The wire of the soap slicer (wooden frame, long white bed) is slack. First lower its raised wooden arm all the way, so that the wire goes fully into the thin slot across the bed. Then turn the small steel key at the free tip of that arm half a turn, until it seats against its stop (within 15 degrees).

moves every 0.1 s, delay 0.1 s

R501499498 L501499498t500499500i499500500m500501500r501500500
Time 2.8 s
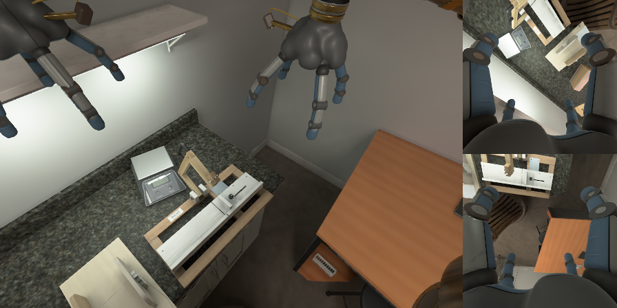C549 R537578362494600505599506515196t500390679i609500679m500609679r391500679e634538323 L417565343504600503576499435195t500610679i610500679m500390679r390500679e340525274 E495549

R496502499501499500500t500506500i494500500m500494500r506500500e497495501 L502504498t500494500i494500500m500506500r506500500
R490505501501497500500t500512500i489500500m500489500r511500500e494486501 L504512497501502500500t500488500i488500500m500512500r512500500
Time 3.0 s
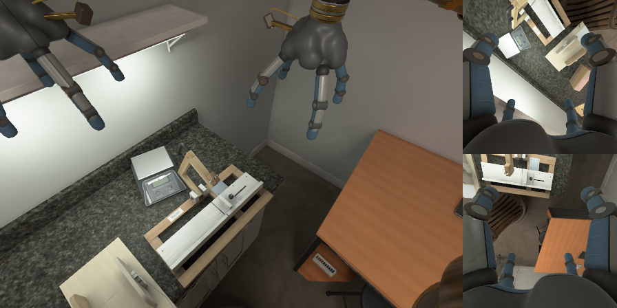C549 R537579362494600505599506515196t500391679i609500679m500609679r391500679e634538323 L417565343504600503576499435195t500609679i609500679m500391679r391500679e340525274 E495549

R480509503502493500500t500511500i489500500m500489500r511500500e489489507 L506524495502503500500t500489500i488500500m500512500r512500500
R471514505503490501500t500508500i489500500m500489500r511500500e482501517 L509535494502504500500t500492500i489500500m500511500r511500500
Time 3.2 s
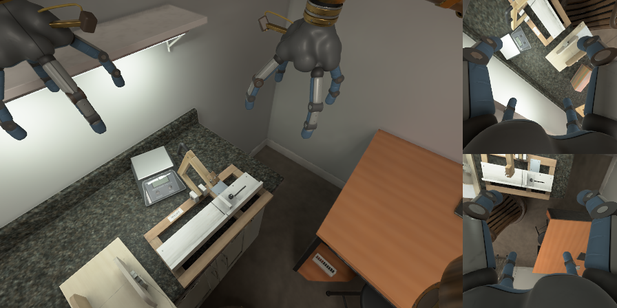C549 R534580363494600505598505517186t500397679i603500679m500603679r397500679e633535323 L418567343504600503575499434186t500603679i603500679m500397679r397500679e339526274 E495549

R464518507504488501500t500505500i489500500m500489500r511500500e477510524 L511543493502506499500t500495500i489500500m500511500r511500500
R461520508505486501500t500505500i489500500m500489500r511500500e475511525 L512547493502507499500t500495500i489500500m500511500r511500500
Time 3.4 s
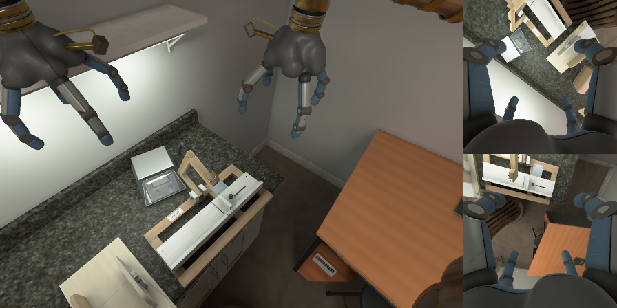C549 R526584365493599507596505527170t500405679i594500679m500594679r406500679e630534327 L420577342504600505573500431169t500595679i594500679m500406679r406500679e338530275 E495549

R462520508505485501500t500506500i489500500m500489500r511500500 L513548493503506499500t500494500i489500500m500511500r511500500
R463519507505486501500t500507500i489500500m500489500r511500500 L514547492503506499500t500492500i489500500m500511500r511500500
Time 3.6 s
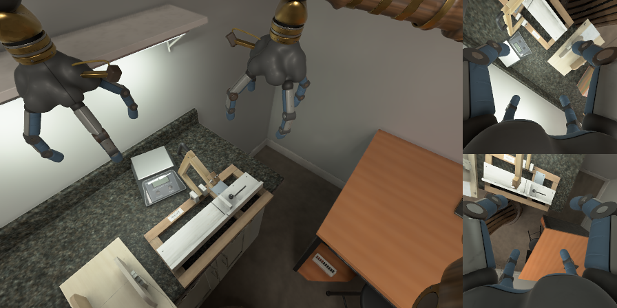C549 R518589367492599510593504538159t500408679i587500679m500587679r413500679e624537332 L423589341505600506569501428158t500592679i586500679m500414679r414500679e337536276 E495549

R464520506506486501500t500508500i489500500m500489500r511500500 L514547491503507499500t500492500i489500500m500511500r511500500
R465519506506485501500t500508500i489500500m500489500r511500500 L514548491503507499500t500491500i488500500m500512500r512500500
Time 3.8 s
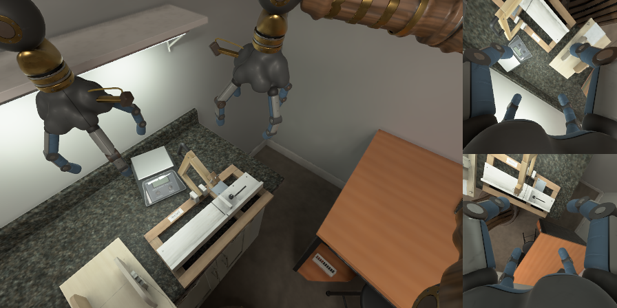C549 R511592368491599511589503545151t500411679i582500679m500582679r418500679e618539337 L426597339506600507567502425150t500588679i581500679m500419679r419500679e336542277 E495549

R467519506506484501500t500509500i489500500m500489500r511500500 L514548492503507499500t500491500i488500500m500512500r512500500
R467519506506484502500t500509500i495500500m500495500r505500500e477524517 L513548493503508499500t500491500i488500500m500512500r512500500
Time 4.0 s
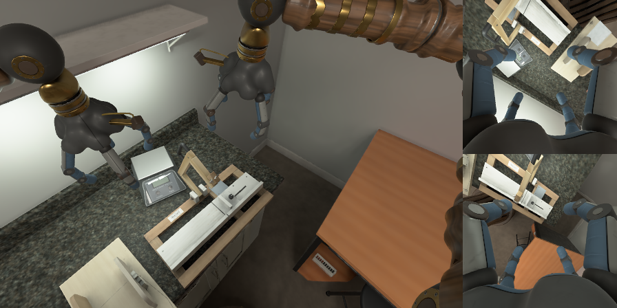C549 R501597371488598515582501557136t500418679i573500679m500573679r427500679e612542341 L429610338507599510561503421133t500581679i572500679m500428679r428500679e335549278 E495549

R469518507505485502500t500509500i495500500m500495500r505500500 L513548493504508499500t500491500i488500500m500512500r512500500
R502499499500501500500t500509500e500500500 L501499499500500500500t500491500i488500500m500512500r512500500
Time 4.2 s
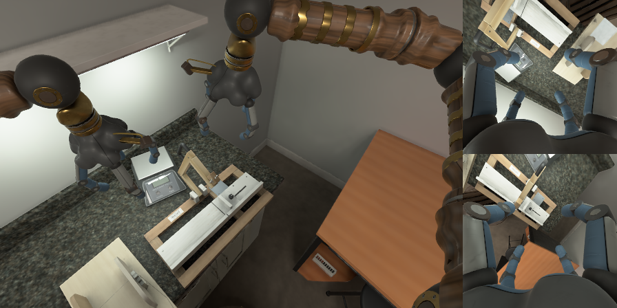C549 R494602372485597517574499567126t500424679i570500679m500570679r430500679e607547345 L431617337507599511558505419120t500575679i565500679m500435679r435500679e334555279 E495549

Rt500500499i498500500m500498500r502500500 L499501500t500489500i488500500m500512500r512500500
Rt500502499i493500499m500494499r506500499 Lt500488500i487500500m500513500r513500500
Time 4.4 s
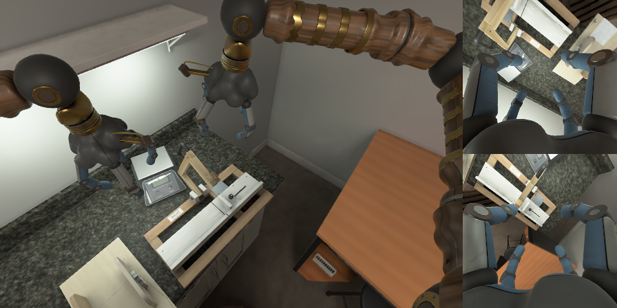C549 R495601372487598517576499565118t500430679i567500679m500567679r433500679e605547346 L431618337507599511558505419107t500569679i558500679m500442679r442500679e334555279 E495549

R500500499t500502500m500493499r507500499 Lt500488500i487500500m500513500r513500500
Rr505500499 Lt500487500i487500500m500513500r513500500
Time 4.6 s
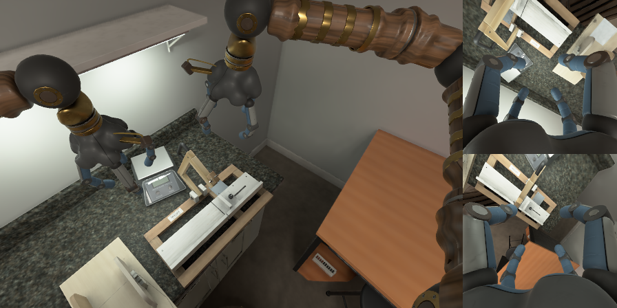C549 R496601372486598517577500564116t500429678i564500679m500564679r436500679e607546345 L431618337507599511558505419091t500561679i550500679m500450679r450500679e335555280 E495549

Rt500504500i503500500m500503500r497500500 Lt500487500i487500500m500513500r513500500
Lt500487500i487500500m500513500r513500500
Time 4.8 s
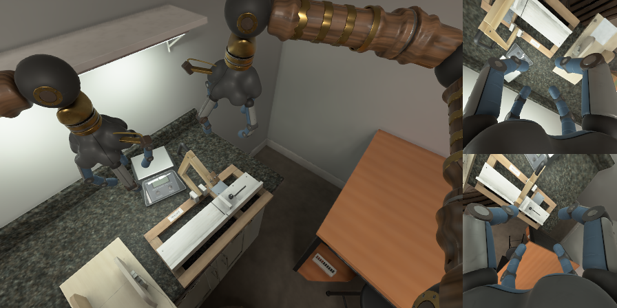C549 R496601372486598517577500564111t500431679i562500678m500561678r438500678e607546345 L430618337507599511558505419074t500552679i542500679m500458679r458500679e334555280 E495549

Lt500487500i487500500m500513500r513500500
Lt500487499i492500499m500508499r508500499
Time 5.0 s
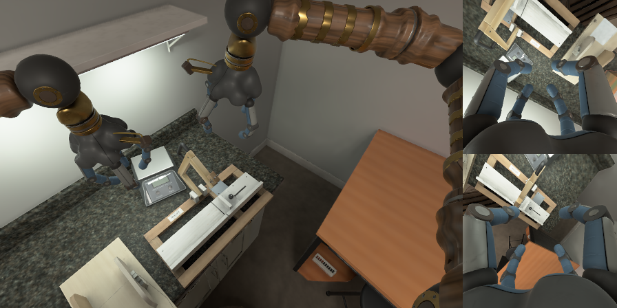C549 R496601372486598517577500564112t500433679i565500678m500565678r435500678e607546345 L430618337507599511558505419058t500544679i534500680m500466680r466500680e334555280 E495549

Lt500487499i493500499m500507499r507500499
Lt500488500 E507500
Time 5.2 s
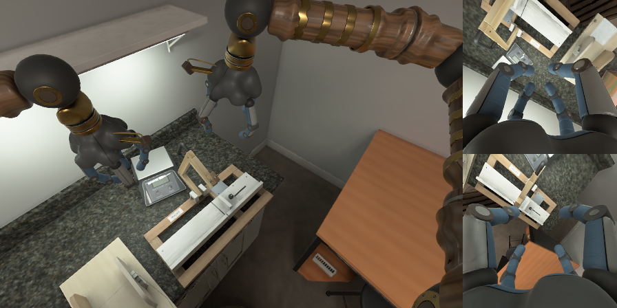C549 R496601372486598517577500564113t500434679i565500678m500566678r434500678e607546345 L430618337507599511558505419044t500535679i529500679m500471679r471500679e334555280 E495549

Lt500499499i495500498m500505498r505500498 E529500
Lt500500499i494500498m500506498r506500498 E561500
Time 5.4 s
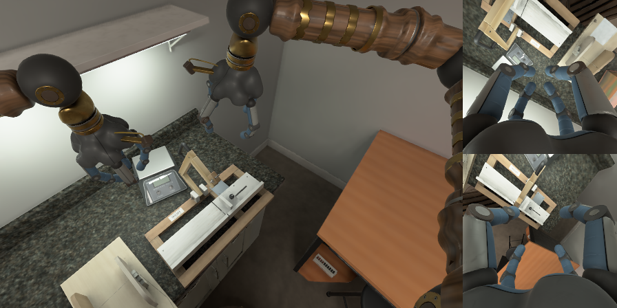C549 R497601372487598517577500564113t500434679i565500678m500566678r434500678e608546344 L431618338507599511557505418036t500529679i526500679m500474679r474500679e335555281 E496549

Lt500500499 E592500
E611500
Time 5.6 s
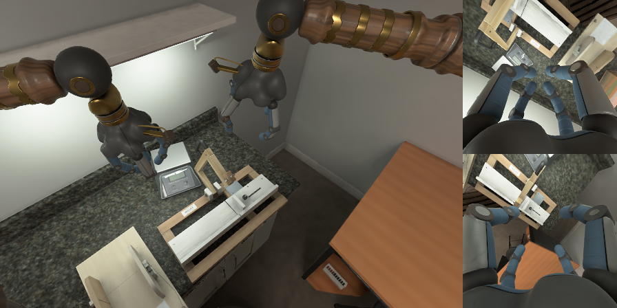C549 R511601372488598518583500556113t500434679i565500678m500566678r434500678e618546333 L442618344508599510549505413033t500530678i523500677m500477677r477500677e341555297 E501549

E612500
E595500
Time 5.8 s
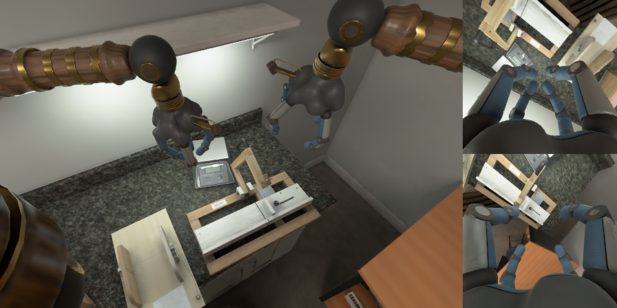C549 R543601365493598520594500535113t500434679i565500678m500566678r434500678e639546303 L470618354510599508528505404030t500528678i521500677m500479677r479500677e360555331 E515549

E562500
hold
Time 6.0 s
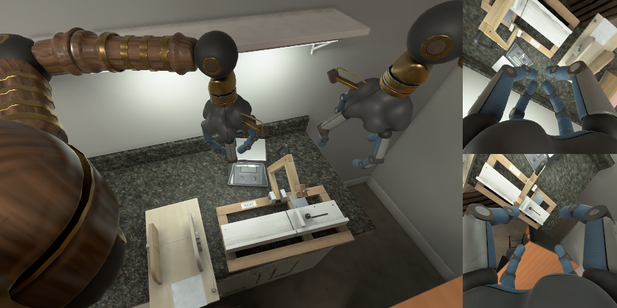C549 R578601348498598521600500509113t500434679i565500678m500566678r434500678e653546262 L504618357512599505501505400029t500528678i520500677m500480677r480500677e392555365 E530549

hold
hold
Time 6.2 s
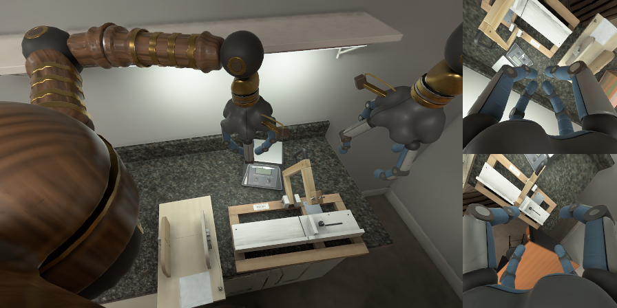C549 R584601343500598521600500503113t500434679i565500678m500566678r434500678e655546253 L511618356512599504495505400029t500528678i520500677m500480677r480500677e400555371 E534549

hold
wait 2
R497501502500498500500 L494497501501502499500
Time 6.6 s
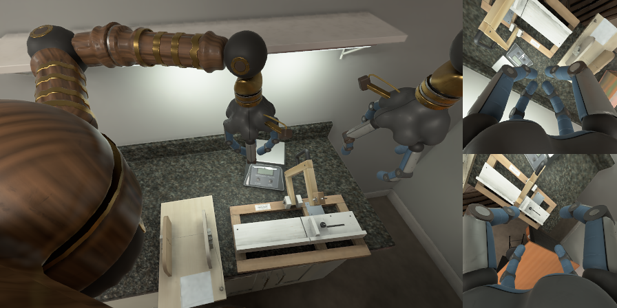C549 R586601342500598521600500502113t500434679i565500678m500566678r434500678e655546251 L513618356512599504494505400029t500528678i520500677m500480677r480500677e402555372 E534549

R495503505501496499500 L488495503502505498500t500496498i494500497m500506497r506500497
R491506509502494499500 L480496505502509497500t500500501i504500502m500496502r496500502
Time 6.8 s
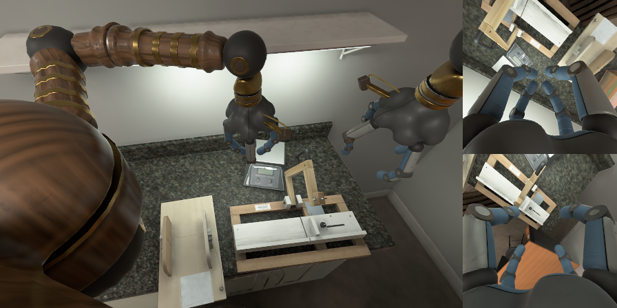C549 R585601342500598521600500503113t500434679i565500678m500566678r434500678e655546251 L512617356513599504493505400029t500528678i520500677m500480677r480500677e401555371 E534549

R487508511503492499500 L476498506503512496500t500498502
R486509513503491498500 L475504507504514495500
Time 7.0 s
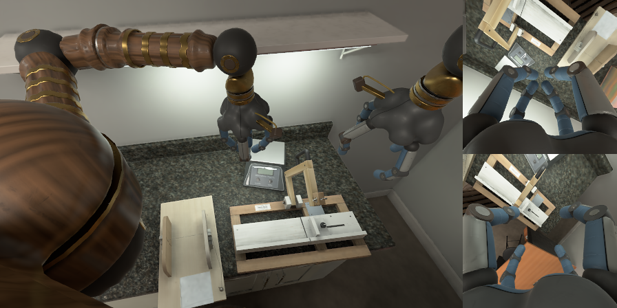C549 R584602344499597523600499507113t500434679i565500678m500566678r434500678e654548253 L508616357515599505486507401025t500526677i518500676m500482676r482500676e395557367 E534549

R487509514503490498500 L477511507504515495500t500497498i496500498m500504498r504500498
R488510514503489498500 L482518507503516496500t500499500i501500501m500499501r499500501
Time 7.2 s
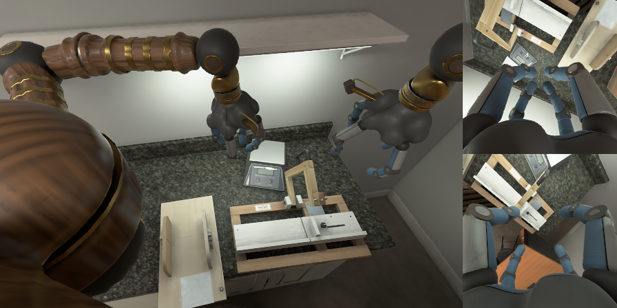C549 R581604348499597524599497514113t500434679i565500678m500566678r434500678e653549256 L503617359520598506476511403030t500526679i523500678m500477678r477500678e386562361 E534549

R490511514503490499500e494506512 L486523505503516496500i502500501m500498501r498500501
R491510514504490499500e495506510 L491528503504515495500
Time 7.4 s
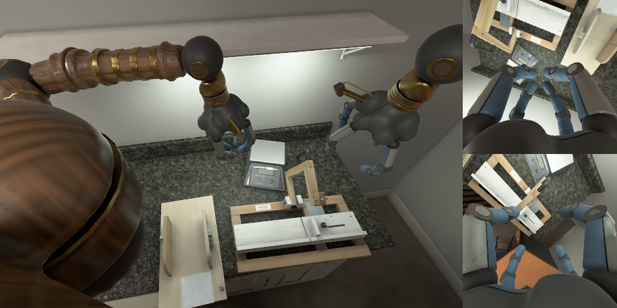C549 R579606351499597526598496520113t500434679i565500678m500566678r434500678e652551259 L500620361523597506468513406026t500524678i521500677m500479677r479500677e380568356 E534549

R490509512504490498500 L494531501505514495500
R490510510503490498500 L498534498504513496500
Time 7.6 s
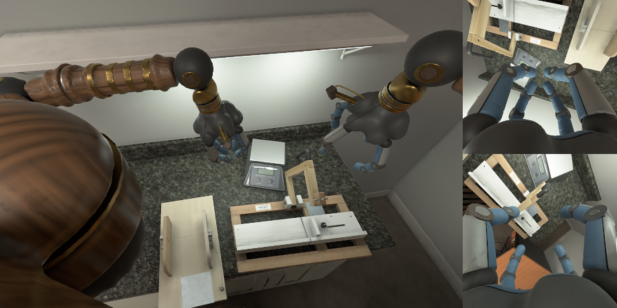C549 R576609355497596528595494530113t500434679i565500678m500566678r434500678e651552261 L497627362528596505455518413029t500525679i524500679m500476679r476500679e375576350 E534549

R490510510503489499500 L501537495503511496500
R492509511504489499500 L507541492502507498500
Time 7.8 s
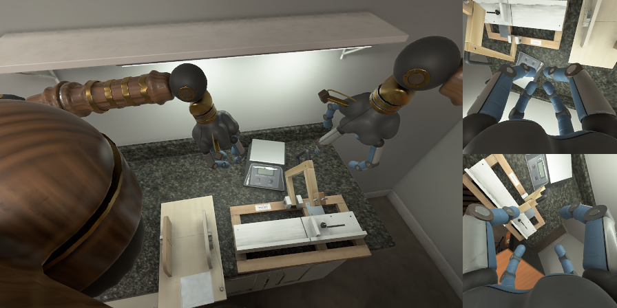C549 R573611358497595530593492537113t500434679i565500678m500566678r434500678e650554264 L497635363532595504447522418030t500525679i524500679m500476679r476500679e372583346 E534549

R492509510504490498500 L512544489e509531500
R493510510503490498500 L516544486e514533503
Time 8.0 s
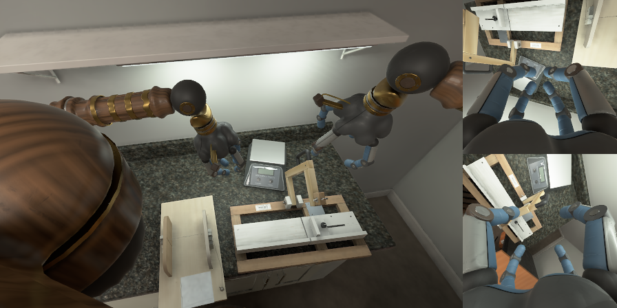C549 R572614361495595532589490545113t500434679i565500678m500566678r434500678e649556265 L498644361534594504442524422030t500525679i524500679m500476679r476500679e372590343 E534549

R493510509503490499500 L518543483e517532504
R493509508504490499500 L521540480e520530507
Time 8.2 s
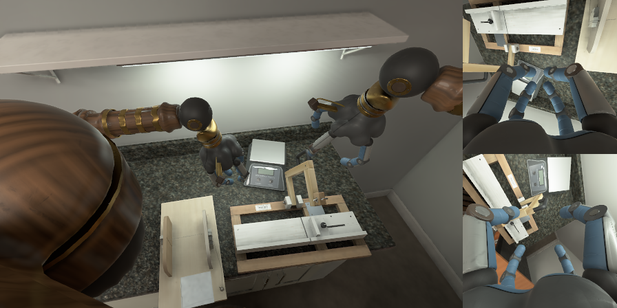C549 R570616363494594533585487551113t500434679i565500678m500566678r434500678e648558267 L501654359534594504442524422030t500525679i524500679m500476679r476500679e374597344 E534549

R494508507504489498500 L523538478e522531507
R495509507503489498500 L525537477e525532507
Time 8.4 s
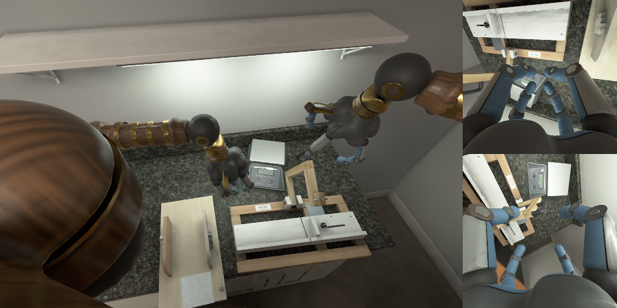C549 R568618366492593535581485557113t500434679i565500678m500566678r434500678e648560268 L506664355534594504442524422030t500525679i524500679m500476679r476500679e378604344 E534549

R495509506503490499500 L526536477e526531506
R495509506503490499500 L526535478e528531504
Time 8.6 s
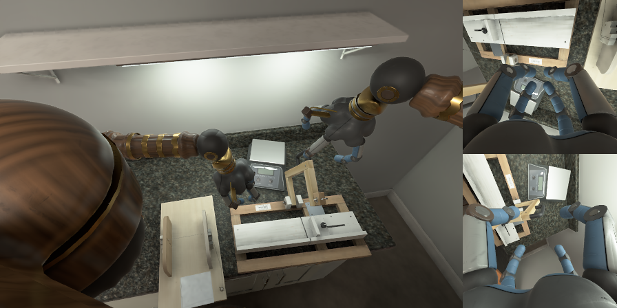C549 R567620368491593536575483564113t500434679i565500678m500566678r434500678e647561269 L511672350534594504442524422030t500525679i524500679m500476679r476500679e383611346 E534549

R496509505503490498500 L526534478e528531502
R497510505503492499500 L523531480e525527501
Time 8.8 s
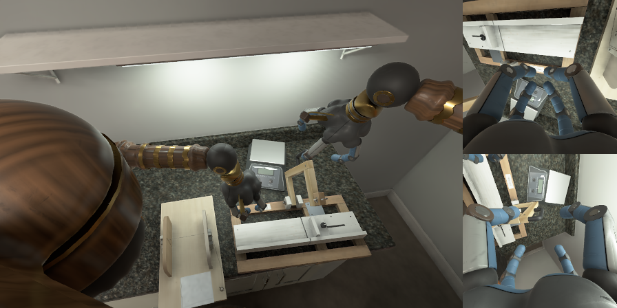C549 R565623370488592537570481569113t500434679i565500678m500566678r434500678e647563269 L517681346534594504442524422030t500525679i524500679m500476679r476500679e389618347 E534549

R497510505502495500500 L518527485e520521500
R497509504501498500500 L513520490e514515499
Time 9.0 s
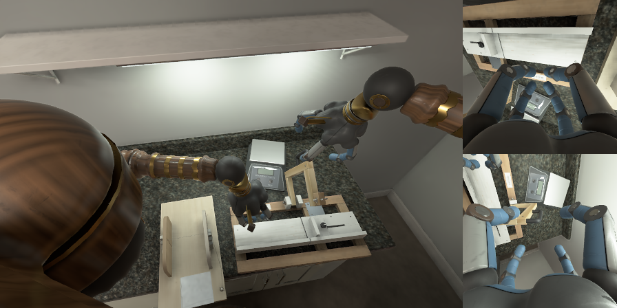C549 R564625371487591538565478573113t500434679i565500678m500566678r434500678e646565269 L522688342534594504442524422030t500525679i524500679m500476679r476500679e395624347 E534549

R497508503 L508514494
L503507497
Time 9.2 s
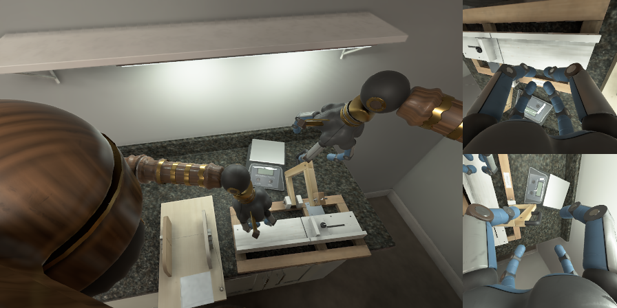C549 R564627373486591539563478574113t500434679i565500678m500566678r434500678e646566270 L525693340534594504442524422030t500525679i524500679m500476679r476500679e398628346 E534549

hold
hold
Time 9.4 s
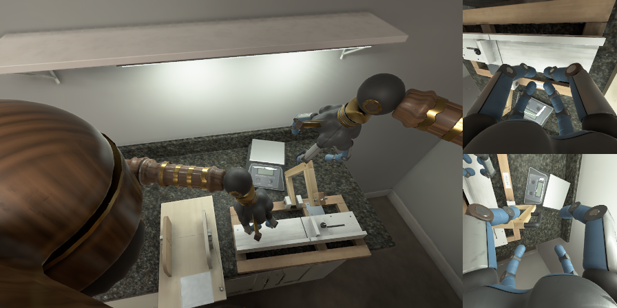C549 R563629373486591539563478574113t500434679i565500678m500566678r434500678e645567271 L526695339534594504442524422030t500525679i524500679m500476679r476500679e399629346 E534549

hold
hold
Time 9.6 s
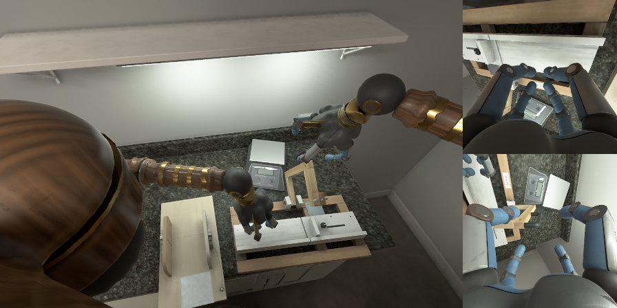C549 R563629373486591539564478574113t500434679i565500678m500566678r434500678e645567271 L526695339534594504442524422030t500525679i524500679m500476679r476500679e399629346 E534549

hold
L500499498
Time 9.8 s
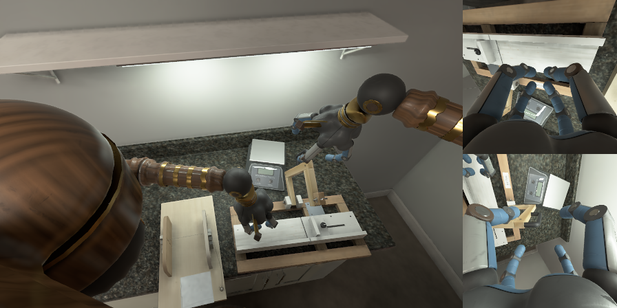C549 R563629373486591539564478574113t500434679i565500678m500566678r434500678e645567271 L526695339534594504442524422030t500525679i524500679m500476679r476500679e399629346 E534549

R500499497 L500498497
hold
hold
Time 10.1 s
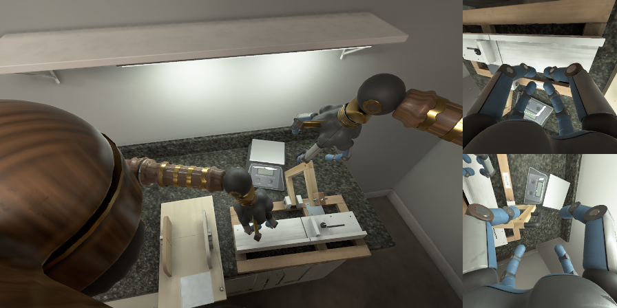C549 R563629373486591539564478574113t500434679i565500678m500566678r434500678e645567271 L526695339534594504442524422030t500525679i524500679m500476679r476500679e399629346 E534549

hold
R500506501t500503500i498500500m500497500r503500500 L500506499
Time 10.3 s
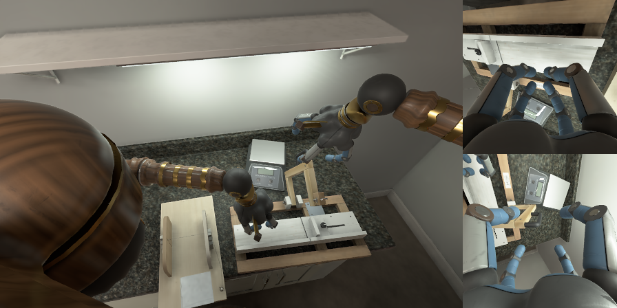C549 R563628373486591539564478574113t500434679i565500678m500566678r434500678e646567271 L526694339534594504442524422030t500525679i524500679m500476679r476500679e399629346 E534549

R500514504t500505500i495500500m500495500r505500500 L500514498
R499522508501499500500t500505500e495512506 L501521498500499500500e501509494
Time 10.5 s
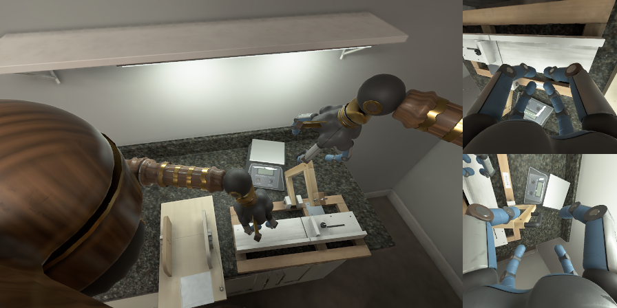C549 R563630374486591539564478574111t500434679i565500678m500565678r435500678e645568271 L526696339534594504442524422030t500525679i524500679m500476679r476500679e399629346 E534549

R498527511t500505500i495500500m500495500r505500500e493514507 L501524497e502511492
R498526510t500505500i495500500m500495500r505500500 L500522497e502509494
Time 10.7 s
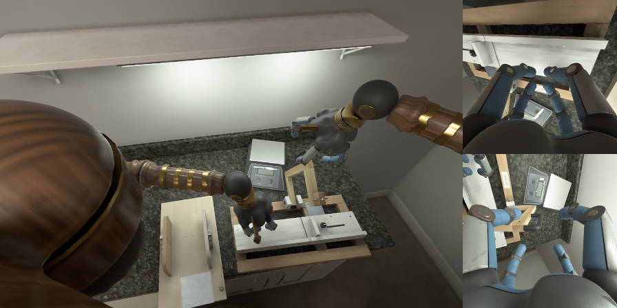C549 R563634376486591539563478574104t500438679i562500679m500562679r438500679e644570272 L526700339534594504443524422030t500525679i524500679m500476679r476500679e399630345 E534549

R498522508t500505500 L500518498e501506496
R499515505t500505500i495500500m500496500r505500500 L500513498
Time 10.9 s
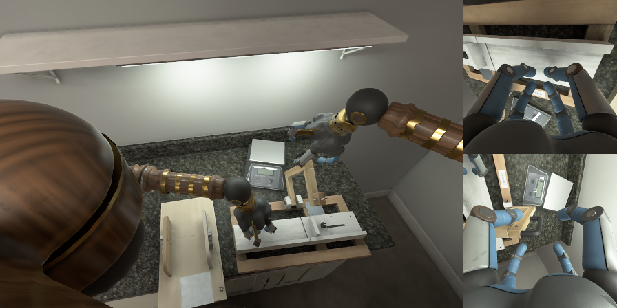C549 R562640378486591539563478574099t500441679i559500679m500559679r441500679e643574274 L526705338534594504443524422030t500525679i524500679m500476679r476500679e399632343 E534549

R500509503t500505500i495500500m500495500r505500500 L500508498
R500504500t500505500 L500505499
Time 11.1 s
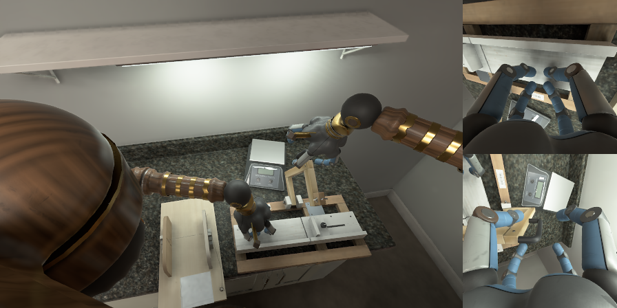C549 R562644380486591539563478574093t500444679i557500679m500557679r443500679e642576275 L526708338534594504443524422028t500523678i524500679m500476679r476500679e399633342 E534549

Rt500505500i496500500m500496500r504500500
Rt500505500i496500500m500496500r504500500 Lt500504502r498502501
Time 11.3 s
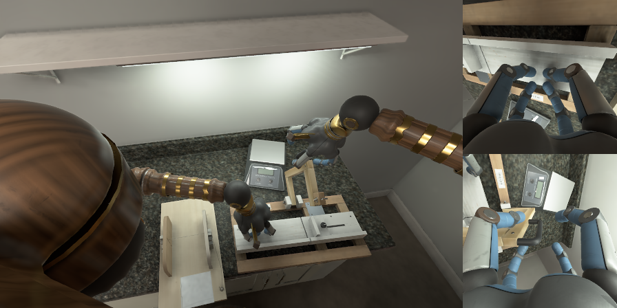C549 R562646381486591539563477574087t500448679i554500679m500554679r446500679e642577275 L526709338534594504443524422027t500522677i524500679m500476679r477499678e399633343 E534549

Rt500505500i496500500m500496500r504500500 Lt500505502
Rt500504500i496500500m500496500r504500500 Lt500505503r497502501
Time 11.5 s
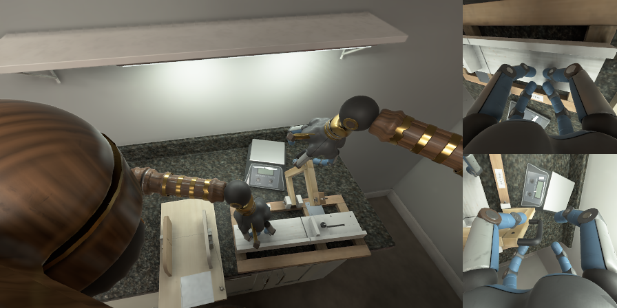C549 R562646381486591540563477574081t500451679i551500679m500552679r448500679e642577276 L526709339534594504443524422027t500522677i524500679m500476679r477499678e399633343 E534549

Rt500504500i496500500m500496500r504500500 Lt500506503
Rt500504500i496500500m500496500r504500500 Lr496502502
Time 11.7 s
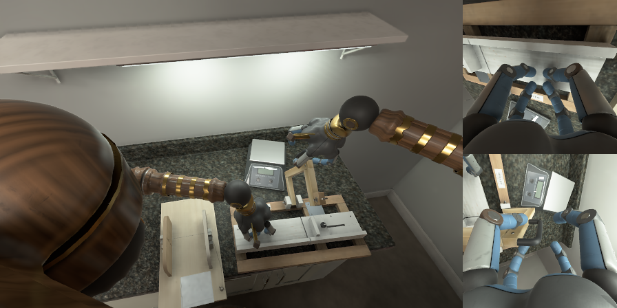C549 R562646381486591540563477574076t500454679i549500678m500549678r451500678e642577275 L526709338534594504443524422027t500522677i524500679m500476679r477499678e399633343 E534549

Rt500504500i496500500m500496500r504500500e499506500 Lt500507504
Rt500504500i496500500m500496500r504500500e497519500 Lr496502502
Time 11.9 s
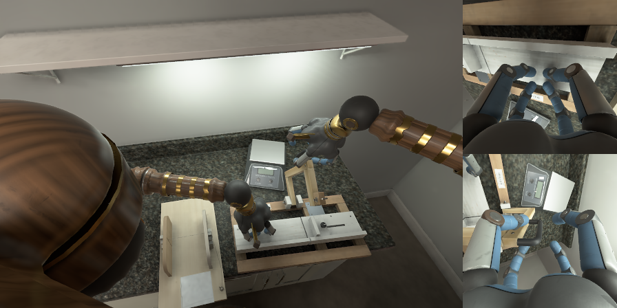C549 R562646381486591540563477574071t500456679i547500678m500547678r453500678e642577275 L526709338534594504443524422027t500522677i524500679m500476679r477499678e399633343 E534549

Rt500504500i496500500m500496500r504500500e495534498 L500504499t500508504r496502502
Rt500504500i496500500m500496500r504500500e493540497 Lr496502502
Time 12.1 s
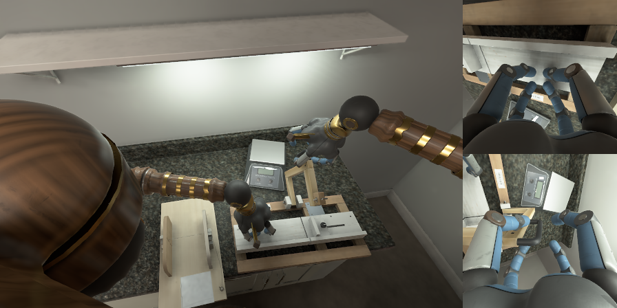C549 R562645381486591540563477574066t500459679i544500678m500545678r456500678e641580275 L526709339534594504443524422027t500522678i524500679m500476679r477500678e399633343 E534549

Rt500504500i496500500m500496500r504500500e491537498 Lt500509504r495502502
Rt500504500i496500500m500496500r504500500e489536499
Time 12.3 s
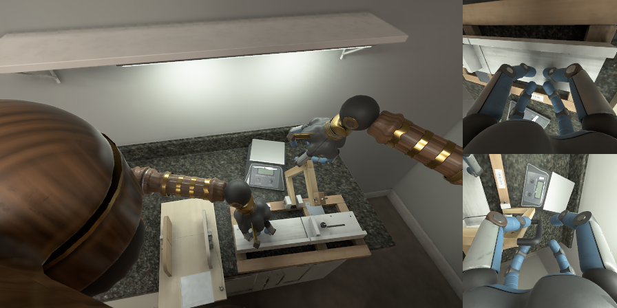C549 R562646381486591539563478575061t500462679i542500678m500542678r458500678e640589274 L526709338534594504443524422027t500522678i524500679m500476679r476500678e399633343 E534549

Rt500504500i496500500m500496500r504500500e487536499 Lt500509505r495502503
Rt500504500i496500500m500496500r504500500e485536499 Lt500510505
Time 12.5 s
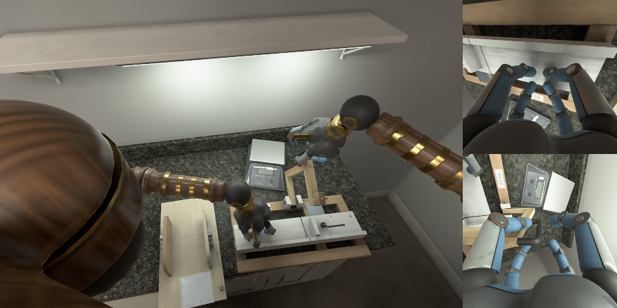C549 R562645381486591539563478574057t500464679i540500678m500540678r460500678e638597274 L526709339534594504443524422027t500523678i524500679m500476679r476500678e399633343 E534549

Rt500504500i496500500m500496500r504500500e483534499 Lr495502503
Rt500504500i496500500m500496500r504500500e482533499 Lt500511504r494502502
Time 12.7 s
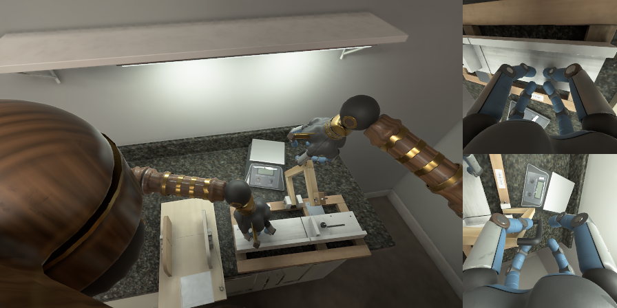C549 R562645381486591539563478575051t500467679i537500679m500538679r463500679e635605273 L526708339534594504443524422027t500523678i524500679m500476679r476500679e399633343 E534549

Rt500504500i496500500m500496500r504500500e480532500
R500500499t500504500i496500500m500496500r504500500e479530501 Lr494501502
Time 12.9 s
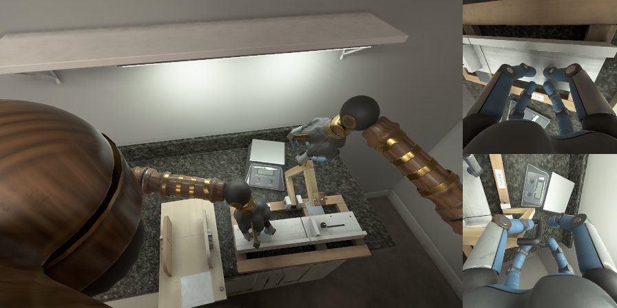C549 R562646381486591539563478575046t500470679i535500679m500535679r465500679e631612273 L526709339534594504443524422028t500523678i524500679m500476679r476501679e399633343 E534549

Rt500504500i496500500m500496500r504500500e478527501 Lt500511505
Rt500504500i496500500m500496500r504500500e477526501 Lt500512505r494501503
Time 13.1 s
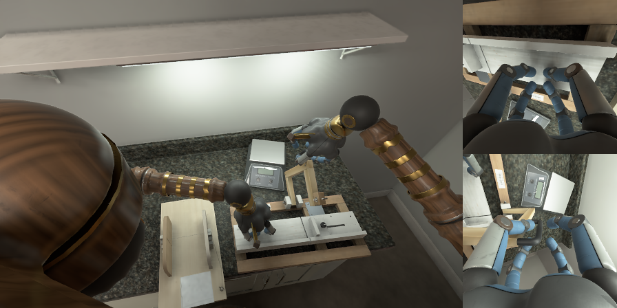C549 R562646381486591539563478575041t500472679i533500679m500533679r467500679e627619272 L526708339534594504443524422028t500523678i524500679m500476679r476501678e399633343 E534549

Rt500504500i496500500m500496500r504500500e477525501
Rt500504500i495500500m500496500r504500500e476523502 Lr493501503
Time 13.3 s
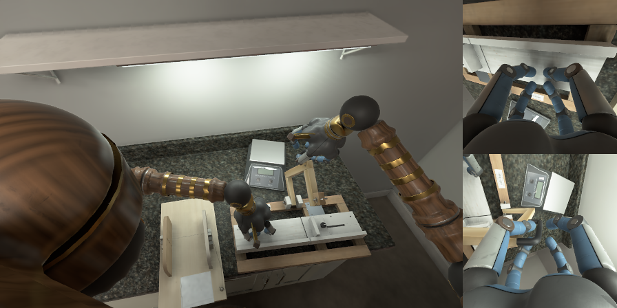C549 R562646381486591539563478575036t500475679i530500679m500530679r470500679e622625272 L526709339534594504443524422028t500523678i524500679m500476679r476501678e399633343 E534549

Rt500504500i495500500m500495500r505500500e476521502 Lt500512505r493500503
Rt500504500i495500500m500495500r505500500e475520502 Lt500513505
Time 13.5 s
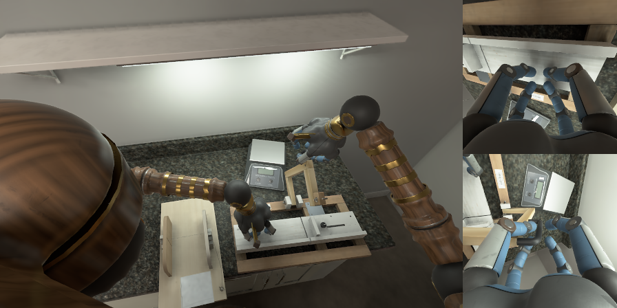C549 R562646381486591539563478575031t500477679i528500679m500528679r472500679e617630272 L526708339534594504443524422028t500523678i524500679m500476679r476501679e399633343 E534549

Rt500505500i495500500m500495500r505500500e475518502
Rt500505500i495500500m500495500r505500500e475516502
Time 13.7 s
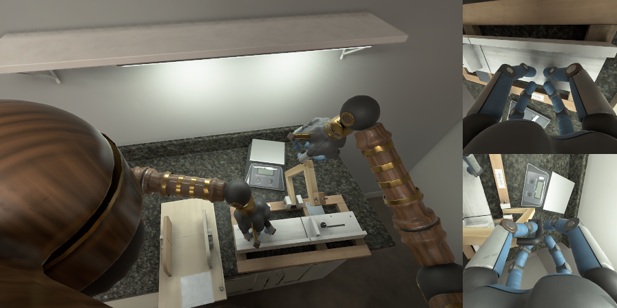C549 R562646381486591539563478575027t500479679i525500679m500526679r474500679e611635273 L527708339534594504443524422028t500523678i524500679m500476679r476501679e399633343 E534549

Rt500505500i495500500m500495500r505500500e475515503 Lt500513506
Rt500499500i495500500m500495500r505500500e475514503
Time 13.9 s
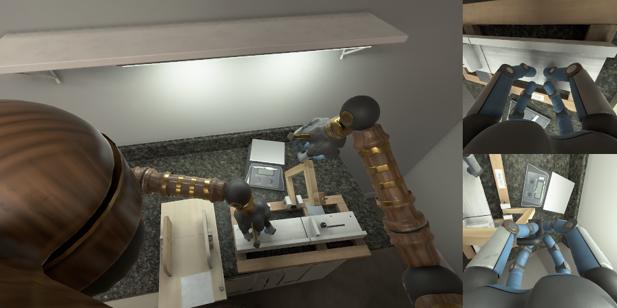C549 R562646381486591539563478575021t500482679i522500679m500522679r478500679e606639273 L527709339534594504443524422028t500524678i524500679m500476679r476501679e399633343 E534549

Rt500499499i495500500m500495500r505500500e476512503 Lt500514506r493499503
Ri494500500m500495500r505500500e476510503 Lr493499503
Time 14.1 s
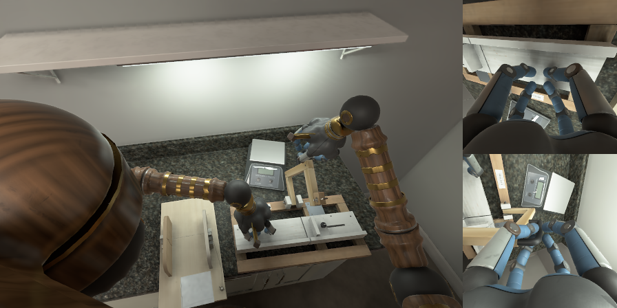C549 R562645381486591539563478575017t500483680i519500679m500520679r481500679e601642273 L527708339534594504443524422028t500523678i524500679m500476679r476501679e400633343 E534549

Ri494500500m500494500r503500500e481508502
Ri494500500m500494500r500500499
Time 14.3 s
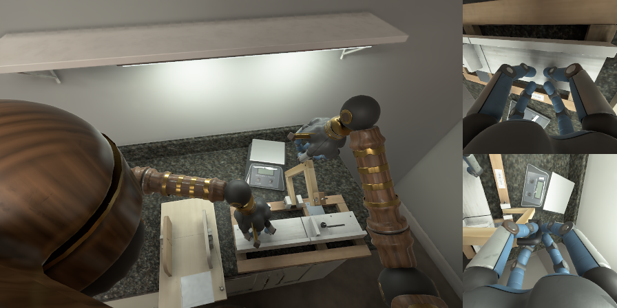C549 R562646381486591539563478575017t500481679i517500679m500517679r482500679e595645273 L527708339534594504443524422028t500524679i524500679m500476679r475501679e400633343 E534549

Ri498500499m500494499r500500499
Rt500501499i496500498m500497498r504500498
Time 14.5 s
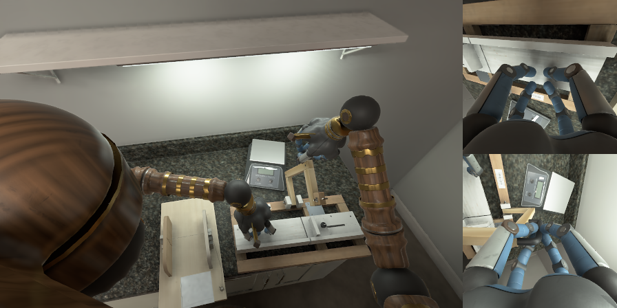C549 R562646381486591539563478574013t500481679i514500680m500514679r483500680e593646274 L527708339534594504443524422028t500524679i524500679m500476679r475500679e400633343 E534549

Rt500511494i482500489m500483489r519500490
Rt500519489i472500481m500474482r529500482
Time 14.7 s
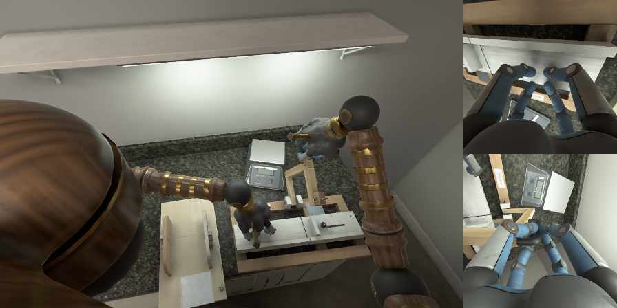C549 R562646381486591540563477574011t500482679i513500679m500512679r483500679e593646274 L527708339534594504443524422028t500524679i524500679m500476679r475500679e400633343 E534549

R500499497t500519489i471500480m500473481r529500481
R501498492503500500500r529500481 Lt500514505
R502497485505500501500t500520488i469500478m500471479r532499479
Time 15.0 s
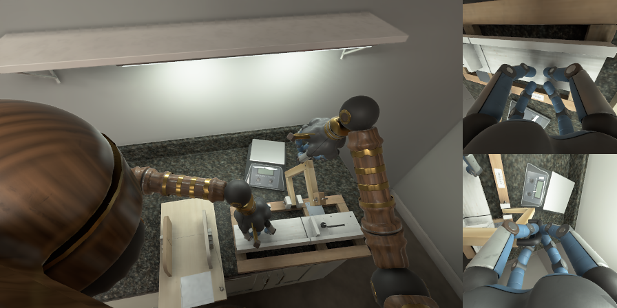C549 R562646381486591540563477574008t500484678i511500679m500511678r485500679e593646273 L527708339534594504443524422028t500524679i524500679m500476679r475500679e400633343 E534549

R503497476508500501500t500521486i467499475m500468476r534499476
R504498469511500501500t500522485i465499473m500467474r535499474 Lt500514505r493499503
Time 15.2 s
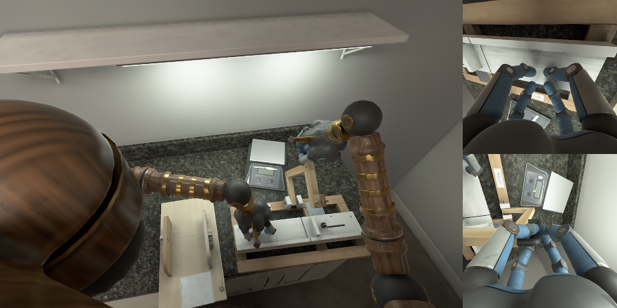C549 R563646379486590542563475574008t500484678i511500679m500511678r485500679e593649270 L527708338534594504443524422029t500524679i524500679m500476679r475500679e400633343 E534549

R505500463514500502500m499467475
R506502460515500502500
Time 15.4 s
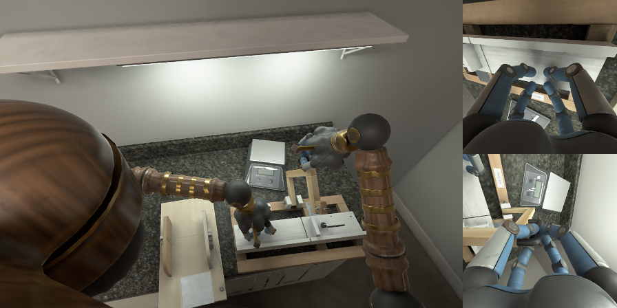C549 R563645372485585550563469571007t500484678i511500679m500511678r485500679e591655261 L527708338534594504443524422029t500524678i524500679m500476679r475500679e400633343 E534549

R505504462514500502500t500523484i464499471m499466473r536499473e477532443
R505506466513500502500t500524484i463499471m499465473r537499472e472528446 Lr493499503
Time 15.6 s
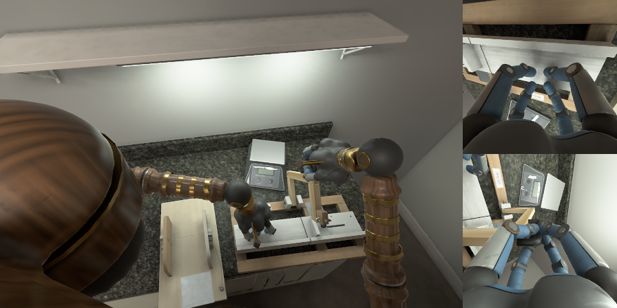C549 R564645364484578560564462567007t500484678i511500679m500511678r485500678e587664249 L527708339534594504443524422029t500524678i524500679m500476679r475500679e400633343 E534549

R505507469512500502500e463524449 Lt500513505
R504508471511500501500
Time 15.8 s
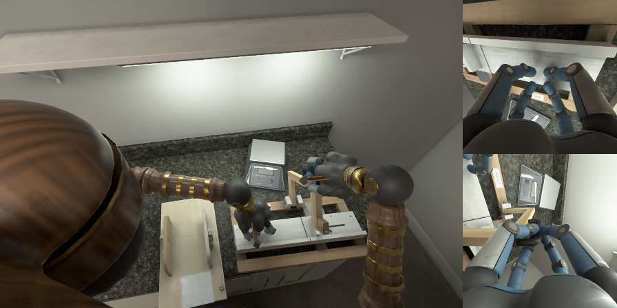C549 R565646358483571568565456562007t500484678i511500678m500511678r485500678e580670237 L527708339534594504443524422029t500524678i524500679m500476679r475500679e400633343 E534549

R504509472510500501500
R504510473510500502500
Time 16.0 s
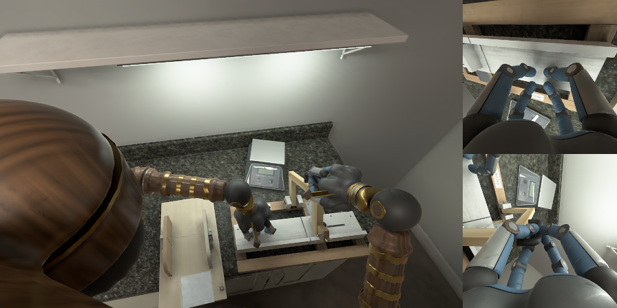C549 R566647352482565574565451558007t500484678i511500678m500510678r485500678e570675226 L527708339534594504443524422029t500524678i524500679m500476679r475500679e400633343 E534549

R504511474511500502500
R504512473511500501500e446500456
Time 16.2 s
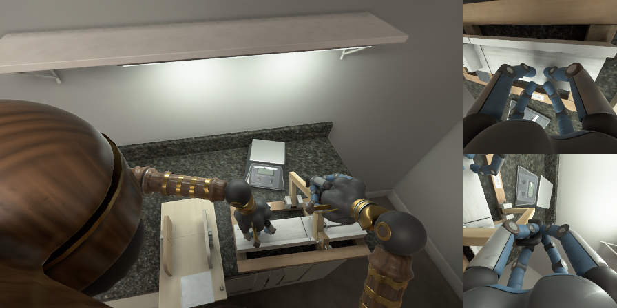C549 R567648347481560578566448555007t500484678i511500678m500510678r485500678e558677216 L527708339534594504443524422029t500524678i524500679m500476679r475500679e400633343 E534549

R504515472511500501500e452495453 Lt500512505
R504518471513500501500e455491450
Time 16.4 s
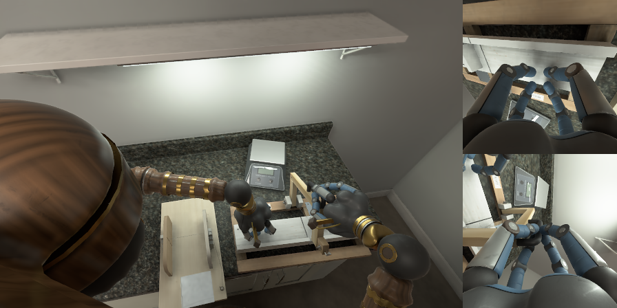C549 R567650342481552583566445551007t500484678i511500678m500510678r485500678e546677206 L527708339534594504443524422029t500524678i524500679m500476679r475500679e400633344 E534549

R504520470514500502500e460487448
R504524469515500502500e465484448
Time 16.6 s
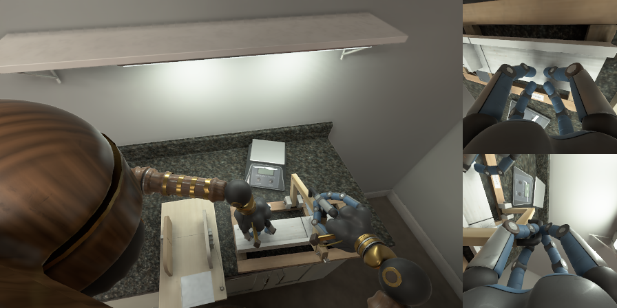C549 R568654335480542589567440544007t500484678i511500678m500510678r485500678e536675195 L527708339534594504443524422029t500524678i524500679m500476679r475500679e400633344 E534549

R504527469515500502500e469481452
R504528471514500502500e479483459 Lr494499502
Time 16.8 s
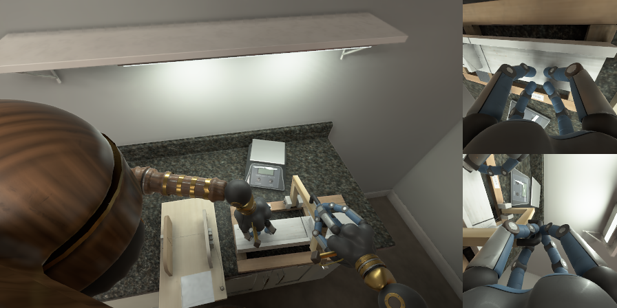C549 R569658329479531593568436537007t500484678i511500678m500510678r485500678e528672183 L527708339534594504443524422029t500524678i524500679m500476679r475500679e400633344 E534549

R504526476513500502500
R504523482511500502500
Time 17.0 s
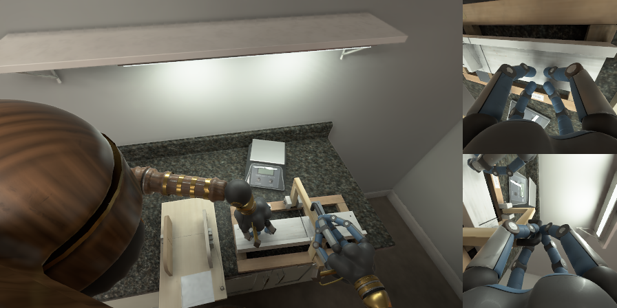C549 R570664322479521596569433529007t500484678i511500678m500510678r485500678e523668174 L527708340534594504443524422029t500524678i524500679m500476679r475500679e400633344 E534549

R503518487509500501500
R502513491506500501500 Lt500512505
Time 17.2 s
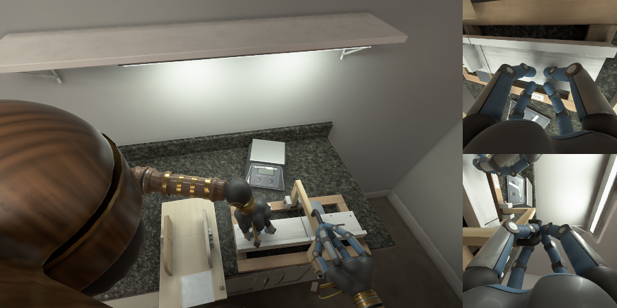C549 R571668318479512597569432523007t500484678i511500678m500510678r485500678e520665170 L527708340534594504443524422029t500524678i524500679m500476679r475499679e400633344 E534549

R502509495504500501500 Lr495501503
R502505498m498466473r537498472
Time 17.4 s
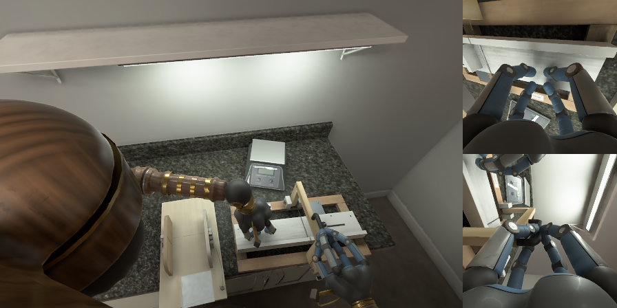C549 R571671316479507598570431520007t500484678i511500678m500510678r485501678e519664168 L527708340534594504443524422029t500524678i524500679m500476679r474499679e400633344 E534549

R502505498
Lt500511504r495501502
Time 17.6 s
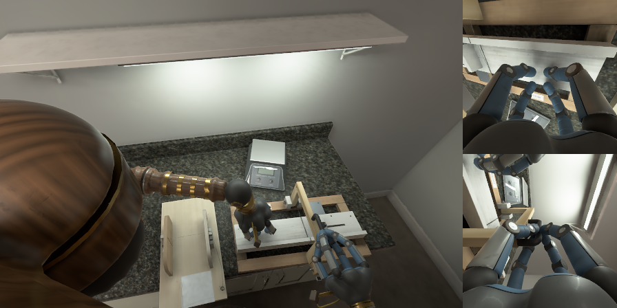C549 R571671316479504598570431518007t500484678i511501679m501511678r485501678e519664168 L527708340534594504443524422029t500524678i524500679m500476679r475499679e401633344 E534549

hold
Rt500517489i472498481m498474482r527498482
Rt500505498i491499496m499492496r508499496
Rt500499500i501500500m500501500r499500500
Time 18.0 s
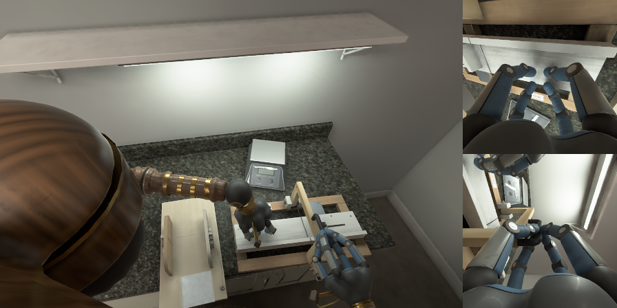C549 R571671316479504598570431518007t500484678i512501679m501511678r485501678e519664168 L527708340534594504443524422029t500524678i524500679m500476679r475499679e401633344 E534549

Rt500499500r499500500 Lr495502502
Rt500498500i500499499m499501499r498500500 Lt500510505
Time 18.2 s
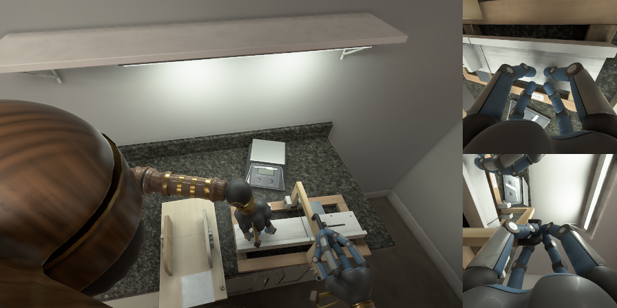C549 R571671315479505598570431518010t500483678i514501680m502513679r485501679e519664168 L527708340534594504443524422029t500524678i524500679m500476679r475499679e401633344 E534549

Rt500498500i499499498m498500499r497500500
Rt500494500i504499497m498507499r493500500
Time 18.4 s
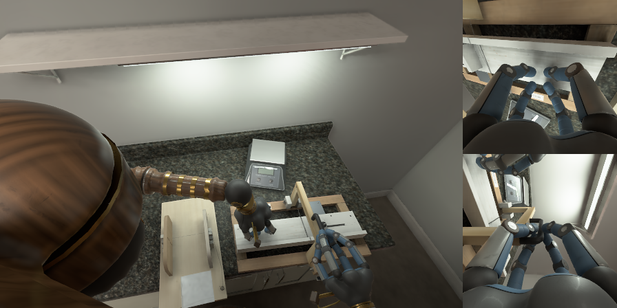C549 R572672315480505598570431518013t500482678i517502681m502515679r484501678e518664168 L527708340534594504443524422029t500524678i524500679m500476679r475499679e400633344 E534549

Rt500488500i513498496m498516498r488499500
Ri515498497m499516500r489499501 Lr496502503
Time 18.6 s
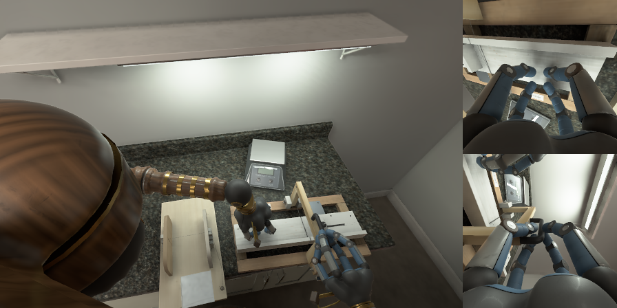C549 R572672315480505598570431518017t500480678i519502680m501516679r482501678e518664168 L527708340534594504443524422029t500524678i524500679m500476679r474499679e400633344 E534549

Rt500495501i510499500m500510501
Ri503500502m500503502 Lr496503502
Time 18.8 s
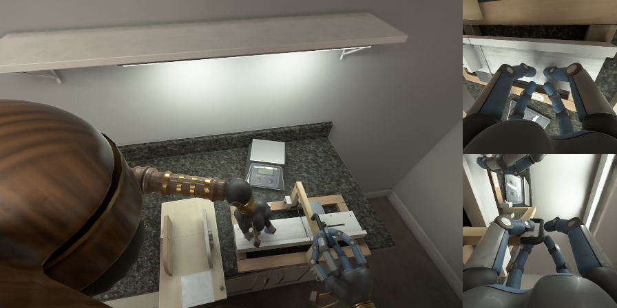C549 R571672315479505598570431519036t500471678i527500677m500527677r474500678e518664168 L527708340534594504443524422029t500524678i524500679m500476679r475499679e400633344 E534549

R500499499m500500501
R500499497i498500501r499500500 L500505498t500509504
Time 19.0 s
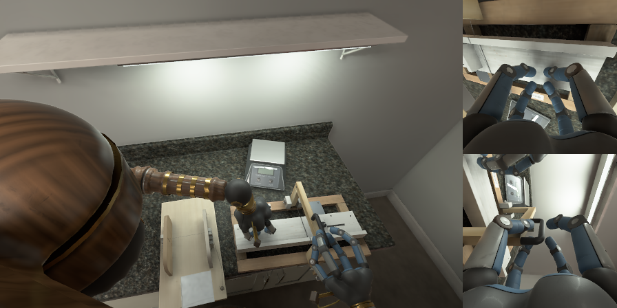C549 R571672315479505598570431519041t500470679i532500678m500530679r471500679e518664168 L527708340534594504443524422029t500524679i524500679m500476679r475500679e400633344 E534549

R501498492 L499501498r496503502
R502498485 L498495498r497503502
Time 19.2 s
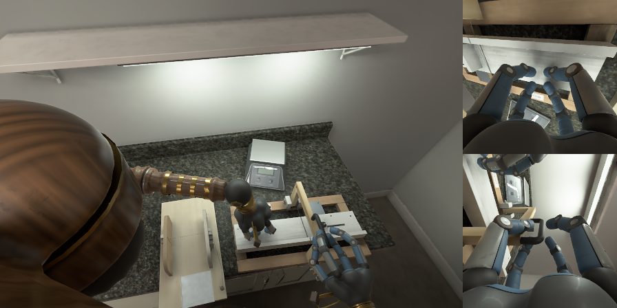C549 R571672315479505598570431519040t500470679i530500679m500530679r471500679e518664168 L527708340534594504443524422029t500525679i524500679m500476679r475500679e400633344 E534549

R502498475 L496486498e494495500
R503499466 L495477497t500504501r501499499e493493501
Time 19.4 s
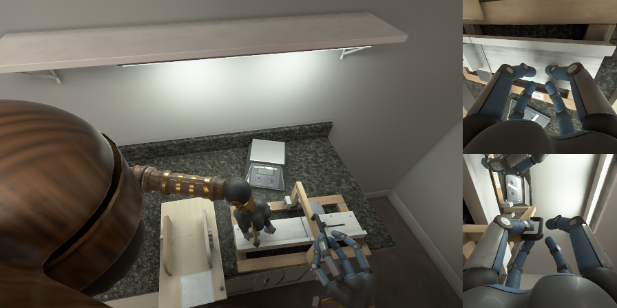C549 R572672312479506598570431519040t500470679i530500679m500530679r471500679e517663166 L526707339534594504443524422034t500529681i524500679m500476679r472502681e400632344 E534549

R504504458501501500500e492484474 L494472497t500495498r503498498e493490503
R506512454e495482470 L494472498t500492497r503498498e494489505
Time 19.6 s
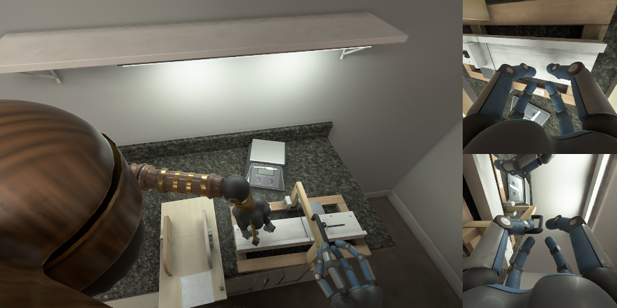C549 R573672303480505598570431519040t500470679i530500679m500530679r470500679e514660162 L525701339534594504443524422037t500533682i524500679m500476679r473502680e398631344 E534549

R506523457502502500500e491484479 L495473498e495490505
R505533464502502500500 L496476498e496491504
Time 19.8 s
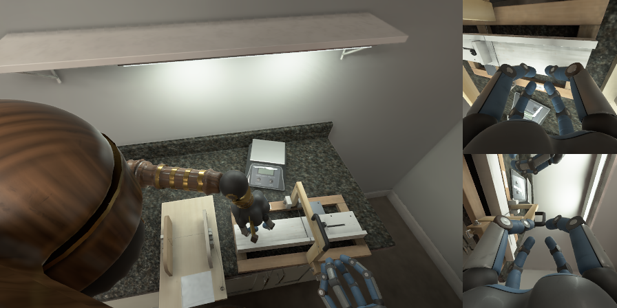C549 R574675293480505598570431518040t500470679i530500679m500530679r470500679e513656156 L524695339534594504443524422031t500527680i524500679m500476679r474501679e397629345 E534549

R504541473502502499500 L497482499t500499499
R502546481502502499500 L498489499
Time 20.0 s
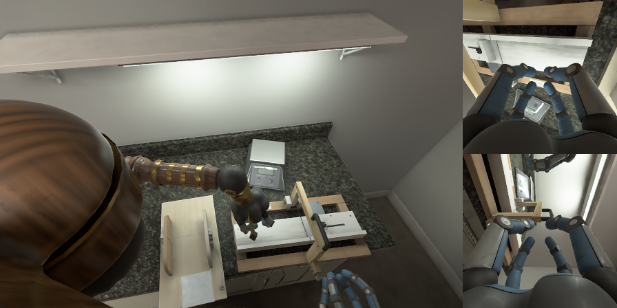C549 R575681288482504598570431516040t500470679i530500679m500530679r470500679e510654153 L523691339534594504443524422030t500525680i524500679m500476679r475500679e396627347 E534549

R501549490502502500500e505507506 L499495499
R501548497501502500500e509510507 L500498499
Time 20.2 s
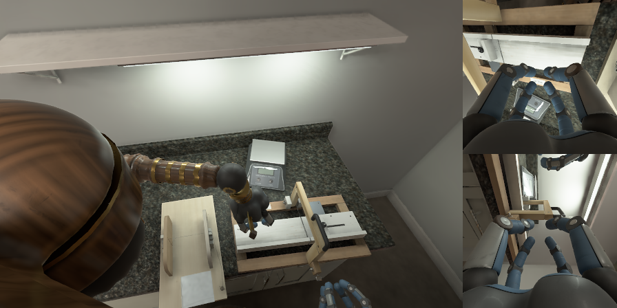C549 R575694283484502599570430513040t500470679i530500679m500530679r470500679e509654155 L522688339534594504443524422030t500525679i524500679m500476679r475500679e396625347 E534549

R500542502501502500500e508511511
R500534505501502500500e510509508
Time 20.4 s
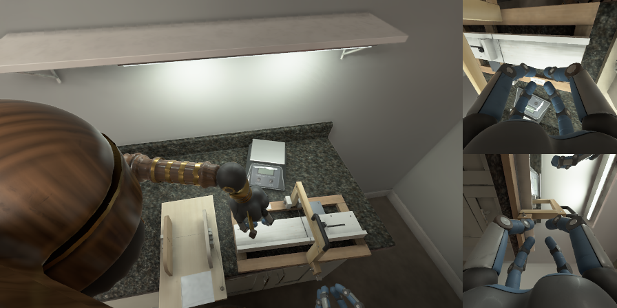C549 R575701283485501599570430511040t500470679i530500679m500530679r470500679e511656156 L522688339534594504443524422030t500525679i524500679m500476679r475500679e395625347 E534549

R499524506e510506505
R499515504499501499500e505504505
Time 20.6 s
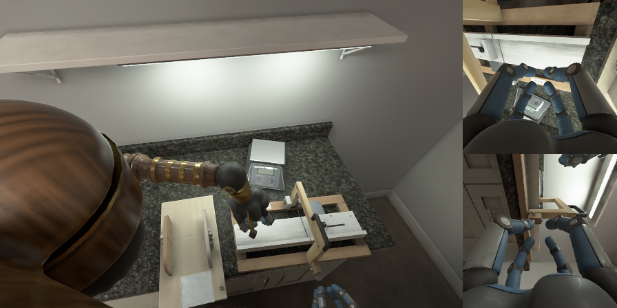C549 R575710284487499599570430509040t500470679i530500679m500530679r470500679e513658159 L522688339534594504443524422030t500525679i524500679m500476679r475500679e395625347 E534549

R500507502e501502503
R500502500e501501500
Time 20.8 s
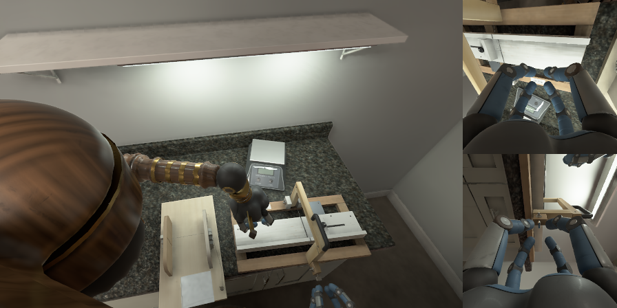C549 R575713285487500599570429509040t500470679i530500679m500530679r470500679e515659160 L522688339534594504443524422030t500525679i524500679m500476679r475500679e395625347 E534549

hold
hold
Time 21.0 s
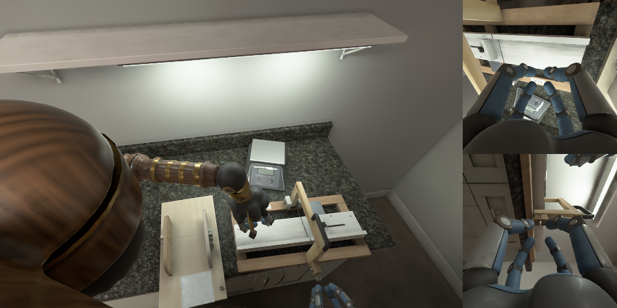C549 R575713286488500599570429509040t500470679i530500679m500530679r470500679e515659160 L522688339534594504443524422030t500525679i524500679m500476679r475500679e395625347 E534549

R500500501500500501500t500504500i496500500m500496500r504500500
R499500504t500504499i495500498m500495498r505500498
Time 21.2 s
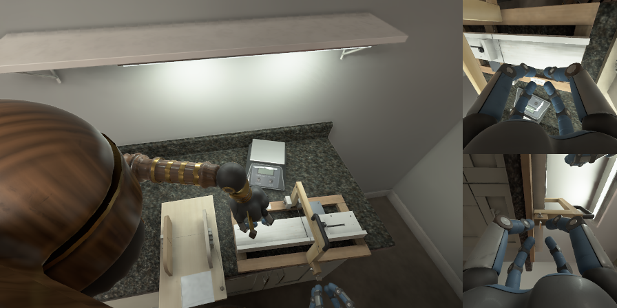C549 R575713286488500599570429509040t500470679i530500679m500530679r470500679e515659160 L522688339534594504443524422030t500525679i524500679m500476679r475500679e395625347 E534549

R498499507t500511495i484500493m500484493r516500493
R497499510t500501499i498500499m500498499r502500499
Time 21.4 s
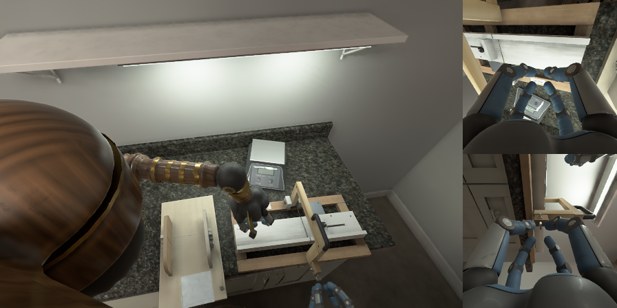C549 R575713287488500599570429509032t500474678i526500678m500526678r475500678e515660160 L522688339534594504443524422030t500525679i524500679m500476679r475500679e395625347 E534549

R498499510t500506498i492500497m500492497r508500497
R499500509t500497503i505500504m500505504r494500504
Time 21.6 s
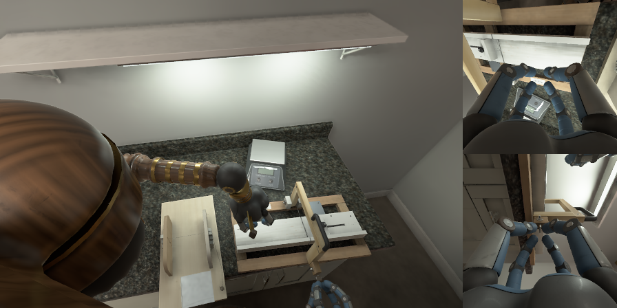C549 R574713290487500599570429509024t500478677i520500676m500521676r480500676e515660161 L522688339534594504443524422030t500525679i524500679m500476679r475500679e395625347 E534549

R499500507t500501500i498500500m500498500r502500500
R499499504t500496502i505500503m500505503r495500503
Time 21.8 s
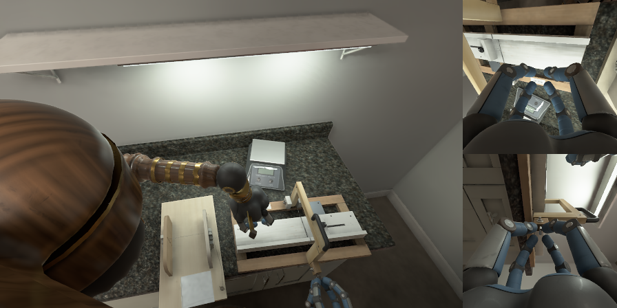C549 R574713292488500599570430509024t500478678i521500677m500521677r479500677e516661162 L522688339534594504443524422030t500525679i524500679m500476679r475500679e395625347 E534549

R500499501
hold
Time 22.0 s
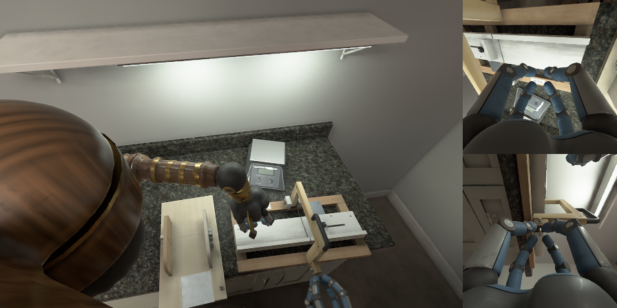C549 R573713293487500599570430509026t500477678i522500678m500522678r478500678e516661162 L522688339534594504443524422030t500525679i524500679m500476679r475500679e395625347 E534549

hold
Rt500503500i497500500m500497500r502500500
Rt500505500i495500500m500495500r505500500
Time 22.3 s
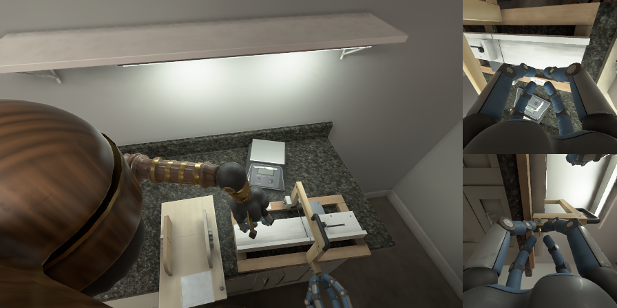C549 R574713293487500599570430509029t500475679i524500679m500524679r476500679e516661162 L522688339534594504443524422030t500525679i524500679m500476679r475500679e395625347 E534549

Rt500505500i495500500m500495500
Rt500505500i495500500m500495500r505500500
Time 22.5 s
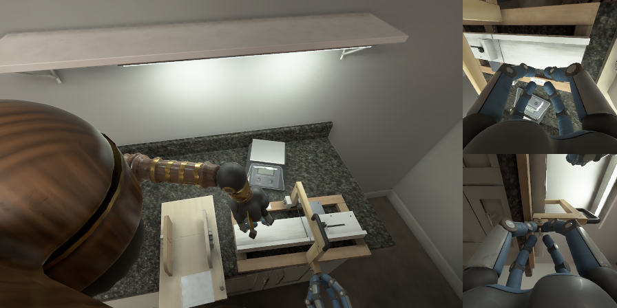C549 R574713293487500599570430509022t500479679i521500679m500521679r479500679e516661162 L522688339534594504443524422030t500525679i524500679m500476679r475500679e395625347 E534549

Rt500505500i494500500m500494500r505500500
Rt500505500i494500500m500494500r505500500
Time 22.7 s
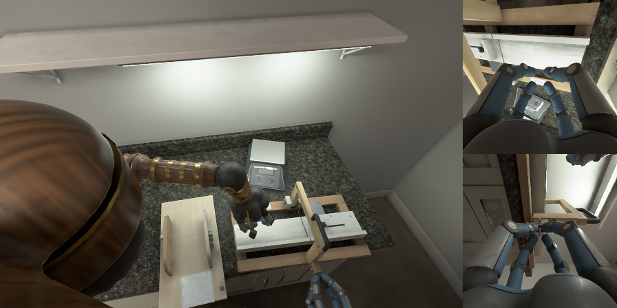C549 R574713293488500599570430509017t500482679i518500679m500518679r482500679e516661162 L522688339534594504443524422030t500525679i524500679m500476679r475500679e395625347 E534549

Rt500505500i494500500m500494500r506500500
Rt500501500i499500499m500498499r506500500
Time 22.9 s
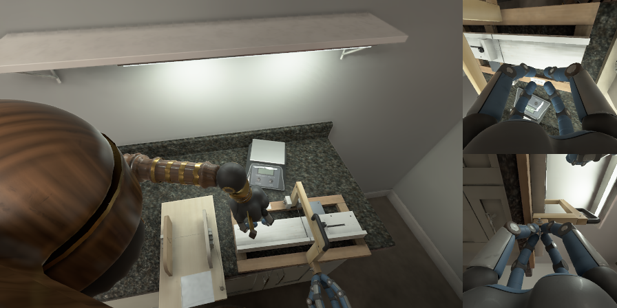C549 R574713293487500599570430509011t500485679i516500680m500515680r484500679e516661162 L522688339534594504443524422030t500525679i524500679m500476679r475500679e395625347 E534549

Rt500505497i491500495m500491495r507500496
Rt500515490i476500485m500477485r521500485
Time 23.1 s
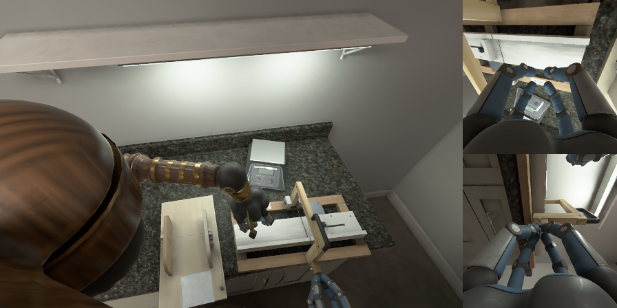C549 R574713293488500599570430509011t500485680i516500680m500515680r486500680e516661162 L522688339534594504443524422030t500525679i524500679m500476679r475500679e395625347 E534549

Rt500520487i470500480m500471480r527500480
Rt500518489i472499481m499472481r526501482
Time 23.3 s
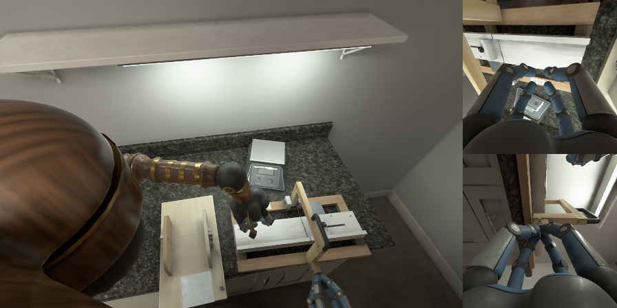C549 R574713293487500599570430509006t500487678i513501679m501513679r488499678e516661162 L522688339534594504443524422030t500525679i524500679m500476679r475500679e395625347 E534549

R500500498500500502500t500520488i469499479m498470479r528501480
R500500498499500508500t500522486i466498476m498467476r531502477
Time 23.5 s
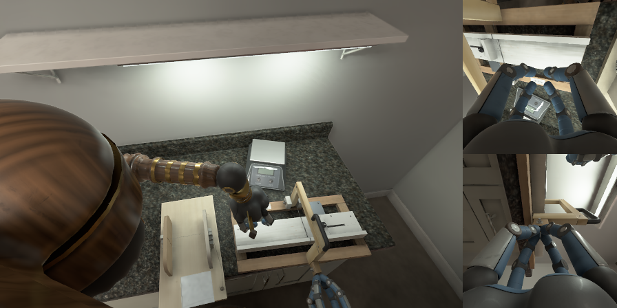C549 R574713293487500599570429509006t500488678i513501678m501513678r488499678e516661162 L522688339534594504443524422030t500525679i524500679m500476679r475500679e395625347 E534549

R500500498498500517500t500524483i464498472m498464472r534502474
R500500498497500530500
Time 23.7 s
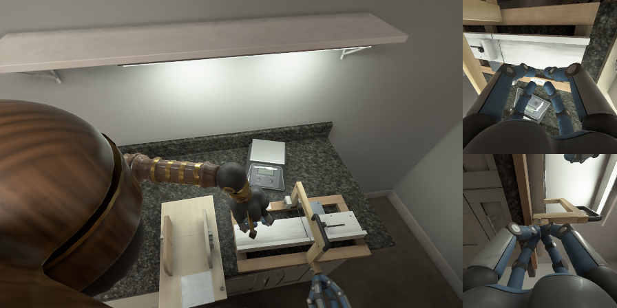C549 R573713293487500599576436510005t500488678i512501679m502513678r489499677e516661162 L522688339534594504443524422030t500525679i524500679m500476679r475500679e395625347 E534549

R500499498495501541500r533501474
R501499497494500546500e511498488
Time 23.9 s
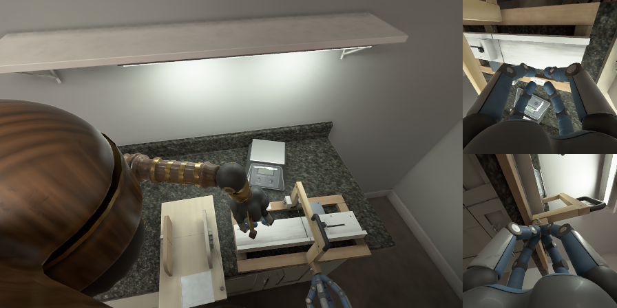C549 R573713293487500599586450511005t500488678i512501678m502512678r489500677e517661161 L522688339534594504443524422030t500525679i524500679m500476679r475500679e395625347 E534549

R501499497495500548500t500522485i465498474m496465474r531502476
R501499498495500549500t500523484i464498472m496464473r532502475e514499488
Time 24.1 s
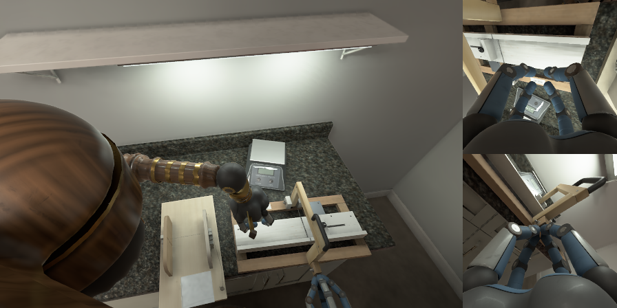C549 R574713293487500599599492513005t500488678i512501678m502512678r489499677e520661159 L522688339534594504443524422030t500525679i524500679m500476679r475500679e396625347 E534549

R501499498494500549500m496464472
R501499498494500550500i465497473m496465474r531502476
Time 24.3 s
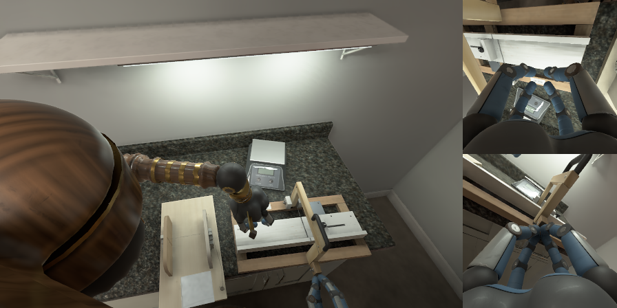C549 R573713293487500599595529512005t500488678i512501678m502512678r489499677e523661156 L522688339534594504443524422030t500525679i524500679m500476679r475500679e395625347 E534549

R501499498494500551500e517498487
R501499498494500552500t501520487i468497477m496469478r528503480
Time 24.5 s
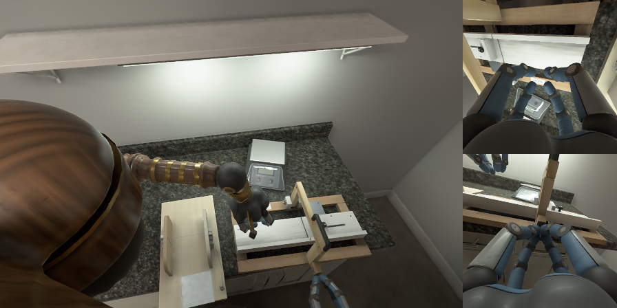C549 R573713293487500599583555511005t500488678i512501678m502512678r489499677e526660154 L522688339534594504443524422030t500525679i524500679m500476679r475500679e395625347 E534549

R501499498494500552500t501522484i465497473m496465474r531503476
R500500498494500551500t501524483i464497471m496464472r533503474e522497486
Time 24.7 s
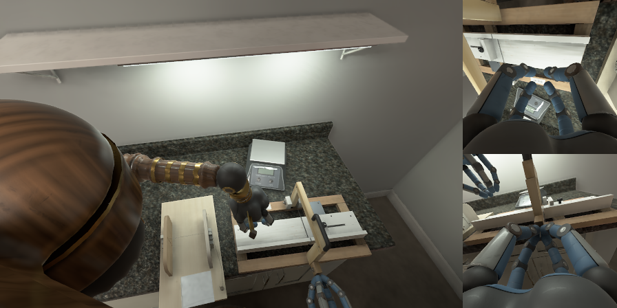C549 R574713293487500599547588506005t500488678i512501678m502512678r489500677e530660151 L522688339534594504443524422030t500525679i524500679m500476679r475500679e395625347 E534549

R500500499494500551500t501524483m495464472
R500500498493500552500t501523484i464497472r532503475
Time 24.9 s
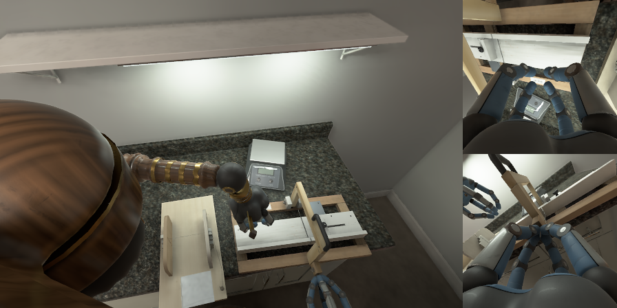C549 R574713293488499599510599502005t500488677i512501678m502512678r489500677e535659148 L522688339534594504443524422030t500525679i524500679m500476679r475500679e395625347 E534549

R500500498493500551500t501523484
R500500499495500546500e524497490
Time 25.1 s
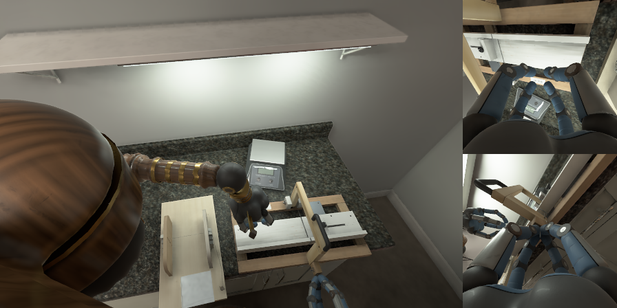C549 R573713293488500599471596496005t500488678i512501678m502512678r489500677e540659146 L522688339534594504443524422030t500525679i524500679m500476679r475500679e395625347 E534549

R500500498496500539500
R500501498496500530500
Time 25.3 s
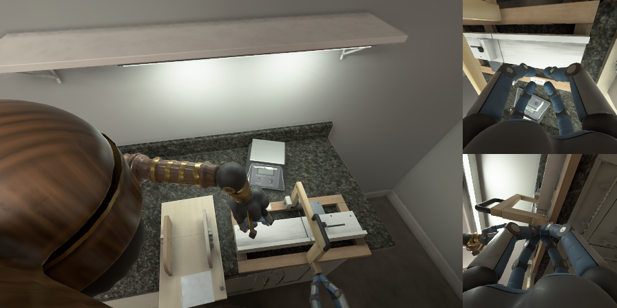C549 R573713293488499599442581493005t500488678i512501678m502512678r489500677e545658144 L522688339534594504443524422030t500525679i524500679m500476679r475500679e395625347 E534549

R500501498497500520500
R500501498499500511500
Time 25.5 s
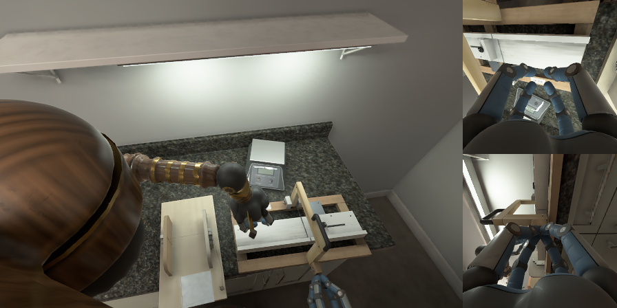C549 R573713293488500599427567491005t500488678i512501678m502512678r489500677e549657142 L522688339534594504443524422030t500525679i524500679m500476679r475500679e395625347 E534549

Rt501524484i464496472m494464473
Rt501524484m493464473
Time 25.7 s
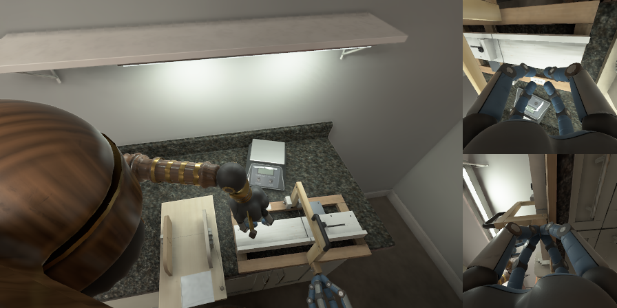C549 R573713293488499599423563491005t500488678i512500678m503512678r489500677e550657142 L522688339534594504443524422030t500525679i524500679m500476679r475500679e395625347 E534549

Rt501524483
Rt501521486i468497477m494469477r528503480
Rt500509495i486499492m497486492r512501493
Rt500499500i501500500m500501500r499500500
hold
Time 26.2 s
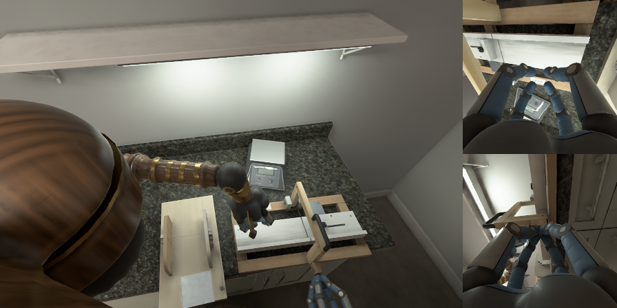C549 R573713293488499599423563491007t500487678i513500679m503513678r489500678e550657142 L522688339534594504443524422030t500525679i524500679m500476679r475500679e395625347 E534549

Rt500499499i501500499m500501499r499500499
Rt500499499i501500499m499501499r499501499
Rt500496499i504500499m499504499r496501499
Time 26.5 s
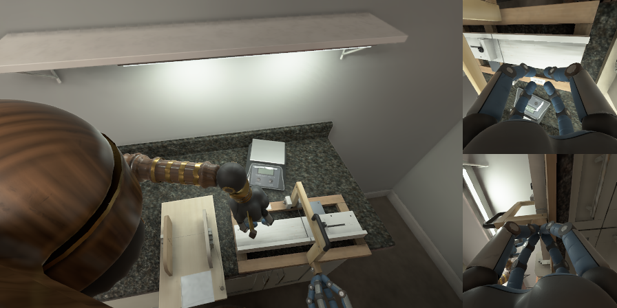C549 R573713293488499599422562491010t500485678i515500679m503515678r487499678e550657142 L522688339534594504443524422030t500525679i524500679m500476679r475500679e395625347 E534549

R501501499t500489500i511500499m498512500r487501500
Rt500483500i514500500m498515500r483501501
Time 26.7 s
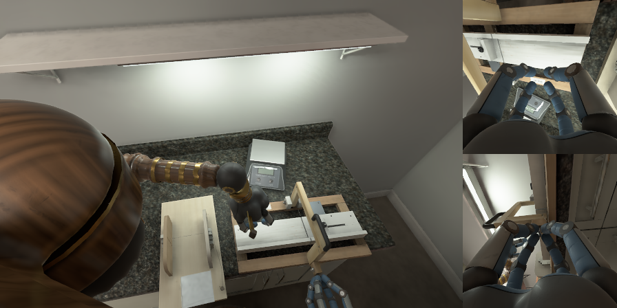C549 R573713293488499599422562491013t500483678i516500678m503516678r486499677e550657142 L522688339534594504443524422030t500525679i524500679m500476679r475500679e395625347 E534549

Rt500488501i511500501m498511501r488500502
Rt500496501
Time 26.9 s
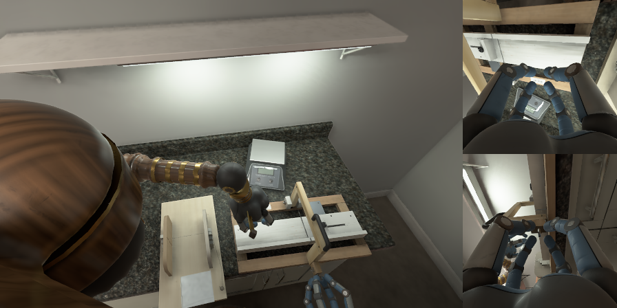C549 R574713293488500599422562491036t500471678i526500678m501526678r474500678e550657142 L522688339534594504443524422030t500525679i524500679m500476679r475500679e395625347 E534549

Rt500501501m499502501
hold
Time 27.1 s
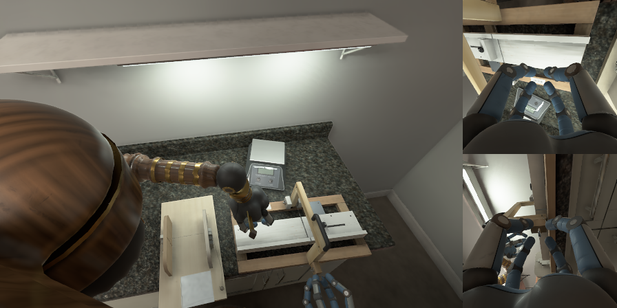C549 R573713293488500599423563491041t500469679i529500678m501529678r471500679e550657142 L522688339534594504443524422030t500525679i524500679m500476679r475500679e395625347 E534549

R500499495t500501500
R501499489
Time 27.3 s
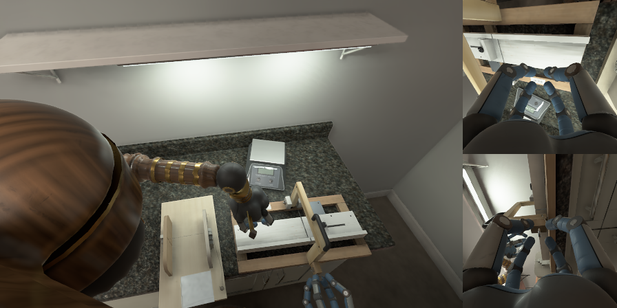C549 R573713293488500599423563491040t500470679i530500678m500530679r471500679e550657142 L522688339534594504443524422030t500525679i524500679m500476679r475500679e395625347 E534549

R502500482
R503500475
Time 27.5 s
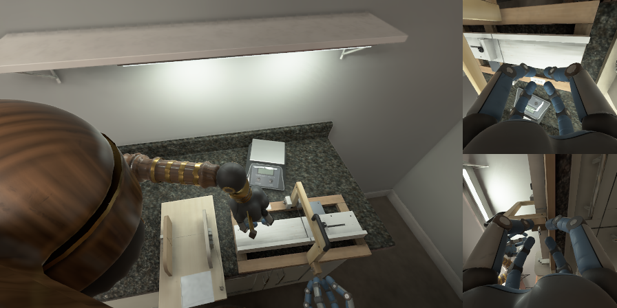C549 R574713290488500599423563491040t500470679i530500678m500530679r471500679e549656140 L522688339534594504443524422030t500525679i524500679m500476679r475500679e395625347 E534549

R503500471
R503499472
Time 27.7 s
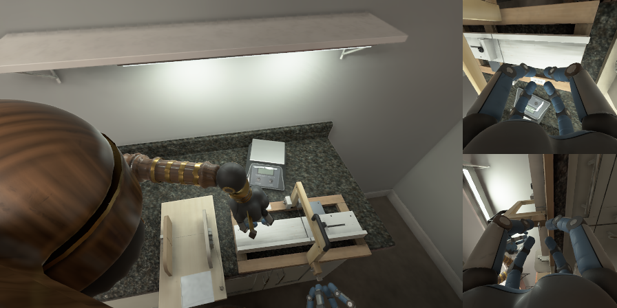C549 R575713284488500599423563491040t500470679i530500678m500530679r471500679e548654138 L522688339534594504443524422030t500525679i524500679m500476679r475500679e395625347 E534549

R503499478
R502500484e501493492
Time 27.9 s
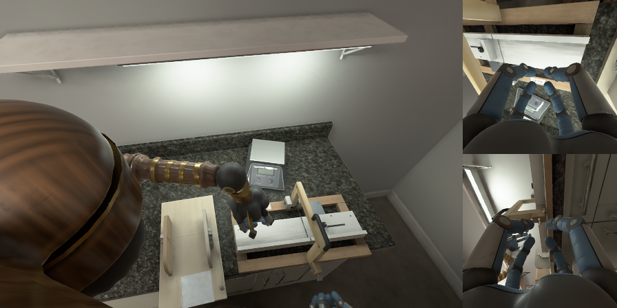C549 R575713280488500599423563491040t500470679i530500678m500530679r471500679e547652135 L522688339534594504443524422030t500525679i524500679m500476679r475500679e395625347 E534549

R501500491
hold
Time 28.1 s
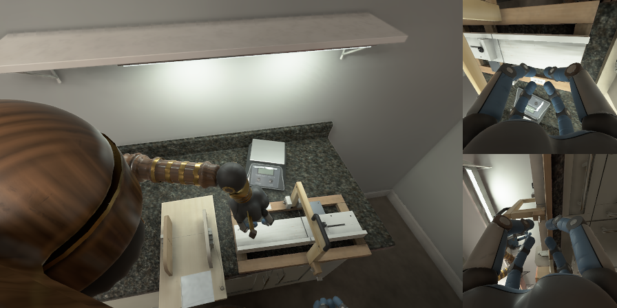C549 R576713276488500599423563491040t500470679i530500678m500530679r471500679e547650133 L522688339534594504443524422030t500525679i524500679m500476679r475500679e395625347 E534549

hold
hold
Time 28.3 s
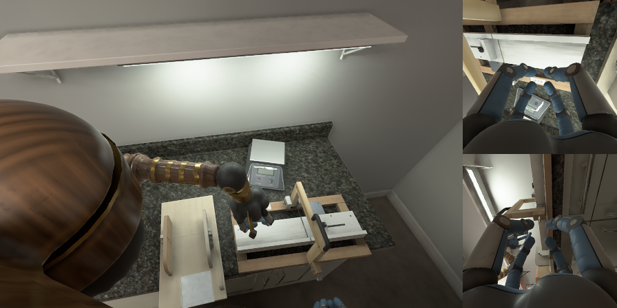C549 R576713276488500599423563491040t500470679i530500678m500530679r471500679e547650133 L522688339534594504443524422030t500525679i524500679m500476679r475500679e395625347 E534549

hold
hold
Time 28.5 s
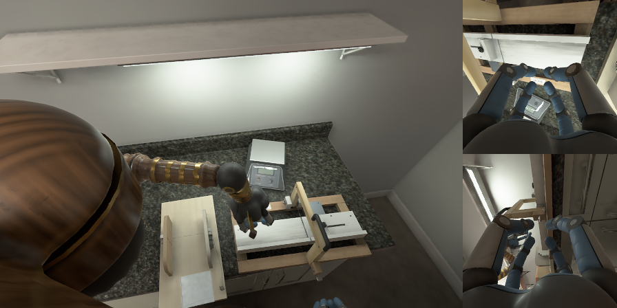C549 R576713276488500599423563491040t500470679i530500678m500530679r471500679e547650133 L522688339534594504443524422030t500525679i524500679m500476679r475500679e395625347 E534549

R499500499
hold
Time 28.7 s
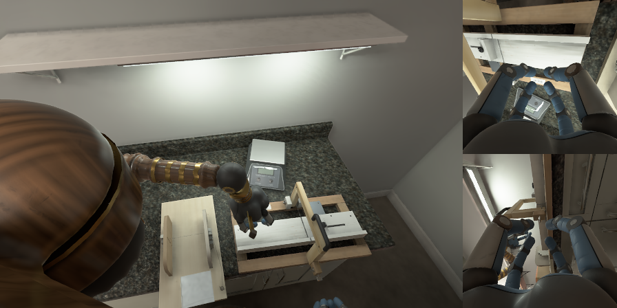C549 R576713276488500599423563491040t500470679i530500678m500530679r471500679e547650133 L522688339534594504443524422030t500525679i524500679m500476679r475500679e395625347 E534549

hold
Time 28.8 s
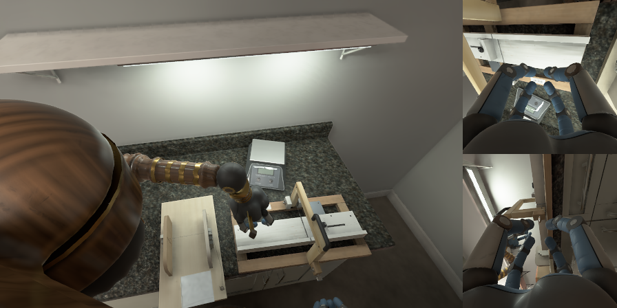C549 R576713276488500599423563491040t500470679i530500678m500530679r471500679e547650133 L522688339534594504443524422030t500525679i524500679m500476679r475500679e395625347 E534549

R500500499
done
